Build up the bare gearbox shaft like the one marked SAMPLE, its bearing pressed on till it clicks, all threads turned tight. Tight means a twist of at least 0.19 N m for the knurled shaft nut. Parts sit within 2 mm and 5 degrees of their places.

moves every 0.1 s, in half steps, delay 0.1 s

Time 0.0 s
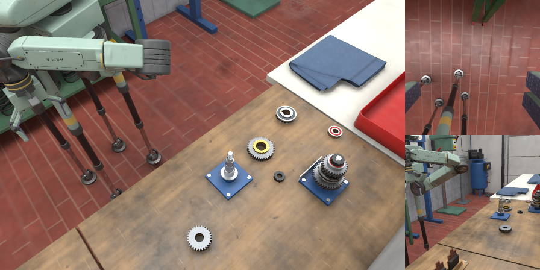C554 R377668388505599487427494432120e461628411

hold
B503502498
B511508494
B523517489
B534525484
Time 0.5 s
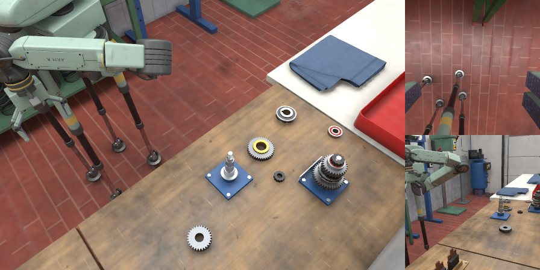C554 R381668388505599487426495433120e465627409

B543530479
B549534476
B552536474
B550535475
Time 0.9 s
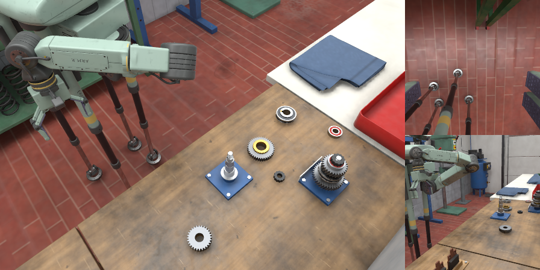C554 R398668388504599486422494438120e483627404

B548534475
B542529479
B533523483
B523516488
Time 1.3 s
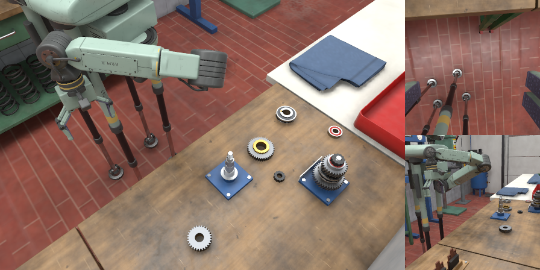C554 R414668386503599486418494443120e500628397

B511508494
hold
hold
hold
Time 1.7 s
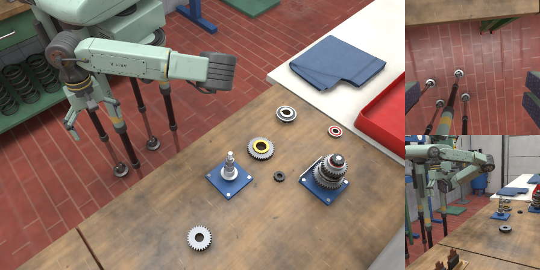C554 R416668386503599486417494444120e502628396

hold
hold
hold
R528498502496498496500
R560494503494496494500
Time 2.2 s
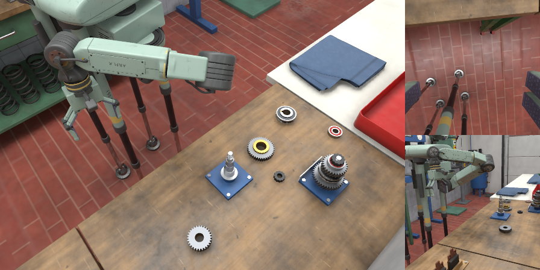C554 R418668386504599485418495444120e504628397

R587492507491494493500
R603490508489492489500e572512579
R611490507487492487500e574504605
R613488507487492487500e570496625
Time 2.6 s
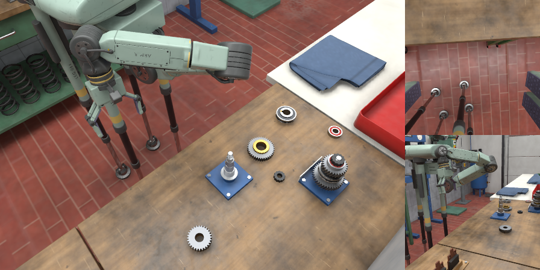C554 R438666388511597478420495440120e518630413

R613488507489492487500e561498636
R613488509489492487500e546494651
R615490509489490485500e535494662
R613488507487490485500e520504651
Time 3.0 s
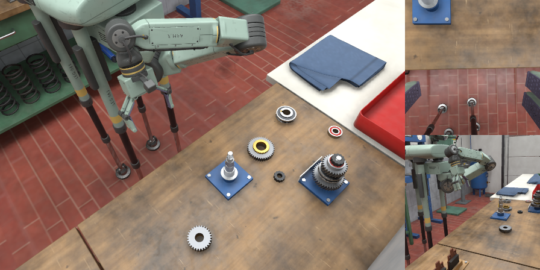C554 R462664390521593470424497436120e529630445

R613488507489492485500e508508650
R611488507489492487500e493508647
R613488509489490487500e492522625
R611490509489490487500e484528610
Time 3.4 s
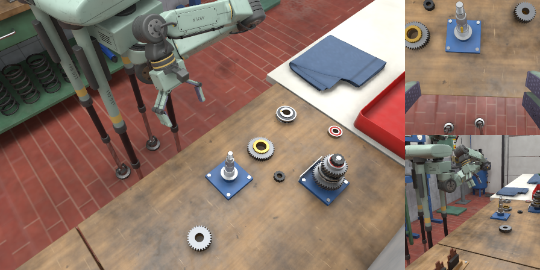C554 R486661392532588465428498431120e528634474

R613490507489492485500e482530600
R609488508489492485500e471518595
R593488507489492489500e475518572
R569492505491494491500e486520547
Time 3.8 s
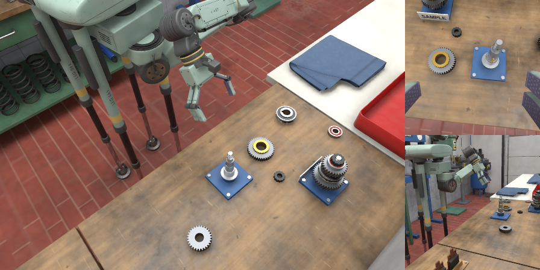C554 R508659394541582461432500427120e523639493

R534496499
R512500499
hold
R500500500
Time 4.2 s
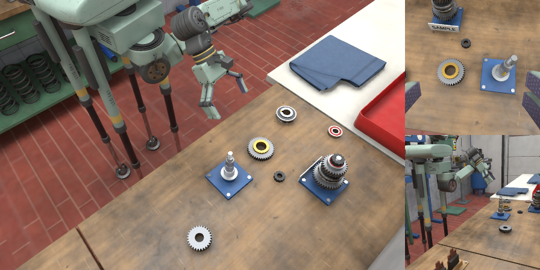C554 R513659394544580459432500426120e523641496

R502502498500500498487
R514522499
R528546500500502500500
R546568500498506500500
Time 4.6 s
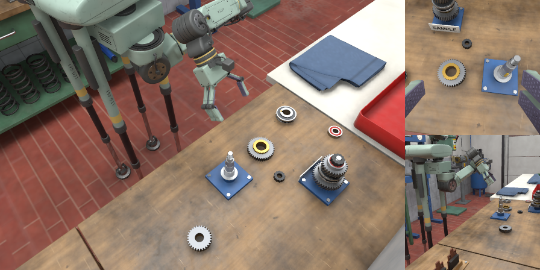C554 R516663394544580459432500427107e523645497

R554580500498508498500
R560588501498506498500
R558590502498506498500
R558590502498508498500
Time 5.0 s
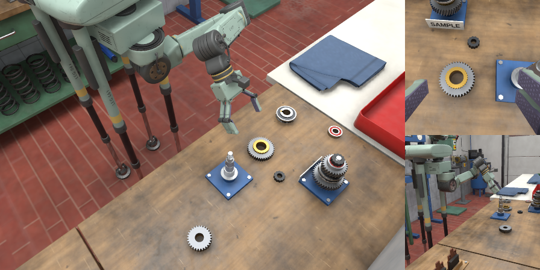C554 R528681394542579456428500430107e522662504

R556588502498508496500
R546572502
R532552502500504498500
R516528501
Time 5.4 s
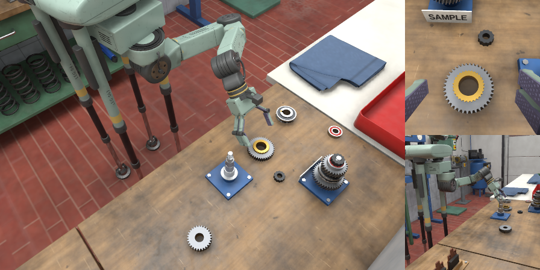C554 R537696395542578453425500434107e518675509

hold
R500500502
hold
hold
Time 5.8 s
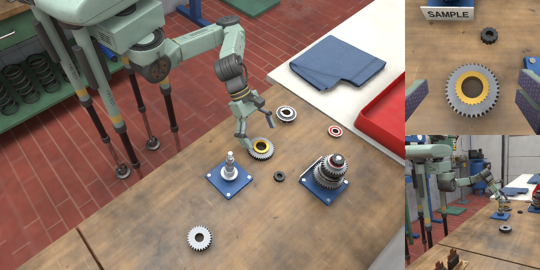C554 R538697395542578453425500434107e518676510

hold
R507516491
R513534485500498500500
R511546487
R506550494498498500500
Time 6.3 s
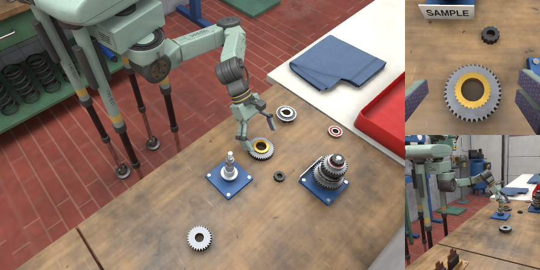C554 R540702393542578454426500433107e519679508

R502540498
R500526500500500500473
R498512500
R500504500500502500500
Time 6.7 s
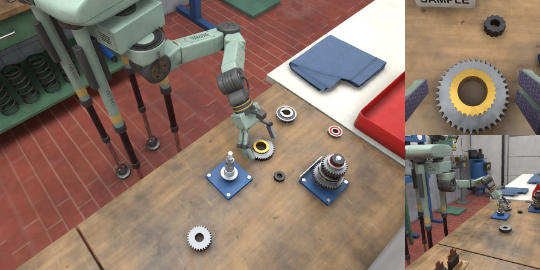C554 R540709393542578453426500433104e517683509

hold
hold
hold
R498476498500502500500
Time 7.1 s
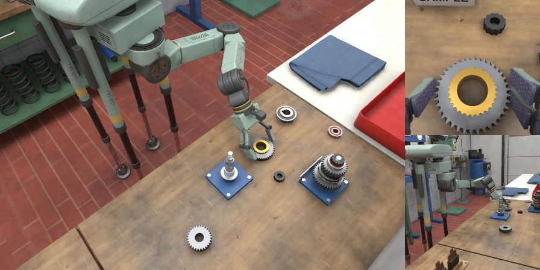C554 R540710393542578453425500434090e517683509

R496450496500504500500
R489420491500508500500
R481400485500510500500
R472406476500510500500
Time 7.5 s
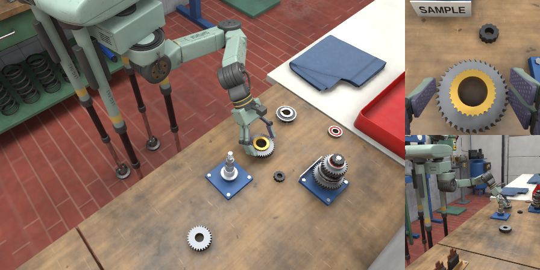C554 R539698391540578452423500437091e520675507

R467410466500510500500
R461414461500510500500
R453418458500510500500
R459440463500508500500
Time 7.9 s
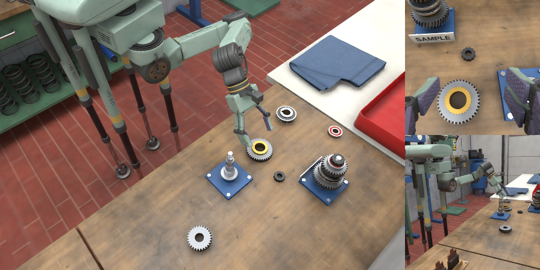C554 R531678384536578449418500442080e526661497

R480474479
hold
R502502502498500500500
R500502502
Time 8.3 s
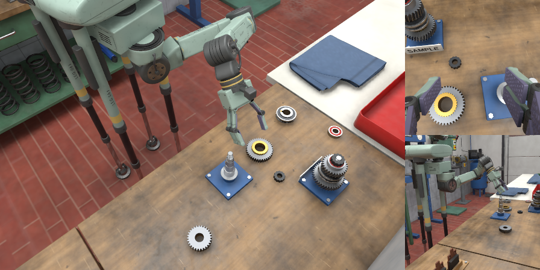C554 R527673380535578448417500444080e528658494

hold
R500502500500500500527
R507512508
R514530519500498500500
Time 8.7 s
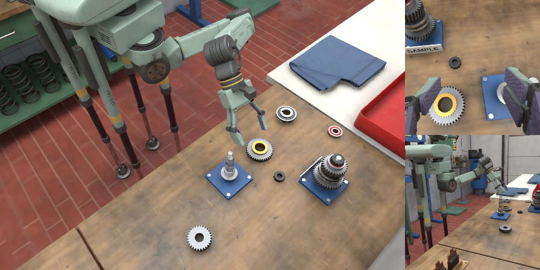C554 R527673381535578448417500445083e527659495

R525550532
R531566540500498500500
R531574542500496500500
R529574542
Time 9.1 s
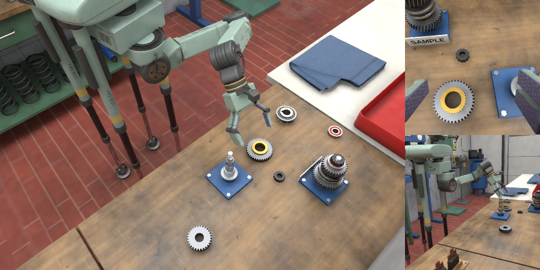C554 R533685388536578448418500443107e522670504

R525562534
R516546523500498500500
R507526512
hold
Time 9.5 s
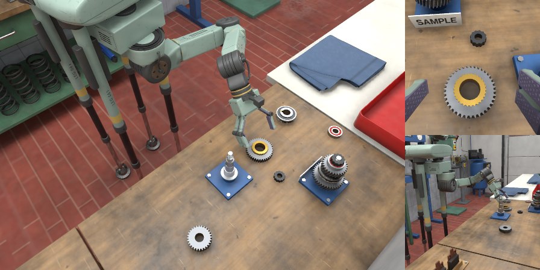C554 R537697394536578449419500442107e517679511

hold
R500500500
R502502500
R506514494
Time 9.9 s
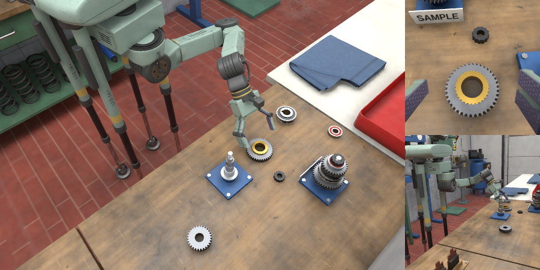C554 R537697394537578449419500442107e517679511

R511530485502498500500
R509544485
R505550492
R502542498
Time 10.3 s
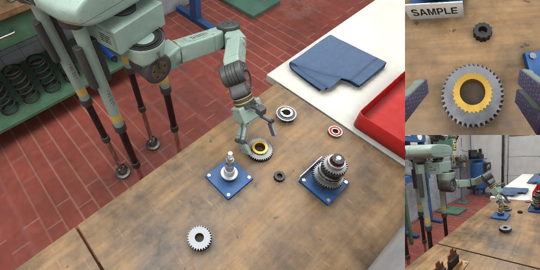C554 R539706392537578450419500441107e517683509

R500530500500500500473
R498514500
R500506500
hold
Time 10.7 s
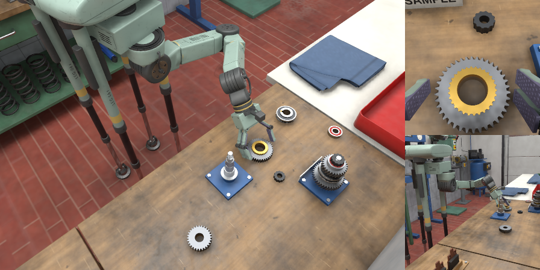C554 R539710392537578450419500441095e516685510

R500500500
R500500500500502500500
hold
hold
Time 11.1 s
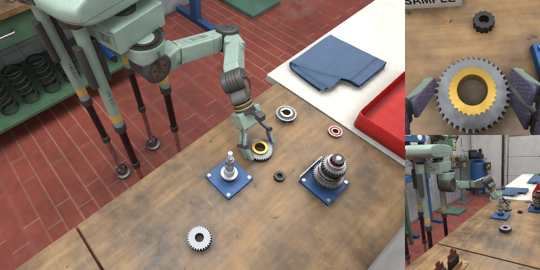C554 R539710392537578449419500442091e516685510

R498478498
R496452496500502500500
R491422491498504500500
R483400487498504500500
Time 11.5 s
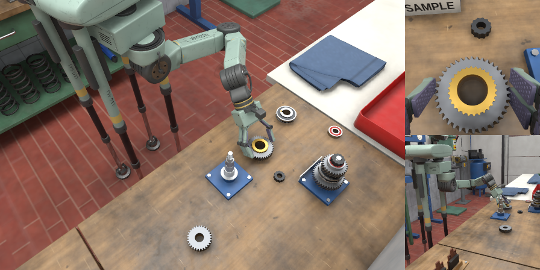C554 R538701391535578449418500443091e519680508

R474396478500504500500
R468400470500506498500
R461406463
R457414459498504498500
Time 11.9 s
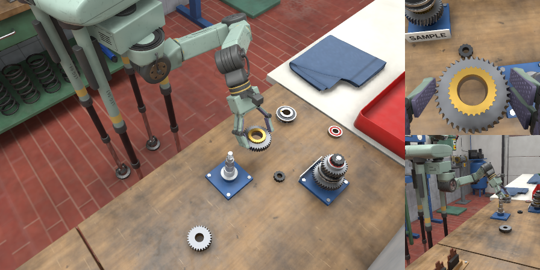C554 R532681385534579448416500446091e525666500

R448422454498506500500
R444432448498506500500
R437450443500506500500
R435472441
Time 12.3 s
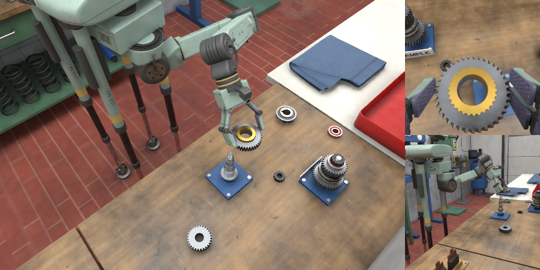C554 R520668374531579447414500449091e530651485

R448498452498504498500
R463512469498504498500
R483512487
hold
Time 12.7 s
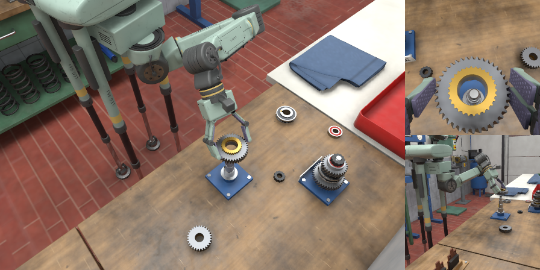C554 R512669366531578446413500451091e532647476

R500496502
hold
hold
hold
R500518502
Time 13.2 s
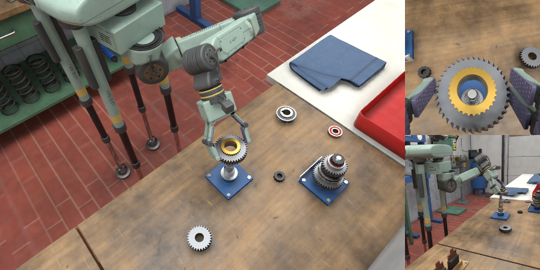C554 R512669366531578446413500451091e532647477

R500542502
R500556502
R498556502
R498558502
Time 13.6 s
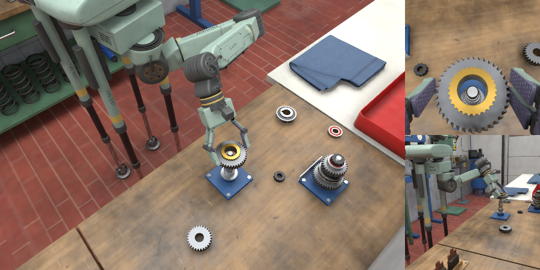C554 R512679366531578446413500451091e533652478

R498556502
R498548502
R498538502500498500500
R498526502500492500500e505518492
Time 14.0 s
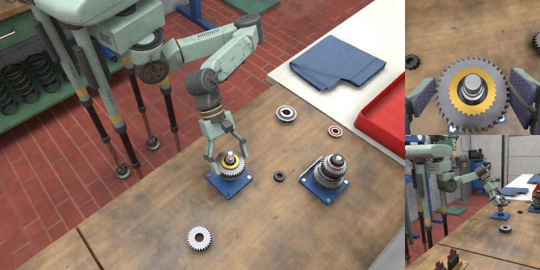C554 R512691366531578446413500451091e533658479

R498518502500486500500e507510483
R498516502500484500500e504496480
R500516502500482500500e504492480
R500516500500482500500e504490474
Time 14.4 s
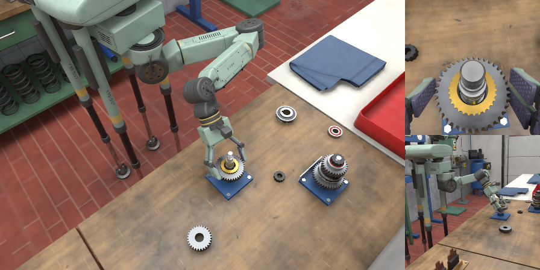C554 R512696366536578449418500442091e535659475

R498516500500484500500
R498512502500486500500
R500512502500488500500
R500504502500492500500
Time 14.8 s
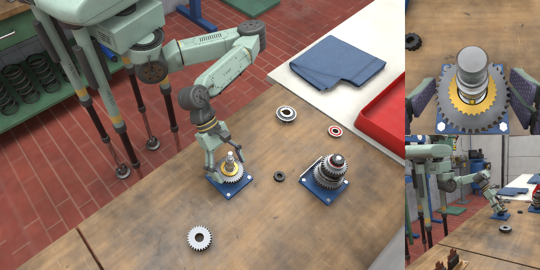C554 R512700366542578454426500433091e535658470

hold
R498500500
hold
R500504500500500502512
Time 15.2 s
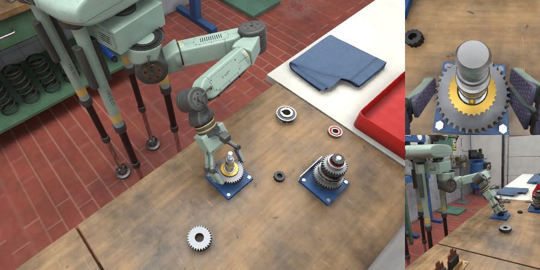C554 R512700366543578454427500432091e536658469

R500502500
hold
hold
hold
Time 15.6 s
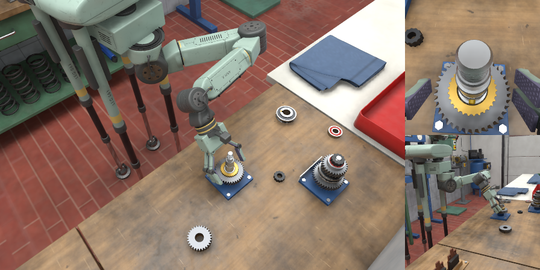C554 R512700366542578454427500432103e535658469

hold
R500478500500498500500
R500454502500494500500
R504428504500490498500
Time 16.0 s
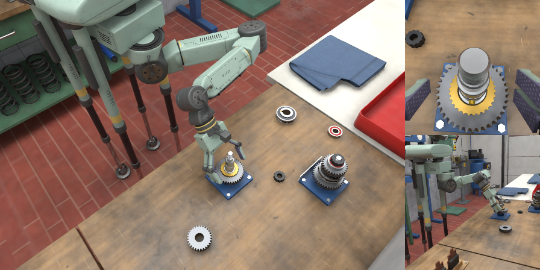C554 R512696366543578455428500430103e535655469

R509408507500486498485
R515400517500486500500
R524408530500486500500
R540434547500486500500
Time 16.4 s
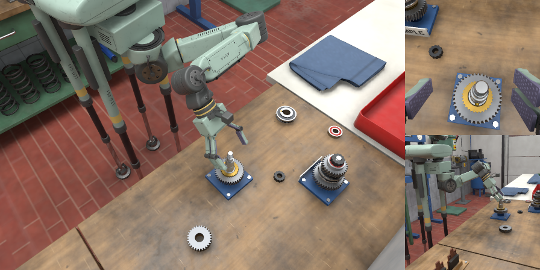C554 R515676370548578459436500424092e533646470

R553466562500486500500
R562500573500486500500
R562526575500484500500
R562540573502484498500
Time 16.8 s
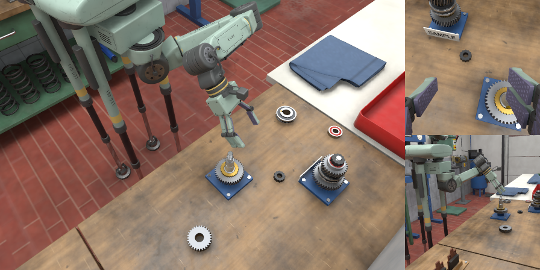C554 R527674385551578464444499417088e529650487

R562546573502486498500
R562548575500486500500
R562546573500484500500
R562544575500484500500
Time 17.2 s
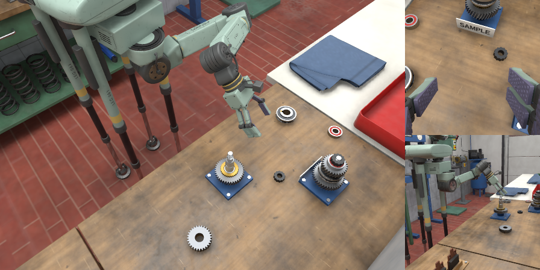C554 R540684400555578470453500412088e522661504

R562542575500486500500
R562538575500486500500
R562534577502484498500
R562528577502484498500
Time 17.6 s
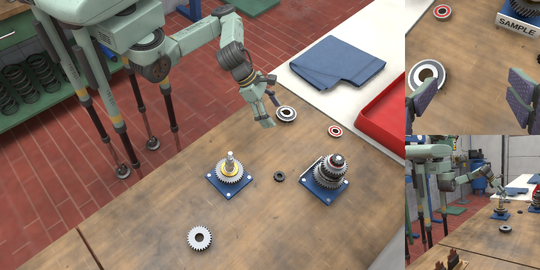C554 R553692417558578476463500407088e511670518

R560522574500486500500
R547516557500490500500
R531508538500494500500
R515502517
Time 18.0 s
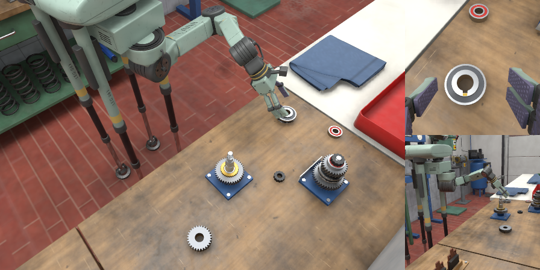C554 R563696429560578481470500405088e504674525

R504500506500498500500
R500500500
hold
R502502500
R510516497
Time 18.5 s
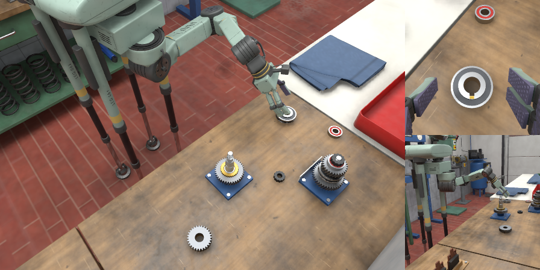C554 R563696430560578481470500404088e503674525

R520532494500498500500
R518546495
R508550497
R500540500
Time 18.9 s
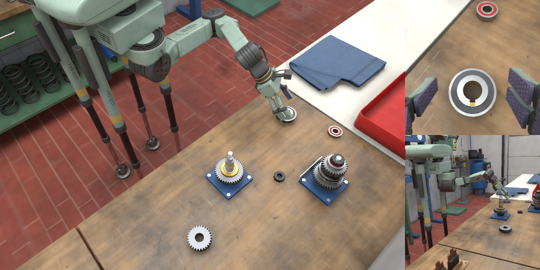C554 R566703429560578482471500404088e504679524

R500528500500500498473
R500514500
R500504500500502500500
hold
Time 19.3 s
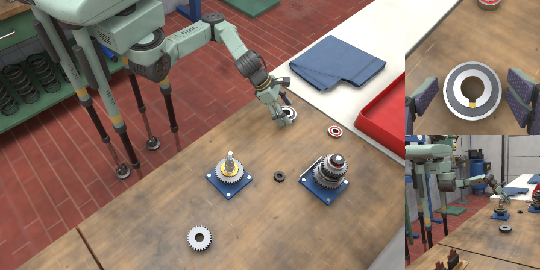C554 R566708429561577482471500404080e503681524

R500500500
hold
hold
hold
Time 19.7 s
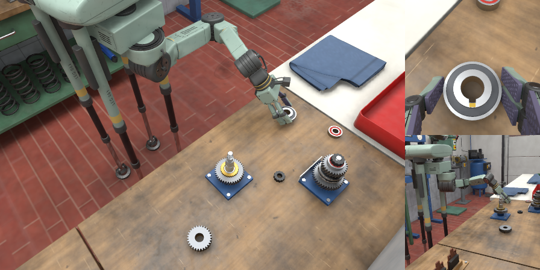C554 R566708429560577481471500404072e503681524

hold
R493476490500504500500
R482450479500510500500
R465428463500514500500
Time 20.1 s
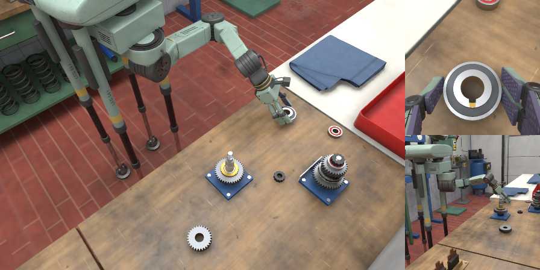C554 R566706428560578480469500405072e504679524

R450418446500518500500
R441422434500518498500
R436430429500520498500
R434438427500520500500
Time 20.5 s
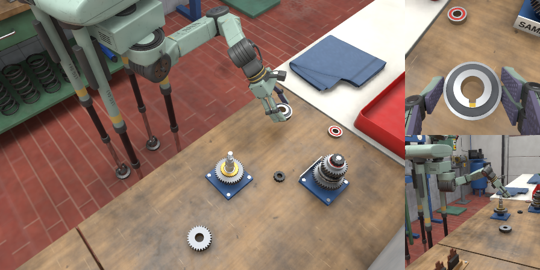C554 R555690416557578473457500410072e512669517

R432440425500520500500
R430442423500518500500
R430446423500518498500
R428448419498520498500
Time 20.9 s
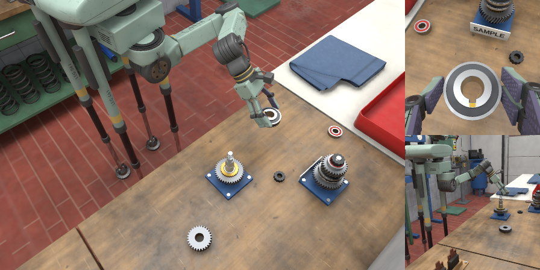C554 R541678400552578466445500416072e522657504

R428454419498520500500
R428458421498520500500
R425460418500520500500
R428466419500518500500
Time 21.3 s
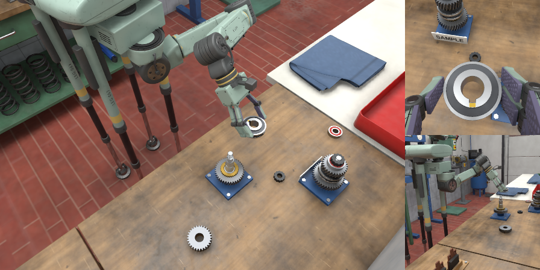C554 R526669383547578458434500425072e529646487

R430476421498518500500e517466408
R445496440498516500500
R463512461498512500500
R483512483
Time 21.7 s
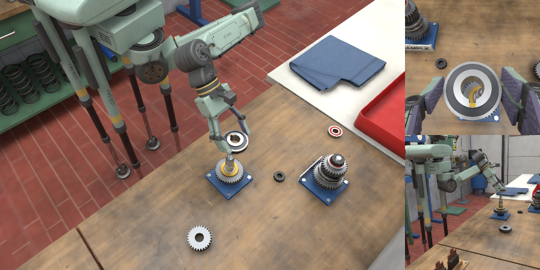C554 R513666368542578453425500434072e531641472

hold
hold
hold
hold
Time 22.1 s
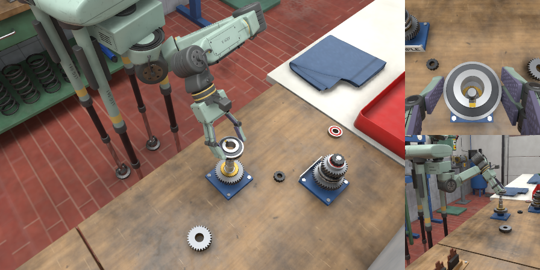C554 R511668367541578452424500435072e532642471

R500518500
R500542500
R500556502
R500556502
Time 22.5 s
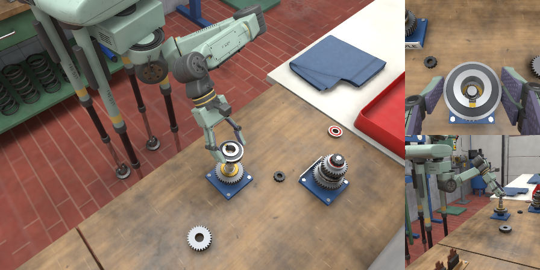C554 R512675366541577452424500435072e533645472

R498548502
R498540502
R498528500
R498520500
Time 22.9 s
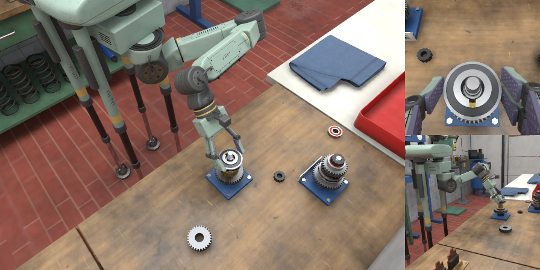C554 R511685367541578452424500435072e533649472

R498516500
R500518502
R500518502
R500516502
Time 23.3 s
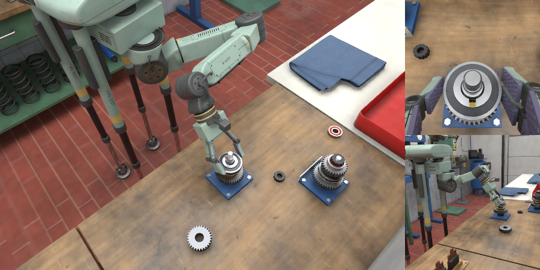C554 R511689367541578452424500435072e534651472

R500516500
R498516500
R498510500
hold
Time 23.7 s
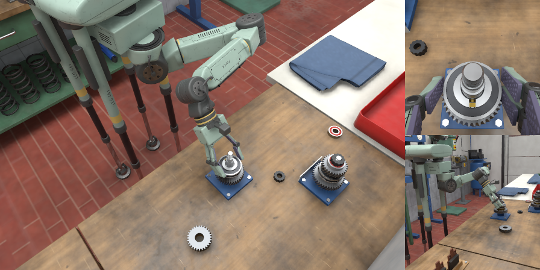C554 R511692367541577452424500435072e534652472

hold
R500502500502502500511
hold
R500500500500500500500
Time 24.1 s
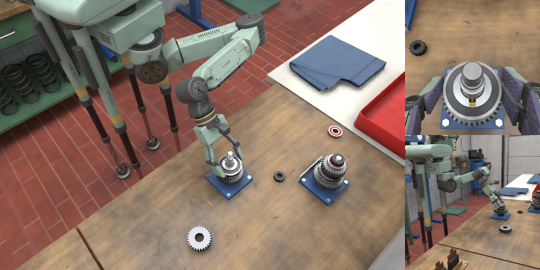C554 R511692367541578452424500435078e534652472

hold
hold
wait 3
R500478498500504500500
R495454492500508500500
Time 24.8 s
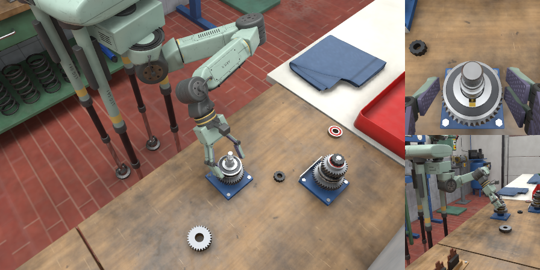C554 R511692367541578452424500435083e534652473

R486440473500514500500
R474438452500516500503
R463460431500518500500
R453486417500520500500
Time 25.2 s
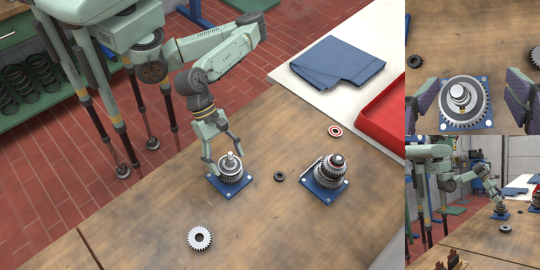C554 R508680359536577448418500443085e534646464

R451510412498520500500
R453526411498518500500
R453538413498520500500
R453546415498520498500
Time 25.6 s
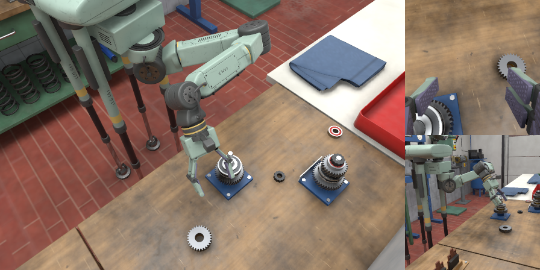C554 R498682341528577444411500455086e534646445

R458550423498518498500
R458554427498518500500
R467546442498516500500
R479534462498512500500
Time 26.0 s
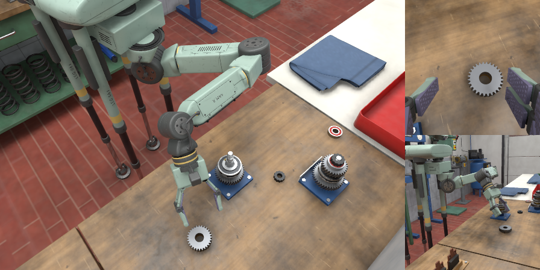C554 R489692325521577440405500467086e533651431

R491518483
R498508494
R500502500
hold
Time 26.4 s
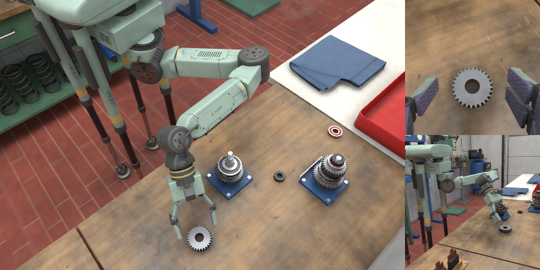C554 R487696321519577439404500471086e532653429

R500504500
R503516490
R507532481500502500500
R507546483
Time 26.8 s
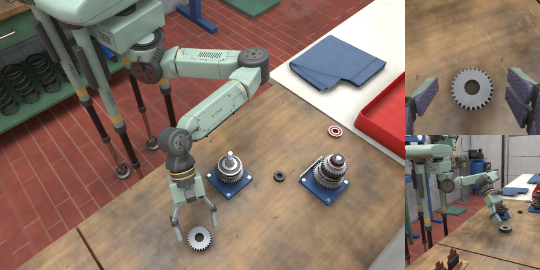C554 R488699319519577439404500471086e532655428

R501552492
R500542498
R500526500500500500473
R500514500
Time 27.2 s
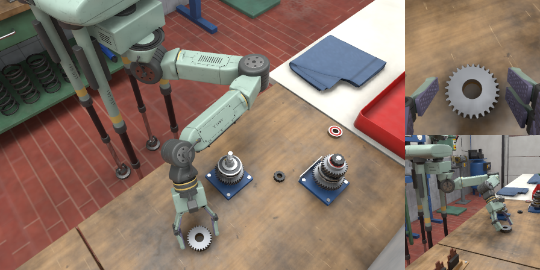C554 R488708318518577439404500472086e533660427

R500504500500498500500
hold
hold
hold
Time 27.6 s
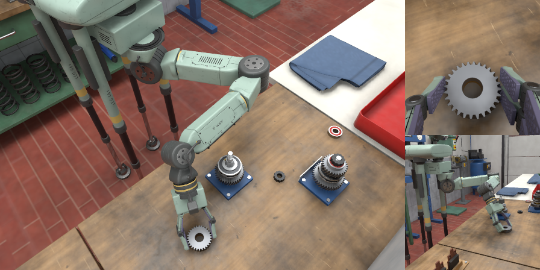C554 R488708318519577439404500471069e533660427

hold
hold
R502478504500498500500
R505452510500496500500
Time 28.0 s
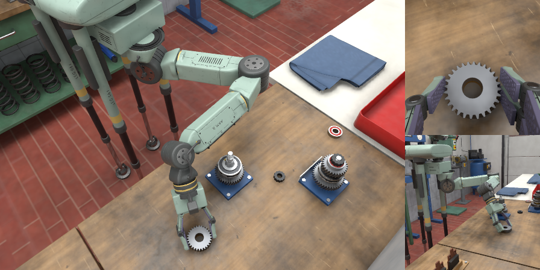C554 R488707318519577439404500470069e533659427

R512424523498494500500
R517412537498492500500
R524408548500492500500
R526414554500492500500
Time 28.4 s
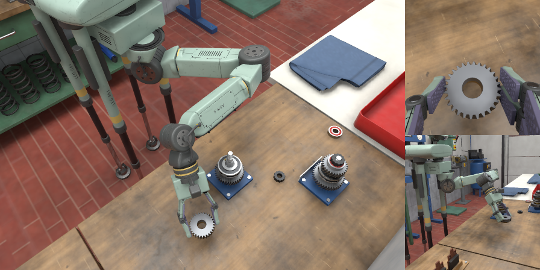C554 R492690325522577440406500466069e533651434

R531422560500492500500
R533424568500490500500
R536428571500490498500
R536436573500492498500
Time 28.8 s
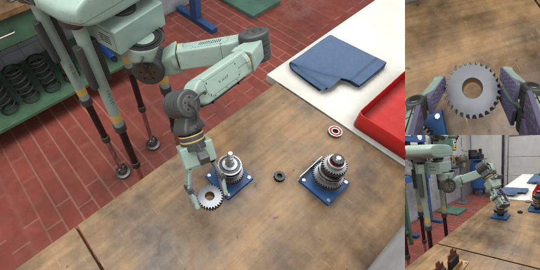C554 R498675339526577441408500460069e534644448

R540446577500492500500
R543454583500490500500
R543472585500490500500
R541488585500492500500
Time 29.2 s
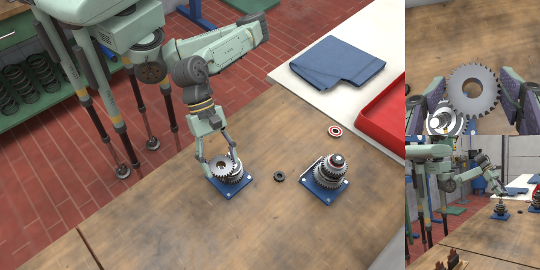C554 R506666356529577443411500454069e533644466

R533502568500494500500
R523512544500494500500
R512510521
R505502508
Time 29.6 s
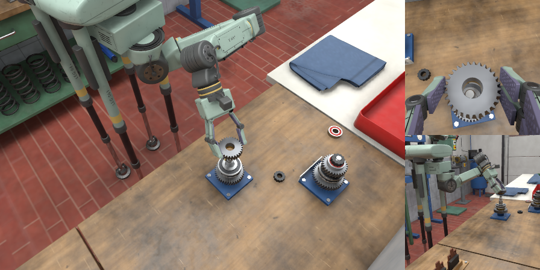C554 R511668366531577444413500451069e532648477

R500498502
hold
R500502500
R500520500
R500538502
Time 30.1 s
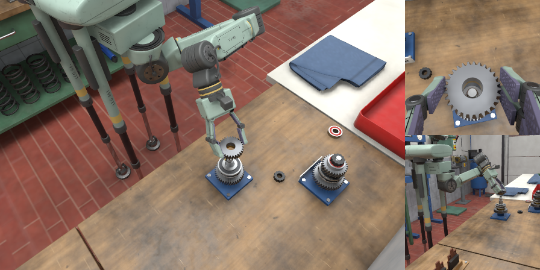C554 R511668367531577444413500451069e532649477

R500544502
R498540502500498500500
R498530500500492500500
R498520500500486500500
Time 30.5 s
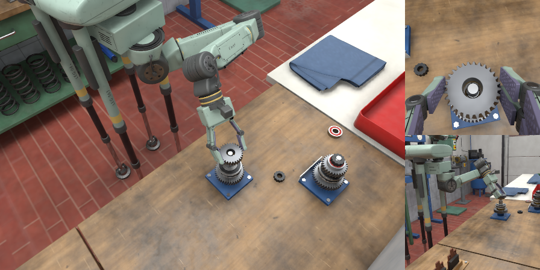C554 R511678367532577444414500450069e533653478

R498516500500484500500
R500518500500484500500
R500520500500482500500
R500518500500482500500
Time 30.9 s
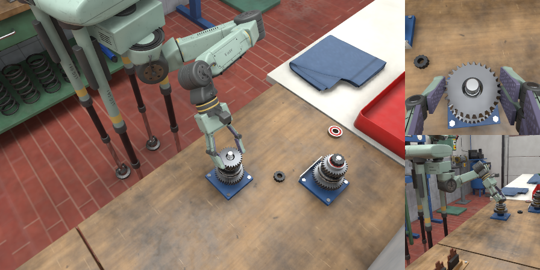C554 R511682367539577449420500440069e533650474

R500514500500486500500
R500512500500488500500
R500506500500492500500
hold
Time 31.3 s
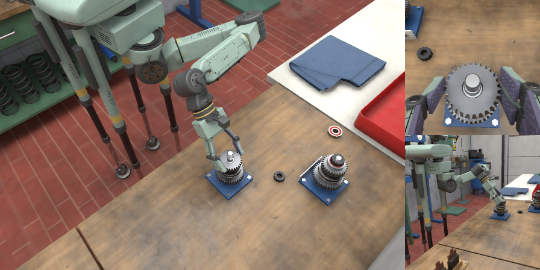C554 R511685367544576453427500432069e534648471

hold
R500502500500500500512
hold
hold
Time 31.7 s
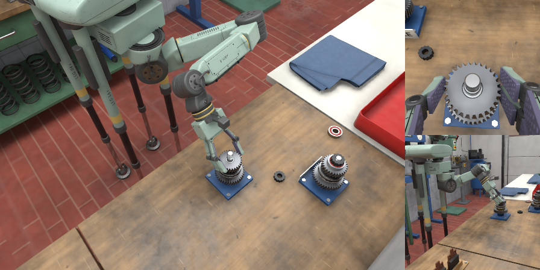C554 R511685367544576453427500431070e534648470

hold
hold
hold
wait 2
R502474502502496504500
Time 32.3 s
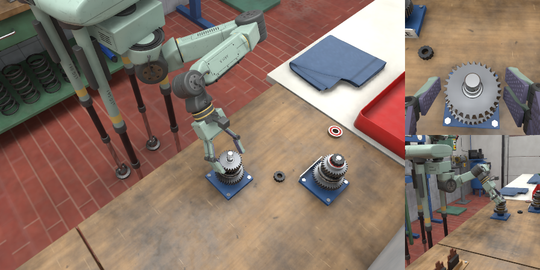C554 R511685367544576453427500432081e534648470

R508448505507492508482e495476490
R525432512511490509500e494474498
R548434520511488511500
R577460532513486513500
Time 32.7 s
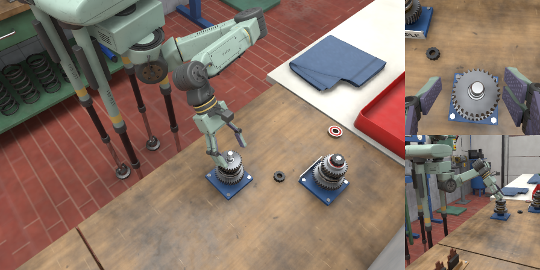C554 R515675368542581460431500428072e532643471

R595496541513486513500
R606524544513484513500
R602536544511484515500
R600542542511484515500
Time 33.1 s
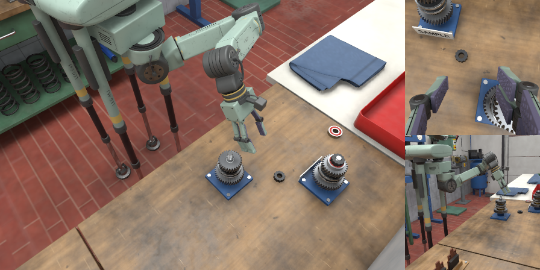C554 R535674377537589472439500420063e531648480

R598544543511486515500
R600544542511484515500
R600544544511484515500
R600542542511484515500e504524502
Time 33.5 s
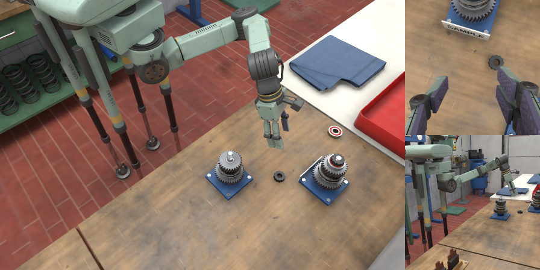C554 R555684386528594482449499414063e531653483

R600538542509486515500e506520494
R600536542509486515500e507516485
R602532544509484515500
R602530542509484515500
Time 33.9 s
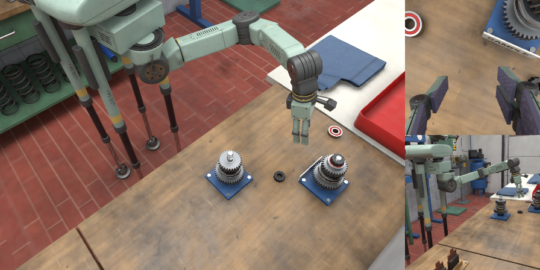C554 R577692396517598492458500409063e533657480

R601526540507486515500
R601520540507486515500
R597516539507486513500
R575510530505488510500
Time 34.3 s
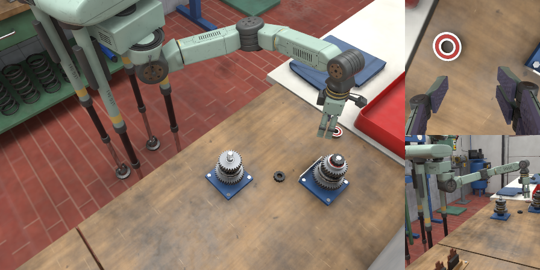C554 R598697405504600498468499405063e535656469

R548504518502492506500
R523500508
hold
hold
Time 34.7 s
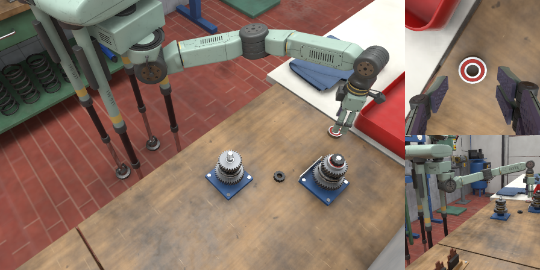C554 R607698409499600499473499404063e536656463

hold
hold
R500518498
R500538498500498500500
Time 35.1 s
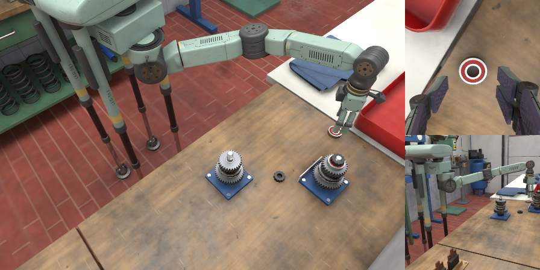C554 R607698409500600500472500404063e536656463

R500550498
R500548498
R500538498
R500526500500500500473
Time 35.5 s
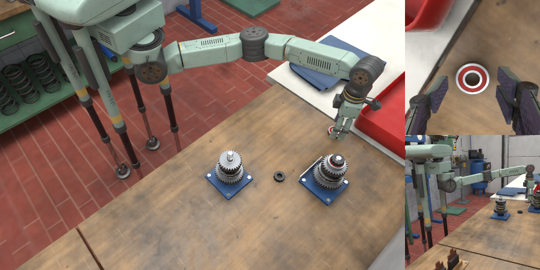C554 R606708409500600500473500404063e536661464

R500512500
hold
R500500500500502500500
hold
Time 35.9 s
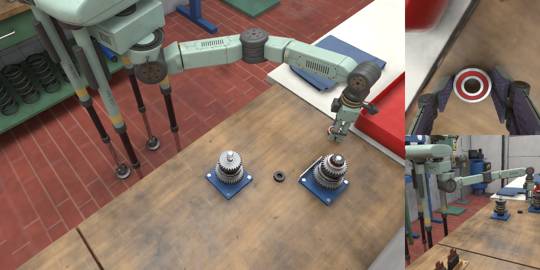C554 R607711409500600500473500404046e537662464

hold
R490478495500504500500
R475454490500508500500
R452436480500514498500
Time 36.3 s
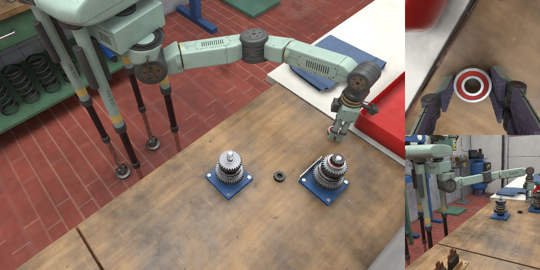C554 R605708408500600500471500404046e536660466

R432434471500516500500
R417434464500518500500e494458521
R413440463500518502500e487442519
R409446461500518502500e485438515
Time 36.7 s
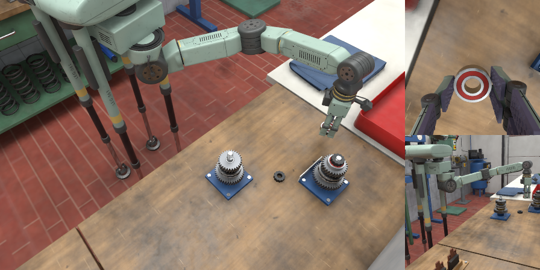C554 R591694402501600500460501409046e534651471

R409452461500518502500e488454507
R407454459500518502500
R409456459500518502500
R406458457500518502500
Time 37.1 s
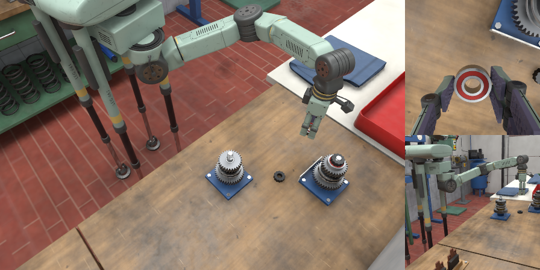C554 R571684393501600500448501415046e532643472

R404460457500518502500
R402460455500518502500
R402462457500518502500
R402464457498518502500
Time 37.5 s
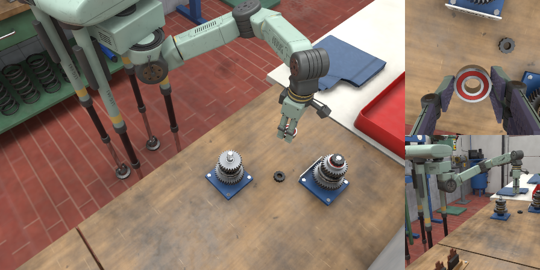C554 R552676384501600501437501422045e531638468

R400468456498518502500
R404470457500518502500
R402474455500518502500
R400480456500518500500
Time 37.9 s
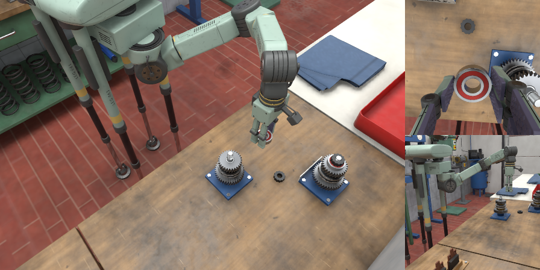C554 R531670375500600500427500431045e530633460

R403488459500516500500
R427504470500514502500
R452514478500510502500
R477514488
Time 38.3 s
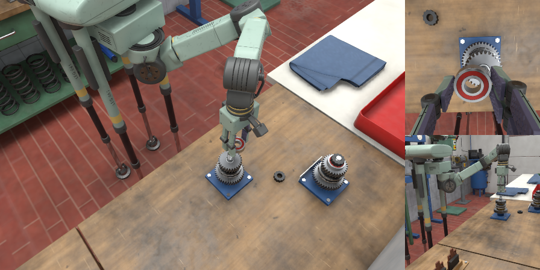C554 R514669367500600501420501440045e529631452

hold
hold
hold
hold
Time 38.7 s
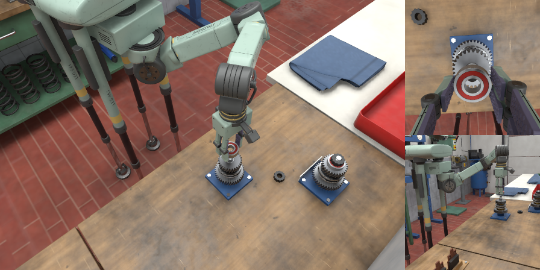C554 R512670366500600500420500440045e529631452

R500508500e506512500
R500516500
R500524500
R500526502500502500500
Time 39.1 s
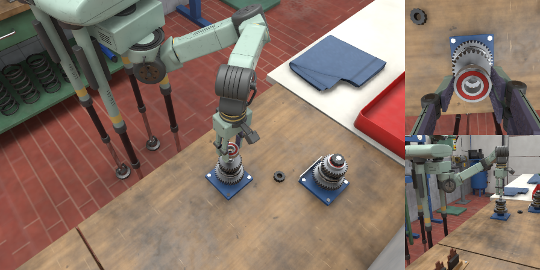C554 R512672366500600500420500440045e530633452

R500526502
R500522500
R500520500
R500518500
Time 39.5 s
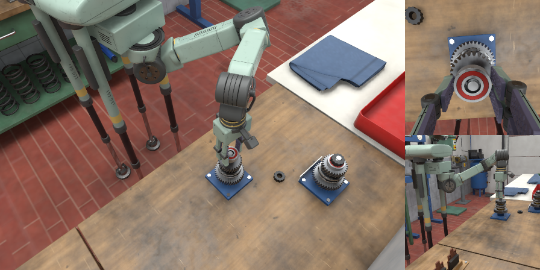C554 R512677366500600500419500441045e531635452

R500518500
R500516500
R500510500
hold
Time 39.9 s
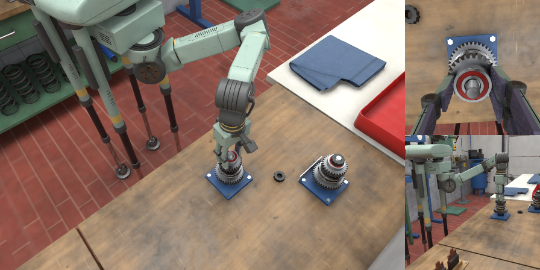C554 R512681366500600500419500441046e532637453

hold
R500502500500500500510
R500502500500500500509
R500500500
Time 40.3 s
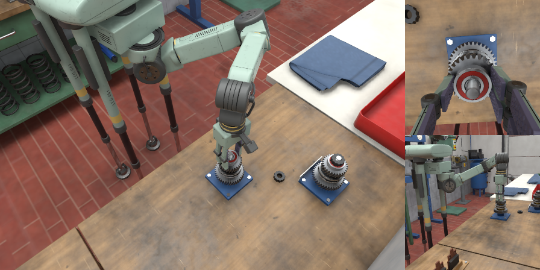C554 R512681366500600500419500441049e532637453

hold
hold
hold
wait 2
R500490500
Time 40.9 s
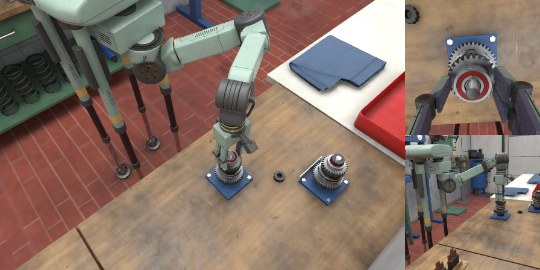C554 R512681366500600500419500441055e532637453

R500482500
R500480500
R500486500500500500469
R500492500
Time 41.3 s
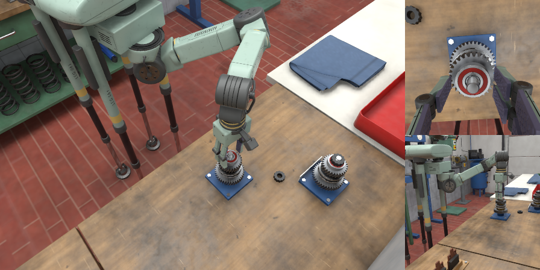C554 R512677366500600500419500441053e531635452

R500496500
hold
R500502500
R500508500
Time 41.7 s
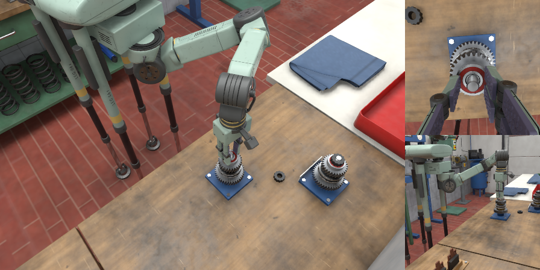C554 R512677366500600500419500441023e531635452

R500514500
R500518500
R500522500
R500528500
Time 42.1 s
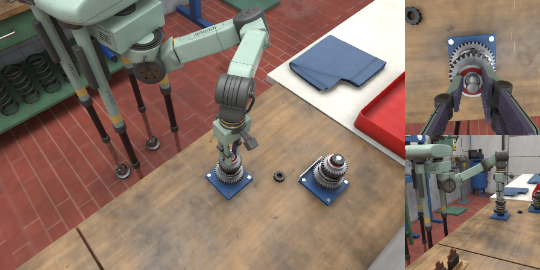C554 R512678366500600500419500441024e531635452

R500532500
R500532500
R500532500
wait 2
R500506500
R502482500502498502528
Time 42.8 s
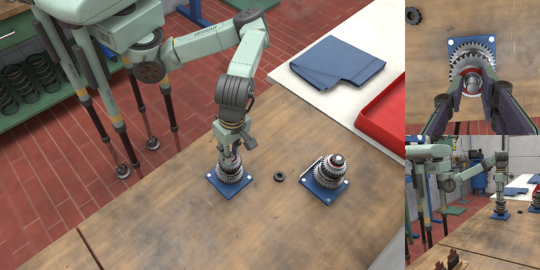C554 R512678366500600500419500441024e531635452

R506456500500496500500
R516444501500492500500
R542472501500488500500
R568512499500482500500
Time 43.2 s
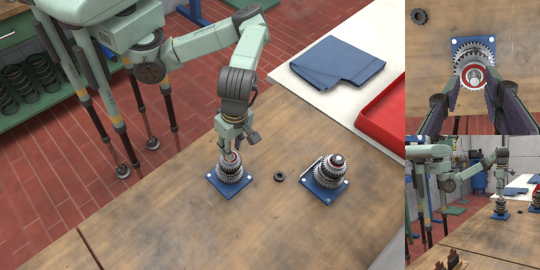C554 R514670366500600500422500438041e530632452

R584542499500478500500
R588558497500478500500
R586566497500476498500
R582570500500476498500
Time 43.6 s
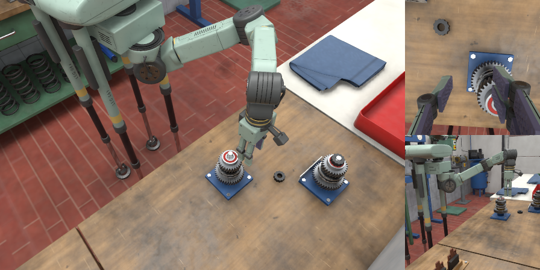C554 R532679366499600500432500426052e532637454

R580572500498476498500
R576572498498476498500
R558560498500482498500
R540544499500488498500
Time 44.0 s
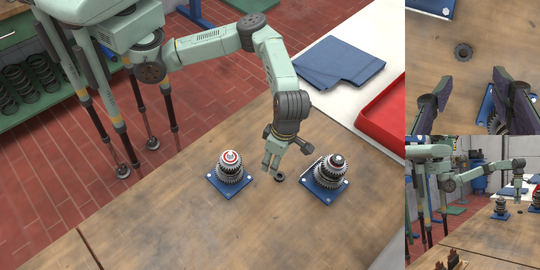C554 R548694366500600500446500416052e534644454

R520522500
R508508501
R500500500500498500500
hold
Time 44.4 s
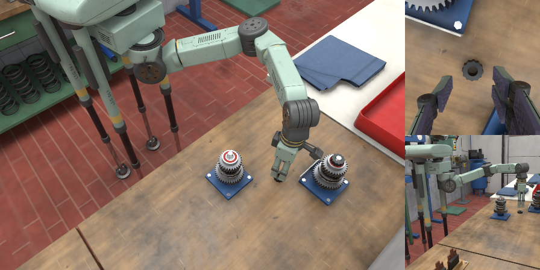C554 R552698366500600500449500414052e535646454

R500500500500500500500
R500502500
R500518500
R500538500
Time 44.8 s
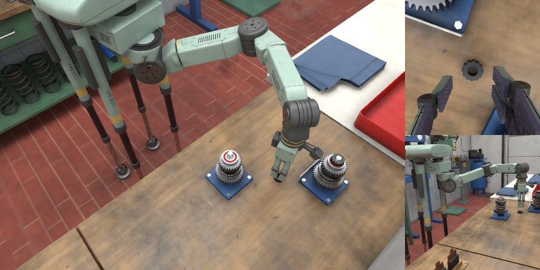C554 R552698366500600500450500414052e535646454

R500550500500502500500
R500550500e506532504
R500538500
R500526498500500500473
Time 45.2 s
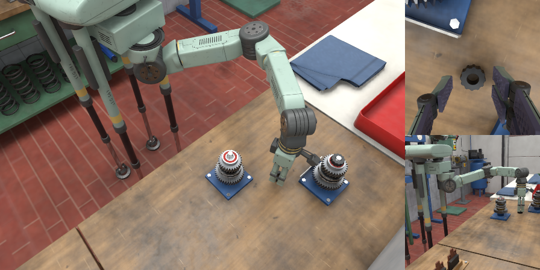C554 R552708366500600500449500414052e536652455

hold
R500504500500498500500
hold
hold
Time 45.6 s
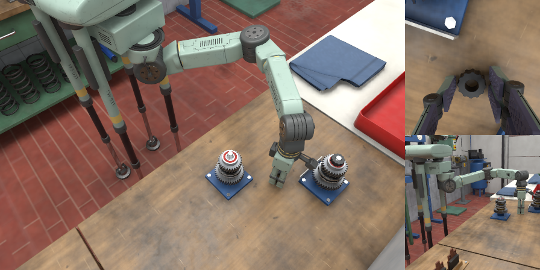C554 R552711366500600500450500414035e536653455

hold
hold
hold
R496476500500492500500
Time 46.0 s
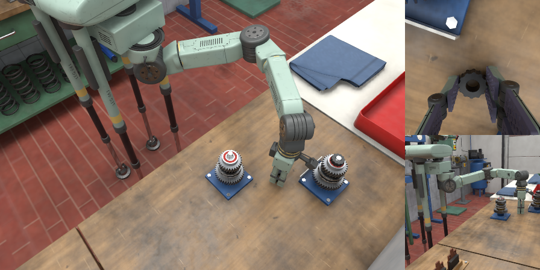C554 R552711366500600500450500414034e536653455

R488450501500482500500
R472428500500472500500
R458416499500466500500
R448414500500464500500
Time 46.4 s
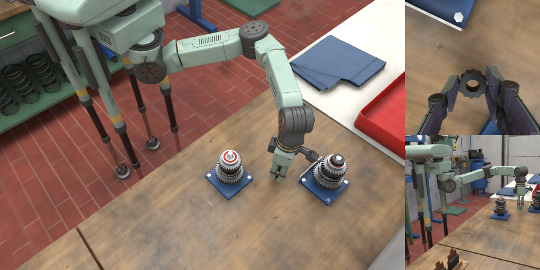C554 R548700366500600500463500407034e534645455

R440416501500462500500
R434422501500462500500
R430426501500462502500
R424428502500462502500
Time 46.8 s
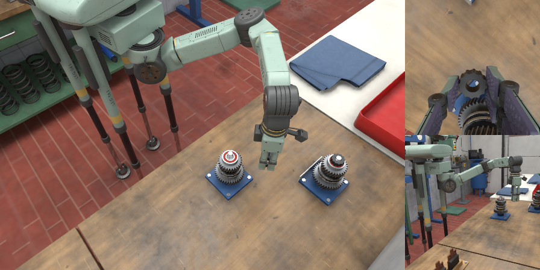C554 R535682366501600500490500400034e530633456

R422434502500462502500e481456493
R420446500500464500500e493484487
R424460500500468502500e495490486
R442486500500474502500e493490490
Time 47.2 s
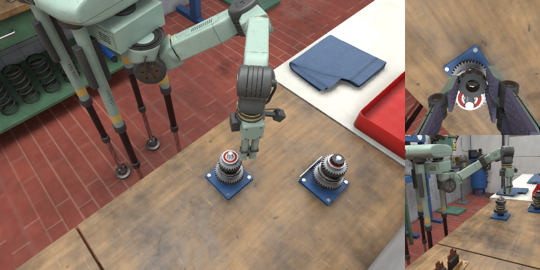C554 R518669366501600500517500401034e528627454

R466508501500482502500
R486514501
R496508500500496500500
hold
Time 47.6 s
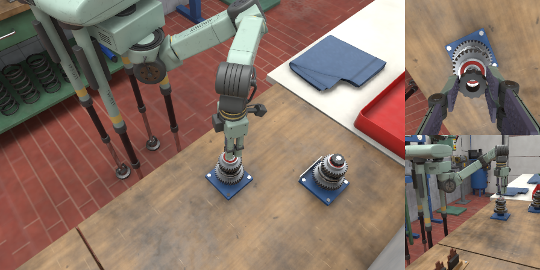C554 R512670366500600500528500404034e527626454

R502500500500500500500
hold
hold
R500508500
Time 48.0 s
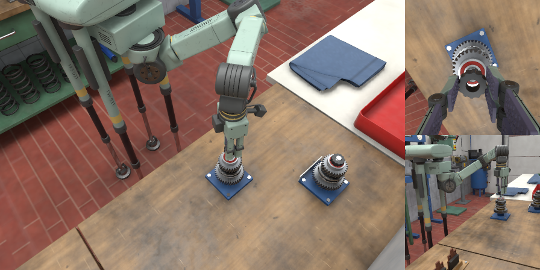C554 R512670366500600500528500404034e527626454

R500516500
R500522500
R500520500
R500520500
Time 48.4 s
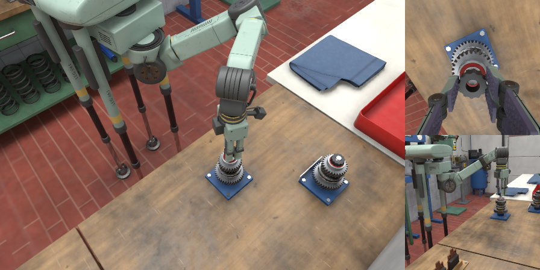C554 R512674366500600500528500404034e528628454

R500518500
R500512500
hold
hold
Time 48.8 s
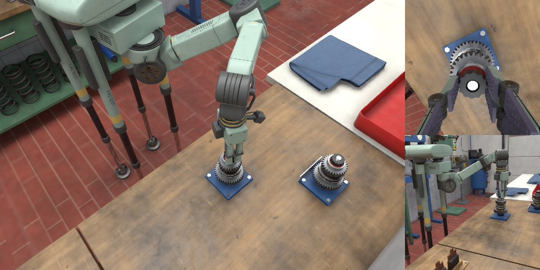C554 R512676366500600500528500404034e528629454

R500504500500528500500
R500504500500558500500
R500504500500584500500
R500504500500602500500
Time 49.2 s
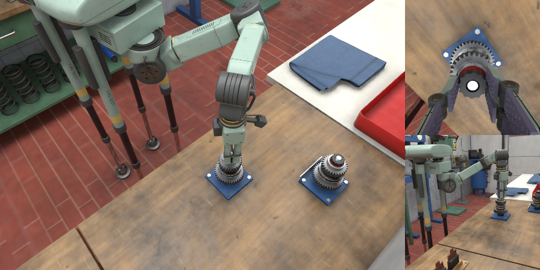C554 R512676366500600500493500400034e530632453

R500504500500612500500e519548484
R500504500500614500500
R500504500500614500500e506516496
R500504500500614500500e500502500
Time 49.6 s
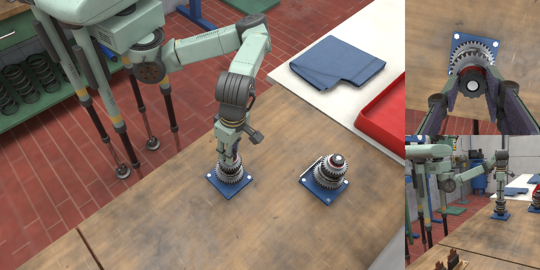C554 R512676366500600500424500436034e533639451

R500504500500614500500e498494502
R500504500500614500500e500500500
R500504500500614500500e498496502
R500504500500614500500
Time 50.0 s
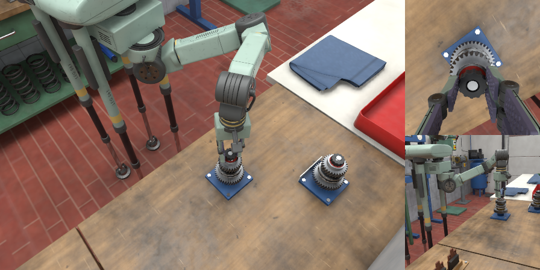C554 R512676366500600500401500511034e532639451

R500504500500614500500e500500500
R500504500500614500500e502504500
R500504500500616500500e498494504
R500504500500612500500e500502500
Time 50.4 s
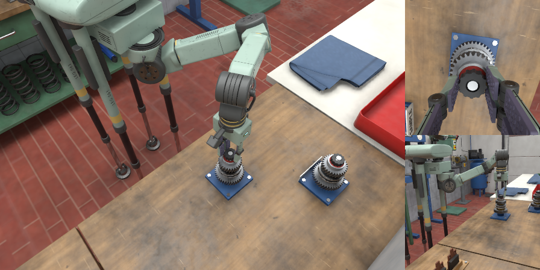C554 R512676366500600500440500580034e532639451

R500504500500612500500e498494502
R500504500500612500500
R500504500500614498500e502504500
R500504500500614500500e500500502
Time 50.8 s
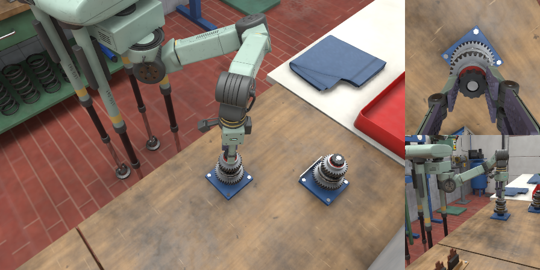C554 R512676366500600500518500598034e533639451

R500504500500610500500e498494504
R502504500500614500500e500500502
R502504500500612500500e500500502
R502504500500608500500e500500502
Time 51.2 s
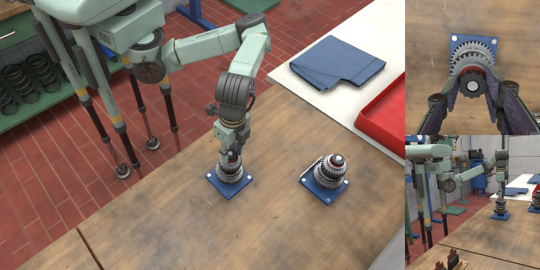C554 R512676366500600500583500555034e532639451

R502504500500588500500
R502504500500566500500
R502504500500536500500
hold
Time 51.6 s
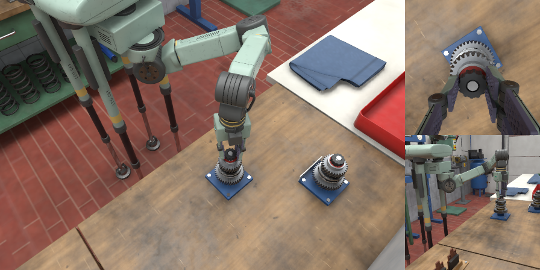C554 R512676366500600500599500510034e533641450

hold
hold
R502502500500498500510
R500500500500492500508
R500498500500468500500
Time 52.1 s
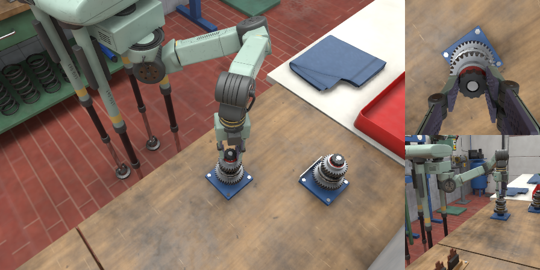C554 R512676366500600500600500510037e533641450

R500498500500444500500
R500498500500420500500
R500500500500404500500e485460513
R500500500500396500500
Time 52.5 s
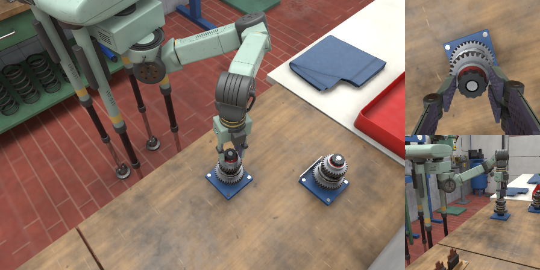C554 R512676366500600500585500553042e531635452

R500500500500396500500
R500500500500396500500e496490504
R500500500500398500500e500498502
R500500500500394500500e502504500
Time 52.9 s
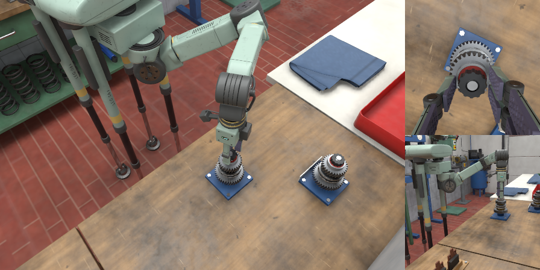C554 R512676366500600500525500597042e529631453

R500498500500396500500e498498502
R500500500498398500500e502504500
R500500500500396500500e500498502
R500500500500394500500e502504498
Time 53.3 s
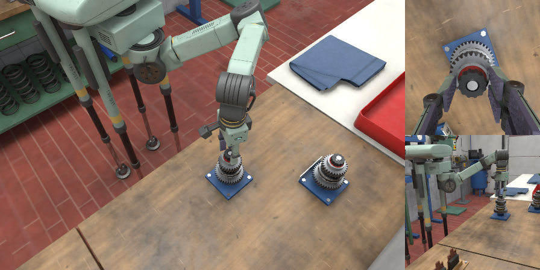C554 R512676366500600500452500588042e529630454

R500500500500394500500e498498500
R500502500500394500500e500502500
R500500500500396500500e498496500
R500500500500396500500e502504498
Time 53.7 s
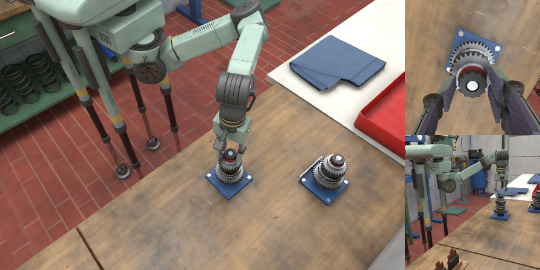C554 R512676366500600500404500529042e529630454

R500500500500396500500e500498500
R500500500500396500500e502502498
R500500500500396500500e498498500
R500500500500396500500e500502498
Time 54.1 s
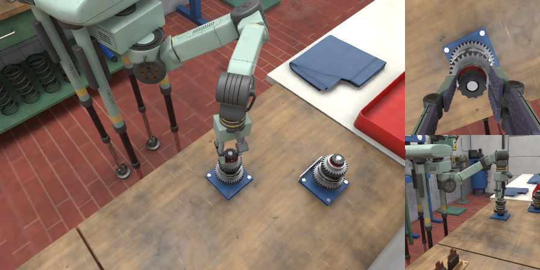C554 R512676366500600500410500456042e529631454

R500500500500394500500e498498500
R500500500500394500500e502502498
R500500500500396500500e500498500
R500500500500396500500e502502498
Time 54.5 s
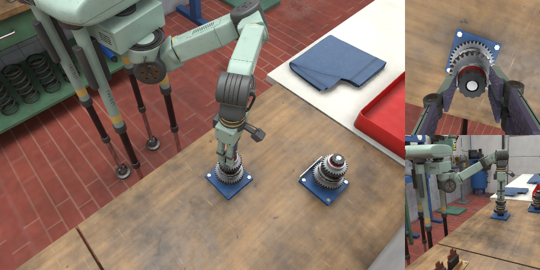C554 R512676366500600500466500406042e529630454

R500500500500400500500e498496500
R500500500500416500500e502506498
R500500500500438500488e502506498
R500500500500468500500
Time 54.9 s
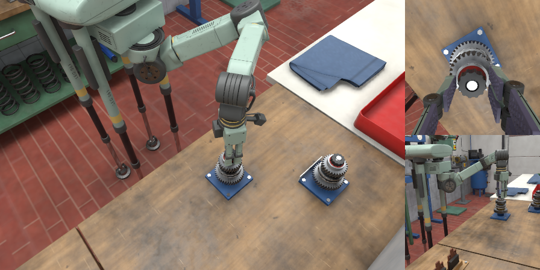C554 R512676366500600500531500405042e529631453

R500500500500498500500
R500500500500530500500
R500500500500558500500
R500500500500584500500
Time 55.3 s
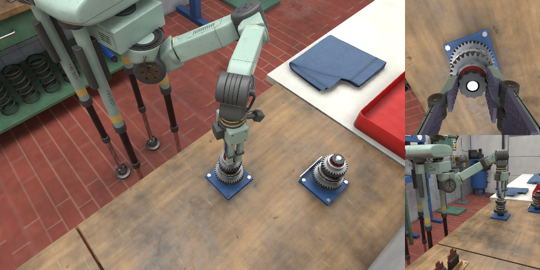C554 R512676366500600500525500403034e530633453

R500500500500598500495e515542485
R500500500500606500500
R500500500500604500500e504510496
R500500500500606500500e500498500
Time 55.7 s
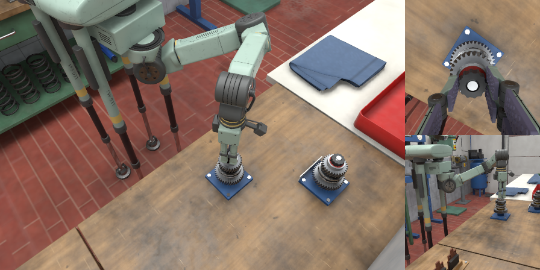C554 R512676366500600500456500410034e533639451

R500500500500606500500e496490502
R500500500500606500500
R500500500500606500500e498496500
R500500500500606500500e500500498
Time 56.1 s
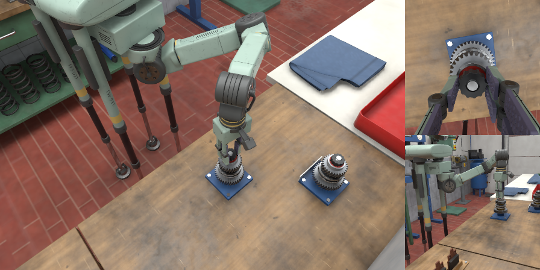C554 R512676366500600500406500465034e532639451

R500500500500608500500e498492502
R500500500500604500500e500500498
R500500500500604500500e500498500
R500500500500606500500e500500498
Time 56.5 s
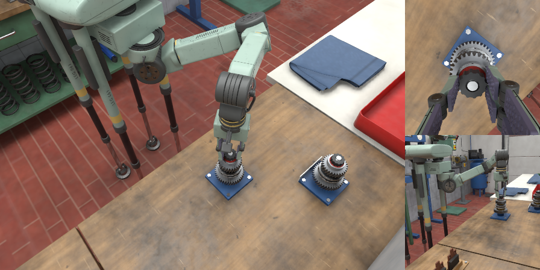C554 R512676366500600500409500540034e532639451

R500500500500608500500e502504498
R500500500500608500500e500500498
R500500500500606500500e500500500
R500500500500604500500e498494502
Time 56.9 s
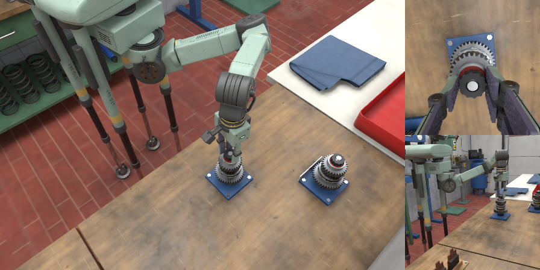C554 R512676366500600500463500593034e532639451

R500500500500606500500
R500500500500606500500e498496500
R500500500500608500500
R500500500500606500500e500500502
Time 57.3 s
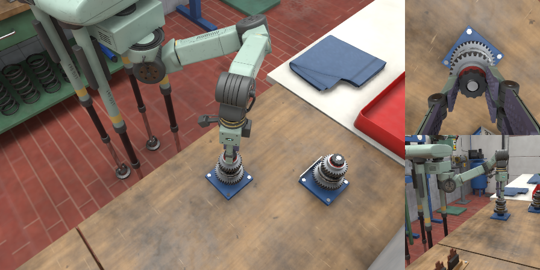C554 R512676366500600500538500592034e533639451

R500500500500608500500e500498500
R500500500500606500500e500500500
R500500500500602500500e498496502
R500500500500586500500
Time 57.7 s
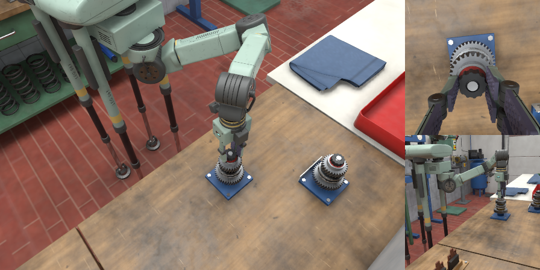C554 R512676366500600500592500539034e532639451

R500500500500562500500
R500500500500534500500
hold
hold
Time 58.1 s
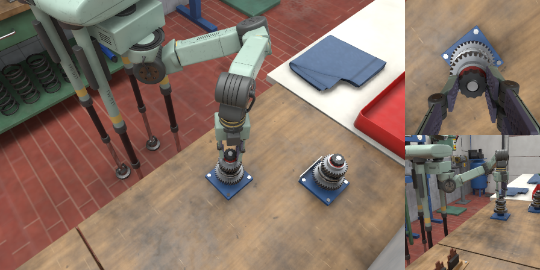C554 R512676366500600500600500502034e533641450

R500500500500498500510
R500500500500492500508
R500500500500468500500
R500500500500442500500
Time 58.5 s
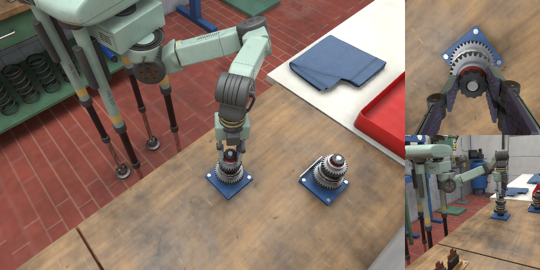C554 R512676366500600500600500506042e533640450

R500500500500418500500e489466513
R500500500500404500500
R502500500500398500500
R500500500500396500500
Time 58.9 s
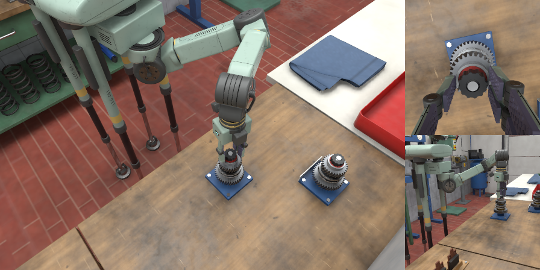C554 R512677366500600500578500563042e530633453

R500500500500392500500e494486506
R500498500498394500500e498496504
R502500500498394500500e502504502
R500500500500396500500e498496500
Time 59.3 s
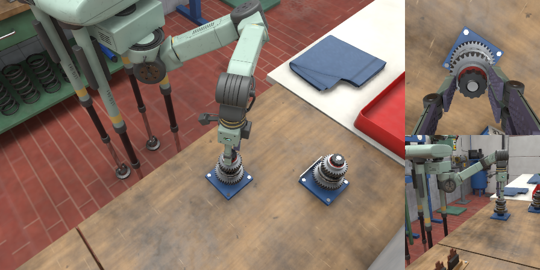C554 R512676366500600500512500599042e529630454

R500500500500394500500e502504498
R500500500500394500500e500500500
R500500500500396500500e500502500
R500500500500394500500e498496500
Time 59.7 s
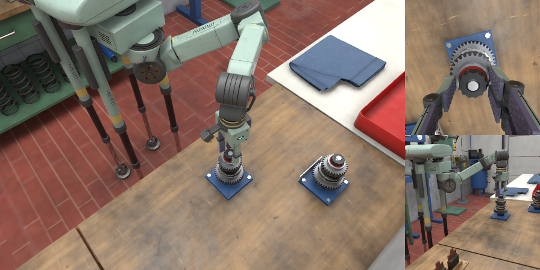C554 R512677366500600500439500580042e529630454

R500500500500394500500e502502500
R500500500500394500500e498496500
R500500500500394500500e500502500
R500500500500396500500e498496502
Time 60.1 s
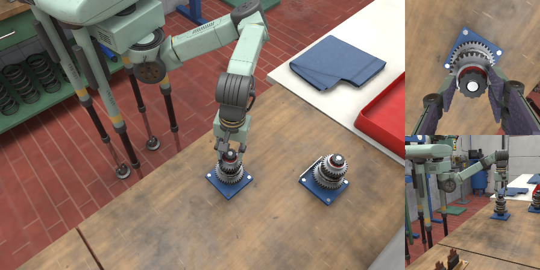C554 R512677366500600500401500515042e529630454

R500500500500394500500e502502500
R500500502500392500500e504508498
R500500500500394500500e502506500
R500500500500394500500e500502500
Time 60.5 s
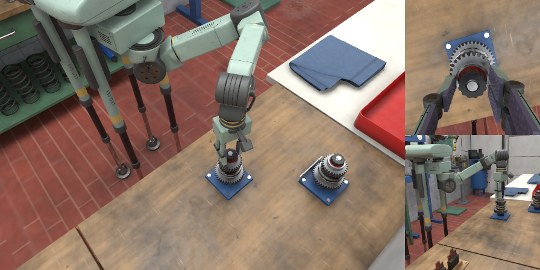C554 R512677366500600500419500442042e529631453

R500500500500394500500e500498500
R500500500500394500500e502502500
R500500500500394500500e500498500
R500500500500396500500e500500500
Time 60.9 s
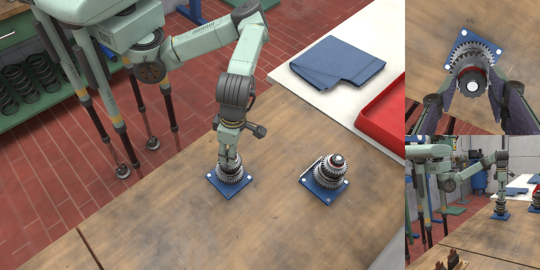C554 R512677366500600500482500402042e529631453

R500500500500414500500e502504498
R500500500500436500487
R500500500500470500500
R500500500500498500500
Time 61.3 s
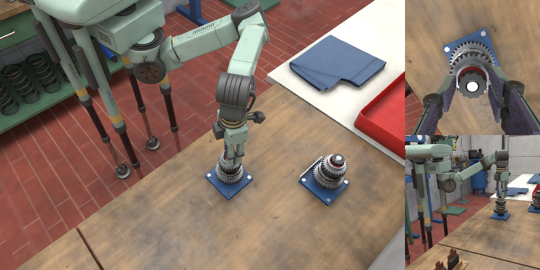C554 R512676366500600500537500407040e529630454

R500500500500530500500
R500500500500558500500
R500500500500582500500e515538489
R500500500500598500500
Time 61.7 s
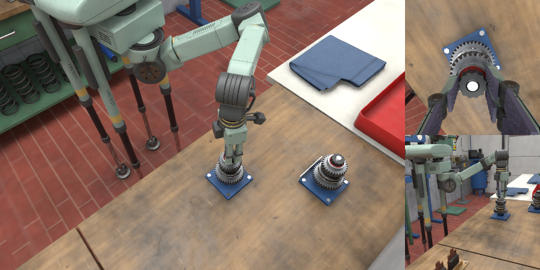C554 R512676366500600500511500401034e531634452

R500500498500606500500
R500500500500608500500e504512496
R500500500500606500500
R500500500500604500500e496490502
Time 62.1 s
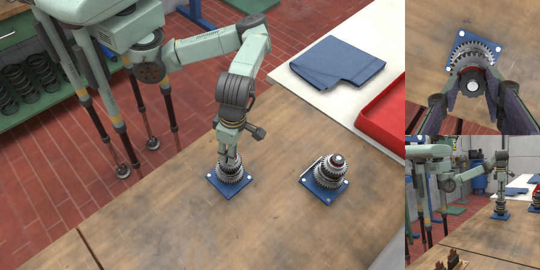C554 R512676366500600500439500421034e533639451

R500500500500606500500
R500500500500604500500e500500500
R500500500500606500500e500500500
R500500500500606500500e500502498
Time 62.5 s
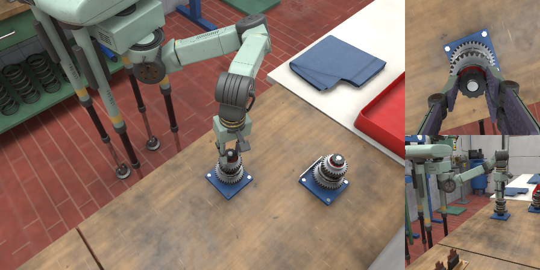C554 R512677366500600500401500486034e532639451

R500500500500604500500e500500500
R500500500500606500500e500498500
R500500500500608500500e498492502
R500500500500608500500
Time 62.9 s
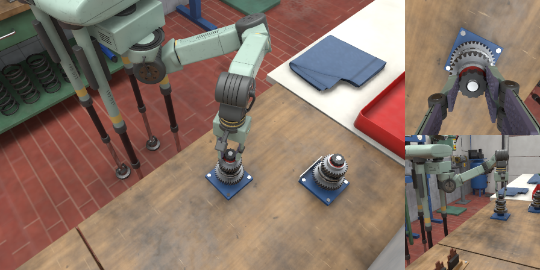C554 R512677366500600500419500558034e532639451

R500500500500606500500e498496500
R500500500500606500500
R500500500500608500500e498496500
R500500500500604500500e498496500
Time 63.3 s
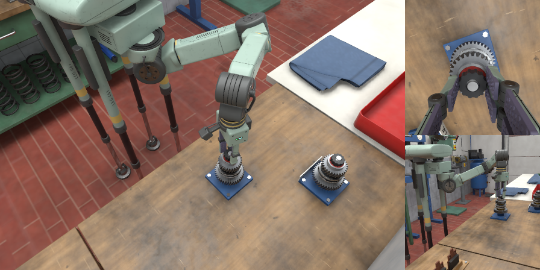C554 R512677366500600500483500598034e533639451

R500500500500604500500e498492502
R500500500500606500500e500498500
R500500500500608498500e502504498
R500500500500606498500e498496500
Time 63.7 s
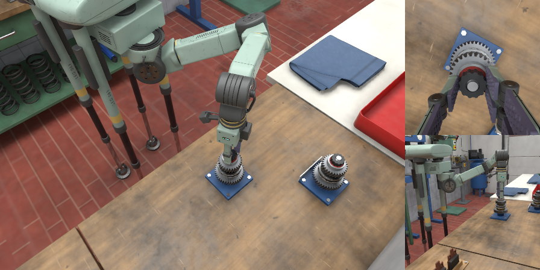C554 R512677366500600500555500583034e533639451

R500500500500606500500
R500500500500602500500e505518492
R500500500500586500500e500500500
R500500500500564500500e496488504
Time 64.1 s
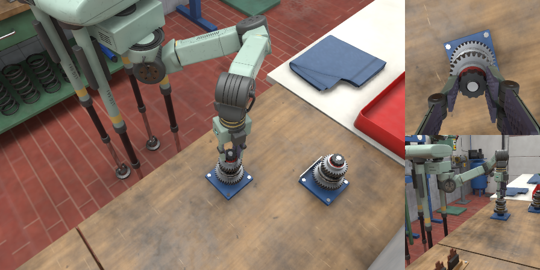C554 R512677366500600500597500523034e533640451

R500500500500534500500
R500500500500512500500
hold
hold
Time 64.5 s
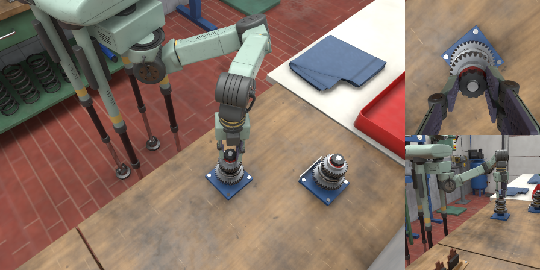C554 R512677366500600500600500502034e533640451

R500500500500498500510
R500500500500492500508
R500500500500468500500
R500500500500442500500
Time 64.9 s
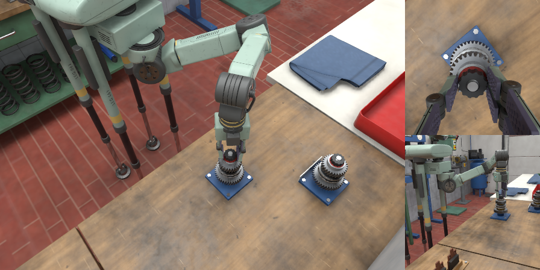C554 R512677366500600500600500506043e532639451

R500500500500418500500
R502500500500404500500
R502500500500396500500e483458513
R500500500500394500500e488472507
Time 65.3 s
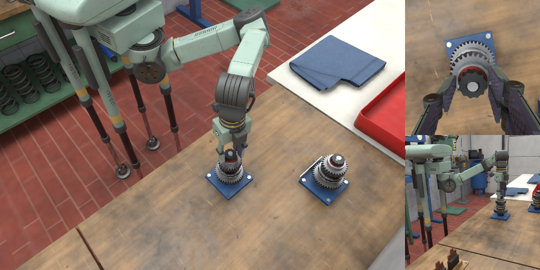C554 R512677366500600500578500563042e530632453

R498500500500396500500e494488504
R500500500500396500500e500502500
R502500500500394500500e500500500
R500500500500394500500e504508498
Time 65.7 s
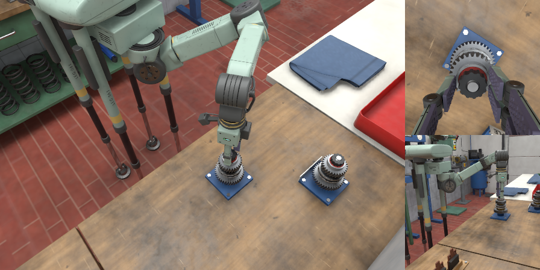C554 R512677366500600500512500599042e529630453

R500500500500396500500e500500502
R500500500500394500500e502506500
R500500500500394500500e498496502
R500500500500394500500e502504500
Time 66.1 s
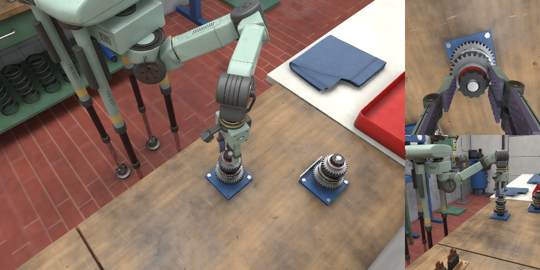C554 R512677366500600500439500580042e529631453

R500500500500394500500e498496502
R500500500500394500500e502504500
R500500500500394498500e498496502
R500500500500396500500e502504498
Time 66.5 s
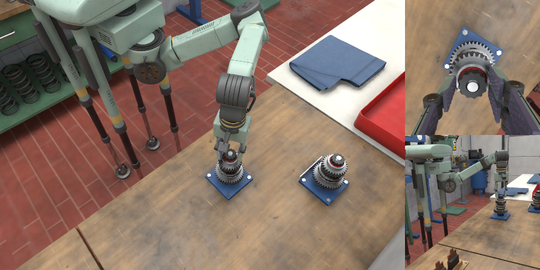C554 R512677366500600500401500515042e529631454

R500500500500394500500e498496502
R500500500500396500500e502504500
R500500500500394500500e498496500
R500500500500392500500e502504500
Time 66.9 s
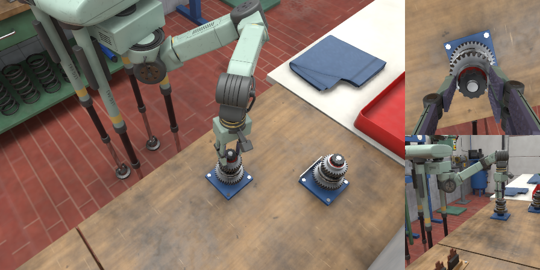C554 R512677366500600500418500443042e529631454

R500500500500392500500e498496502
R500500500500394500500e502504500
R500500500500394500500e498496500
R500500500500398500500e504506498
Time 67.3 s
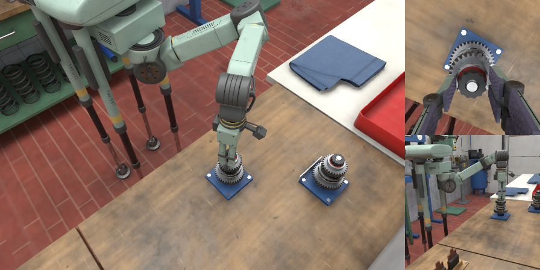C554 R512677366500600500482500402042e529631454

R500500500500416500500e502502500
R500500500500438500487
R500500500500470500500
R500500500500498500500
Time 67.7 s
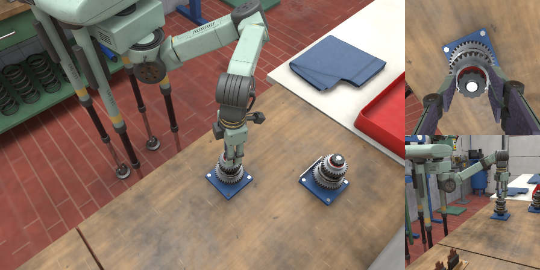C554 R512677366500600500536500407042e529630454

R500500500500530500500
R500500500500558500500
R500500500500582500500
R500500500500598500500e515542487
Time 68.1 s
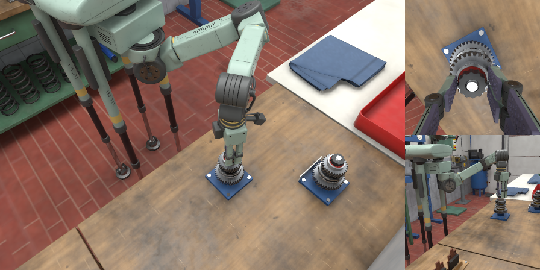C554 R512677366500600500509500400035e531634453

R500500500500604500500
R500500500500604500500e507522491
R500500500500604500500e502504498
R500500500500604500500e498494502
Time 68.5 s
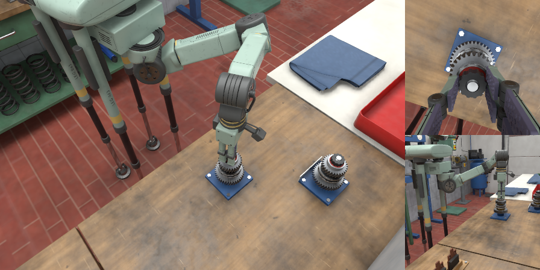C554 R512677366500600500438500421034e532639451

R500500500500604500500e500498500
R500500500500606500500e502506498
R500500500500606500500e500500500
R500500500500606500500
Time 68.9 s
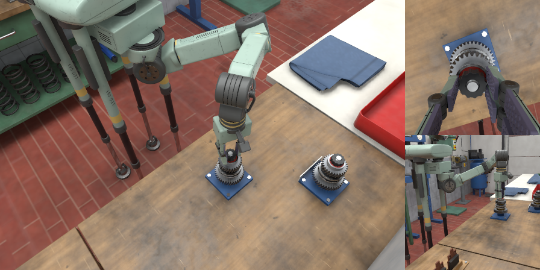C554 R512677366500600500401500485034e532639451

R500500500500606500500e498494500
R500500500500606500500
R500500500500604500500e500500500
R500500500500604500500e500500500
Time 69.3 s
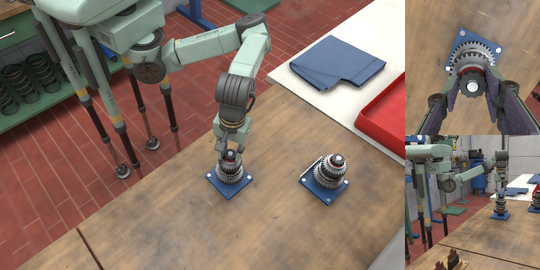C554 R512677366500600500419500559034e533640451

R500500500500606500500e496490502
R500500500500606500500e498494502
R500500500500606500500e502504498
R500500500500606500500e500500500
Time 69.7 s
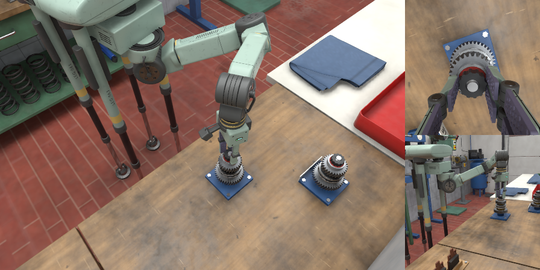C554 R512677366500600500482500598034e533639451

R500500500500606500500
R500500500500606500500e498496500
R500500500500604500500e500498500
R500500500500608500500e496488504
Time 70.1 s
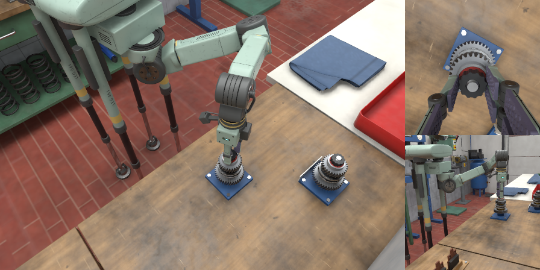C554 R512677366500600500555500584034e533639451

R500500500500608500500e500500500
R500500500500602500500
R500500500500586500500
R500500500500562500500
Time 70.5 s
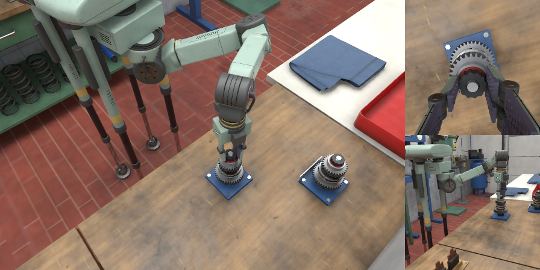C554 R512677366500600500597500524034e533642450

R500500500500536500500
hold
hold
R500500500500496500510
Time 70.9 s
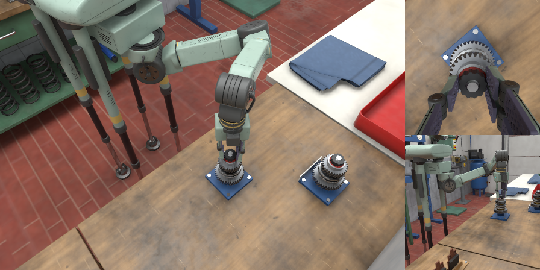C554 R512677366500600500600500502034e534644449

R500500500500490500508
R500500500500470500500
R500500500500444500500
R500500500500416500500
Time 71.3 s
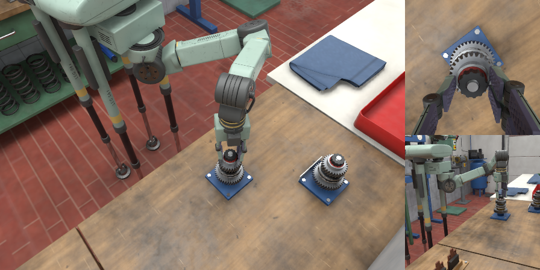C554 R512677366500600500598500517043e533642450

R500500500500398500500e487460515
R500500500500392500500
R500500500500388500500
R500500500500390500500
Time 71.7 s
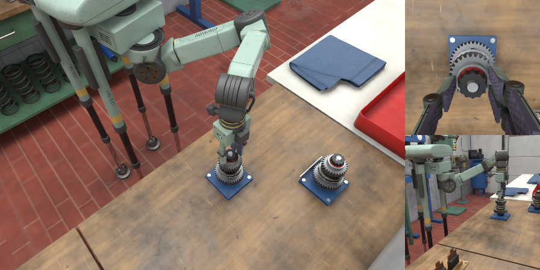C554 R512677366500600500561500579042e530633453

R502500500498388500500e494486506
R500498500498386500500e498494504
R500500500500390500500e500500500
R500500500500390500500e502506498
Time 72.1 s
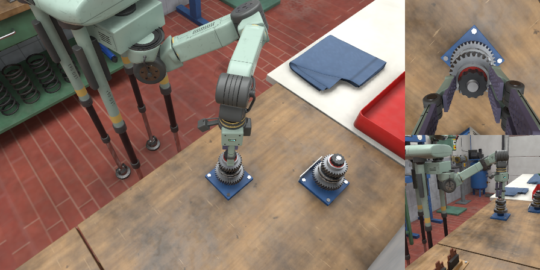C554 R512677366500600500484500599042e529630454

R500500500500388500500e502504500
R500500500500388500500e500500500
R500500500500390500500e498494500
R500500500500390500500e500500500
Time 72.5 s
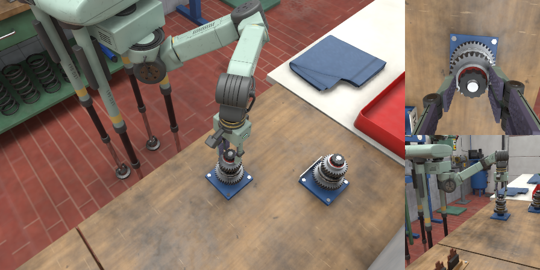C554 R512677366500600500417500556042e529631454

R500500500500386500500e498496502
R500500500500388500500e502506498
R500500500500388500500e498496502
R500500500500390500500e502504500
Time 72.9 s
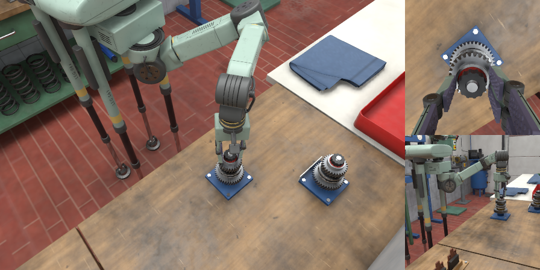C554 R512677366500600500402500478042e529631454

R500500500500386500500e500500500
R500500500500388500500e502506500
R500500500500388500500e498496502
R500500500500390500500e500500500
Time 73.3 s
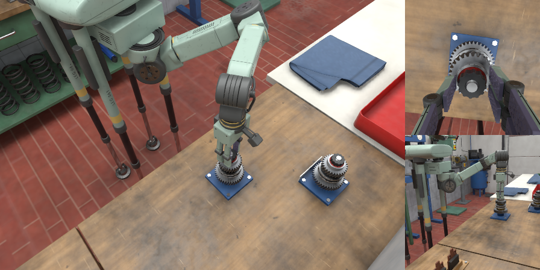C554 R512677366500600500449500414042e529631454

R500500500500386500500e498494502
R500500500500388500500e500500500
R500500500500392500500e496492502
R500500500500412500500e502504500
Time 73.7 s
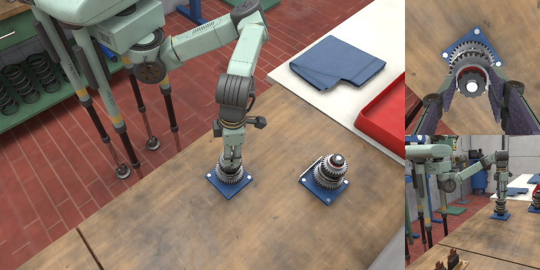C554 R512677366500600500528500404042e529630454

R500500500500436500482e504508498
R500500500500468500500
R500500500500498500500
R500500500500532500500
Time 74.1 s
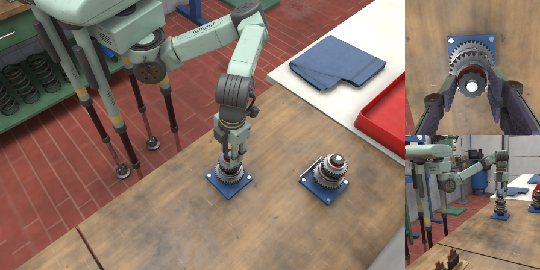C554 R512677366500600500562500421035e529631454

R502500500500558500500
R500500500500582500500
R500500500500598500500
R500500500500606500500
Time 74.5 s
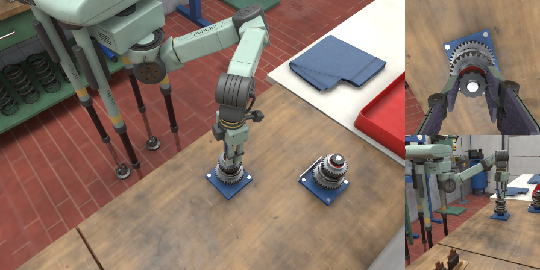C554 R512677366500600500520500402034e532636452

R500500500500604500500e506516494
R502500500500608500500
R500500500500606500500e498494502
R500500498500606500500
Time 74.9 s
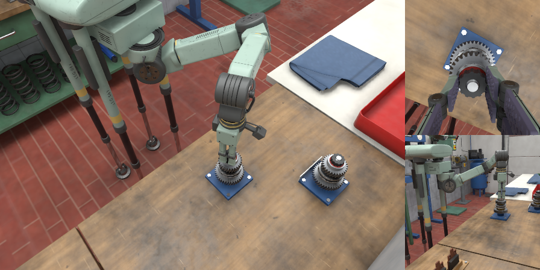C554 R512677366500600500446500416034e533639451

R500500498500606500500e498494500
R500500498500608500500e500498500
R500500500500606500500e502506498
R500500500500608500500e500500500
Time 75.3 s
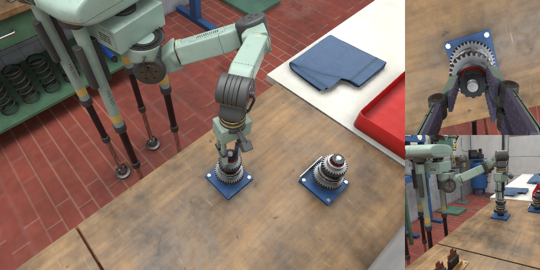C554 R512677366500600500402500478034e533640451

R500500498500604500500e498496500
R500500498500604500500e498494502
R500500500500606500500
R500500500500604500500e498494502
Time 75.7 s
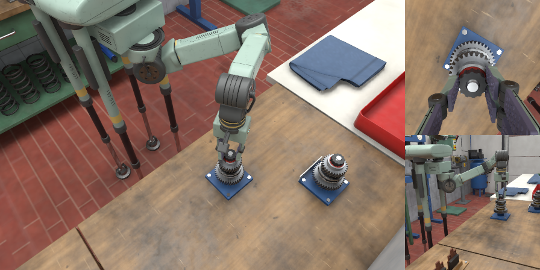C554 R512677366500600500414500552034e533640451

R500500500500606500500
R500500500500608500500e500498500
R500500500500606500500e500498500
R500500500500604500500e496490502
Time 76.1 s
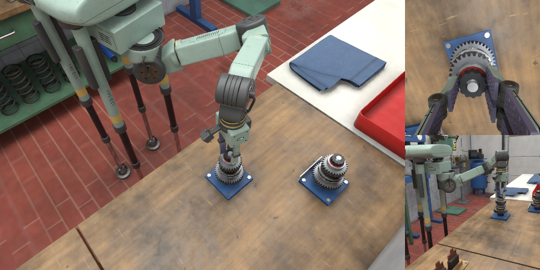C554 R512677366500600500476500597034e533639451

R500500500500604500500e498496500
R500500500500606500500e502506498
R500500500500608500500e500500500
R500500500500606500500
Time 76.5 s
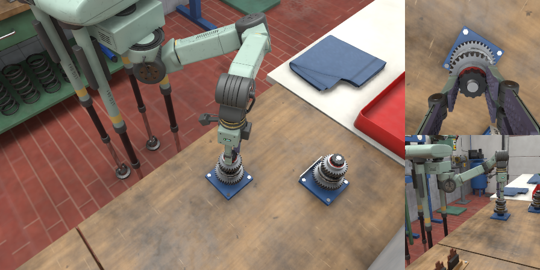C554 R512677366500600500550500587034e532639451

R500500500500604500500e498496500
R500500500500590500500e498494502
R500500500500574500500
R500500500500556500500
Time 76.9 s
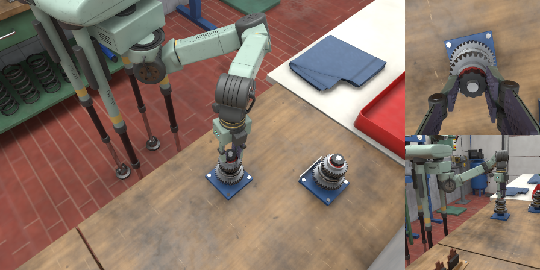C554 R512677366500600500594500535034e533640451

R500500500500540500500
R500500500500524500500
hold
hold
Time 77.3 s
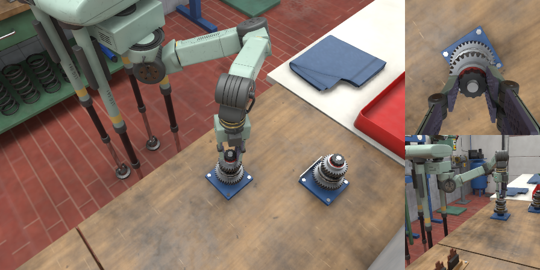C554 R512677366500600500599500512034e533642450

R500498500500502500526
hold
R500498500
R500494500
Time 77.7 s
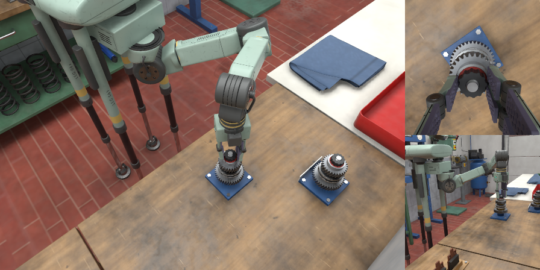C554 R512677366500600500599500511044e533642450

R500480500
R498462502
R494442506
R491426513
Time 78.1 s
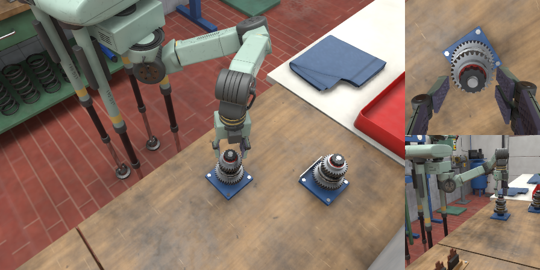C554 R511672367500600500599500511060e532638450

R484424523
R478434530
R478454532e489472519
R482474525e493482519
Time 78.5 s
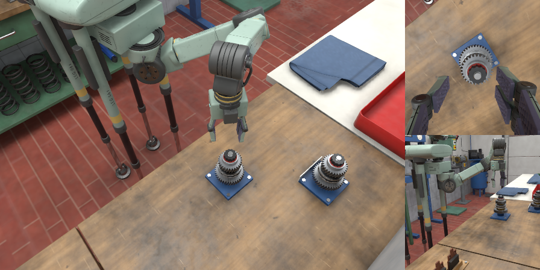C554 R508657371500600500599500511060e529631452

R489488517
hold
hold
hold
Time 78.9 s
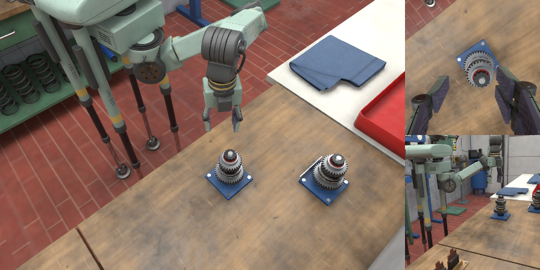C554 R506654374500600500599500511060e529630453

hold
hold
hold
hold
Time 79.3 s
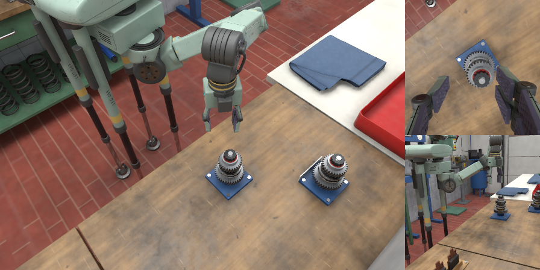C554 R506654374500600500599500511060e529630453

hold
hold
hold
hold
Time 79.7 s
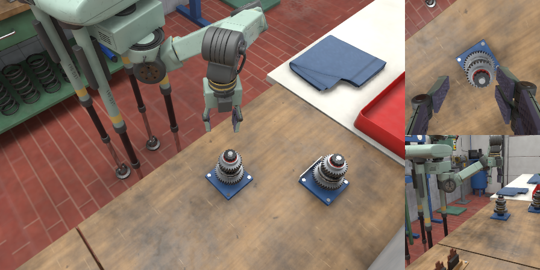C554 R506654374500600500599500511060e529630453

done
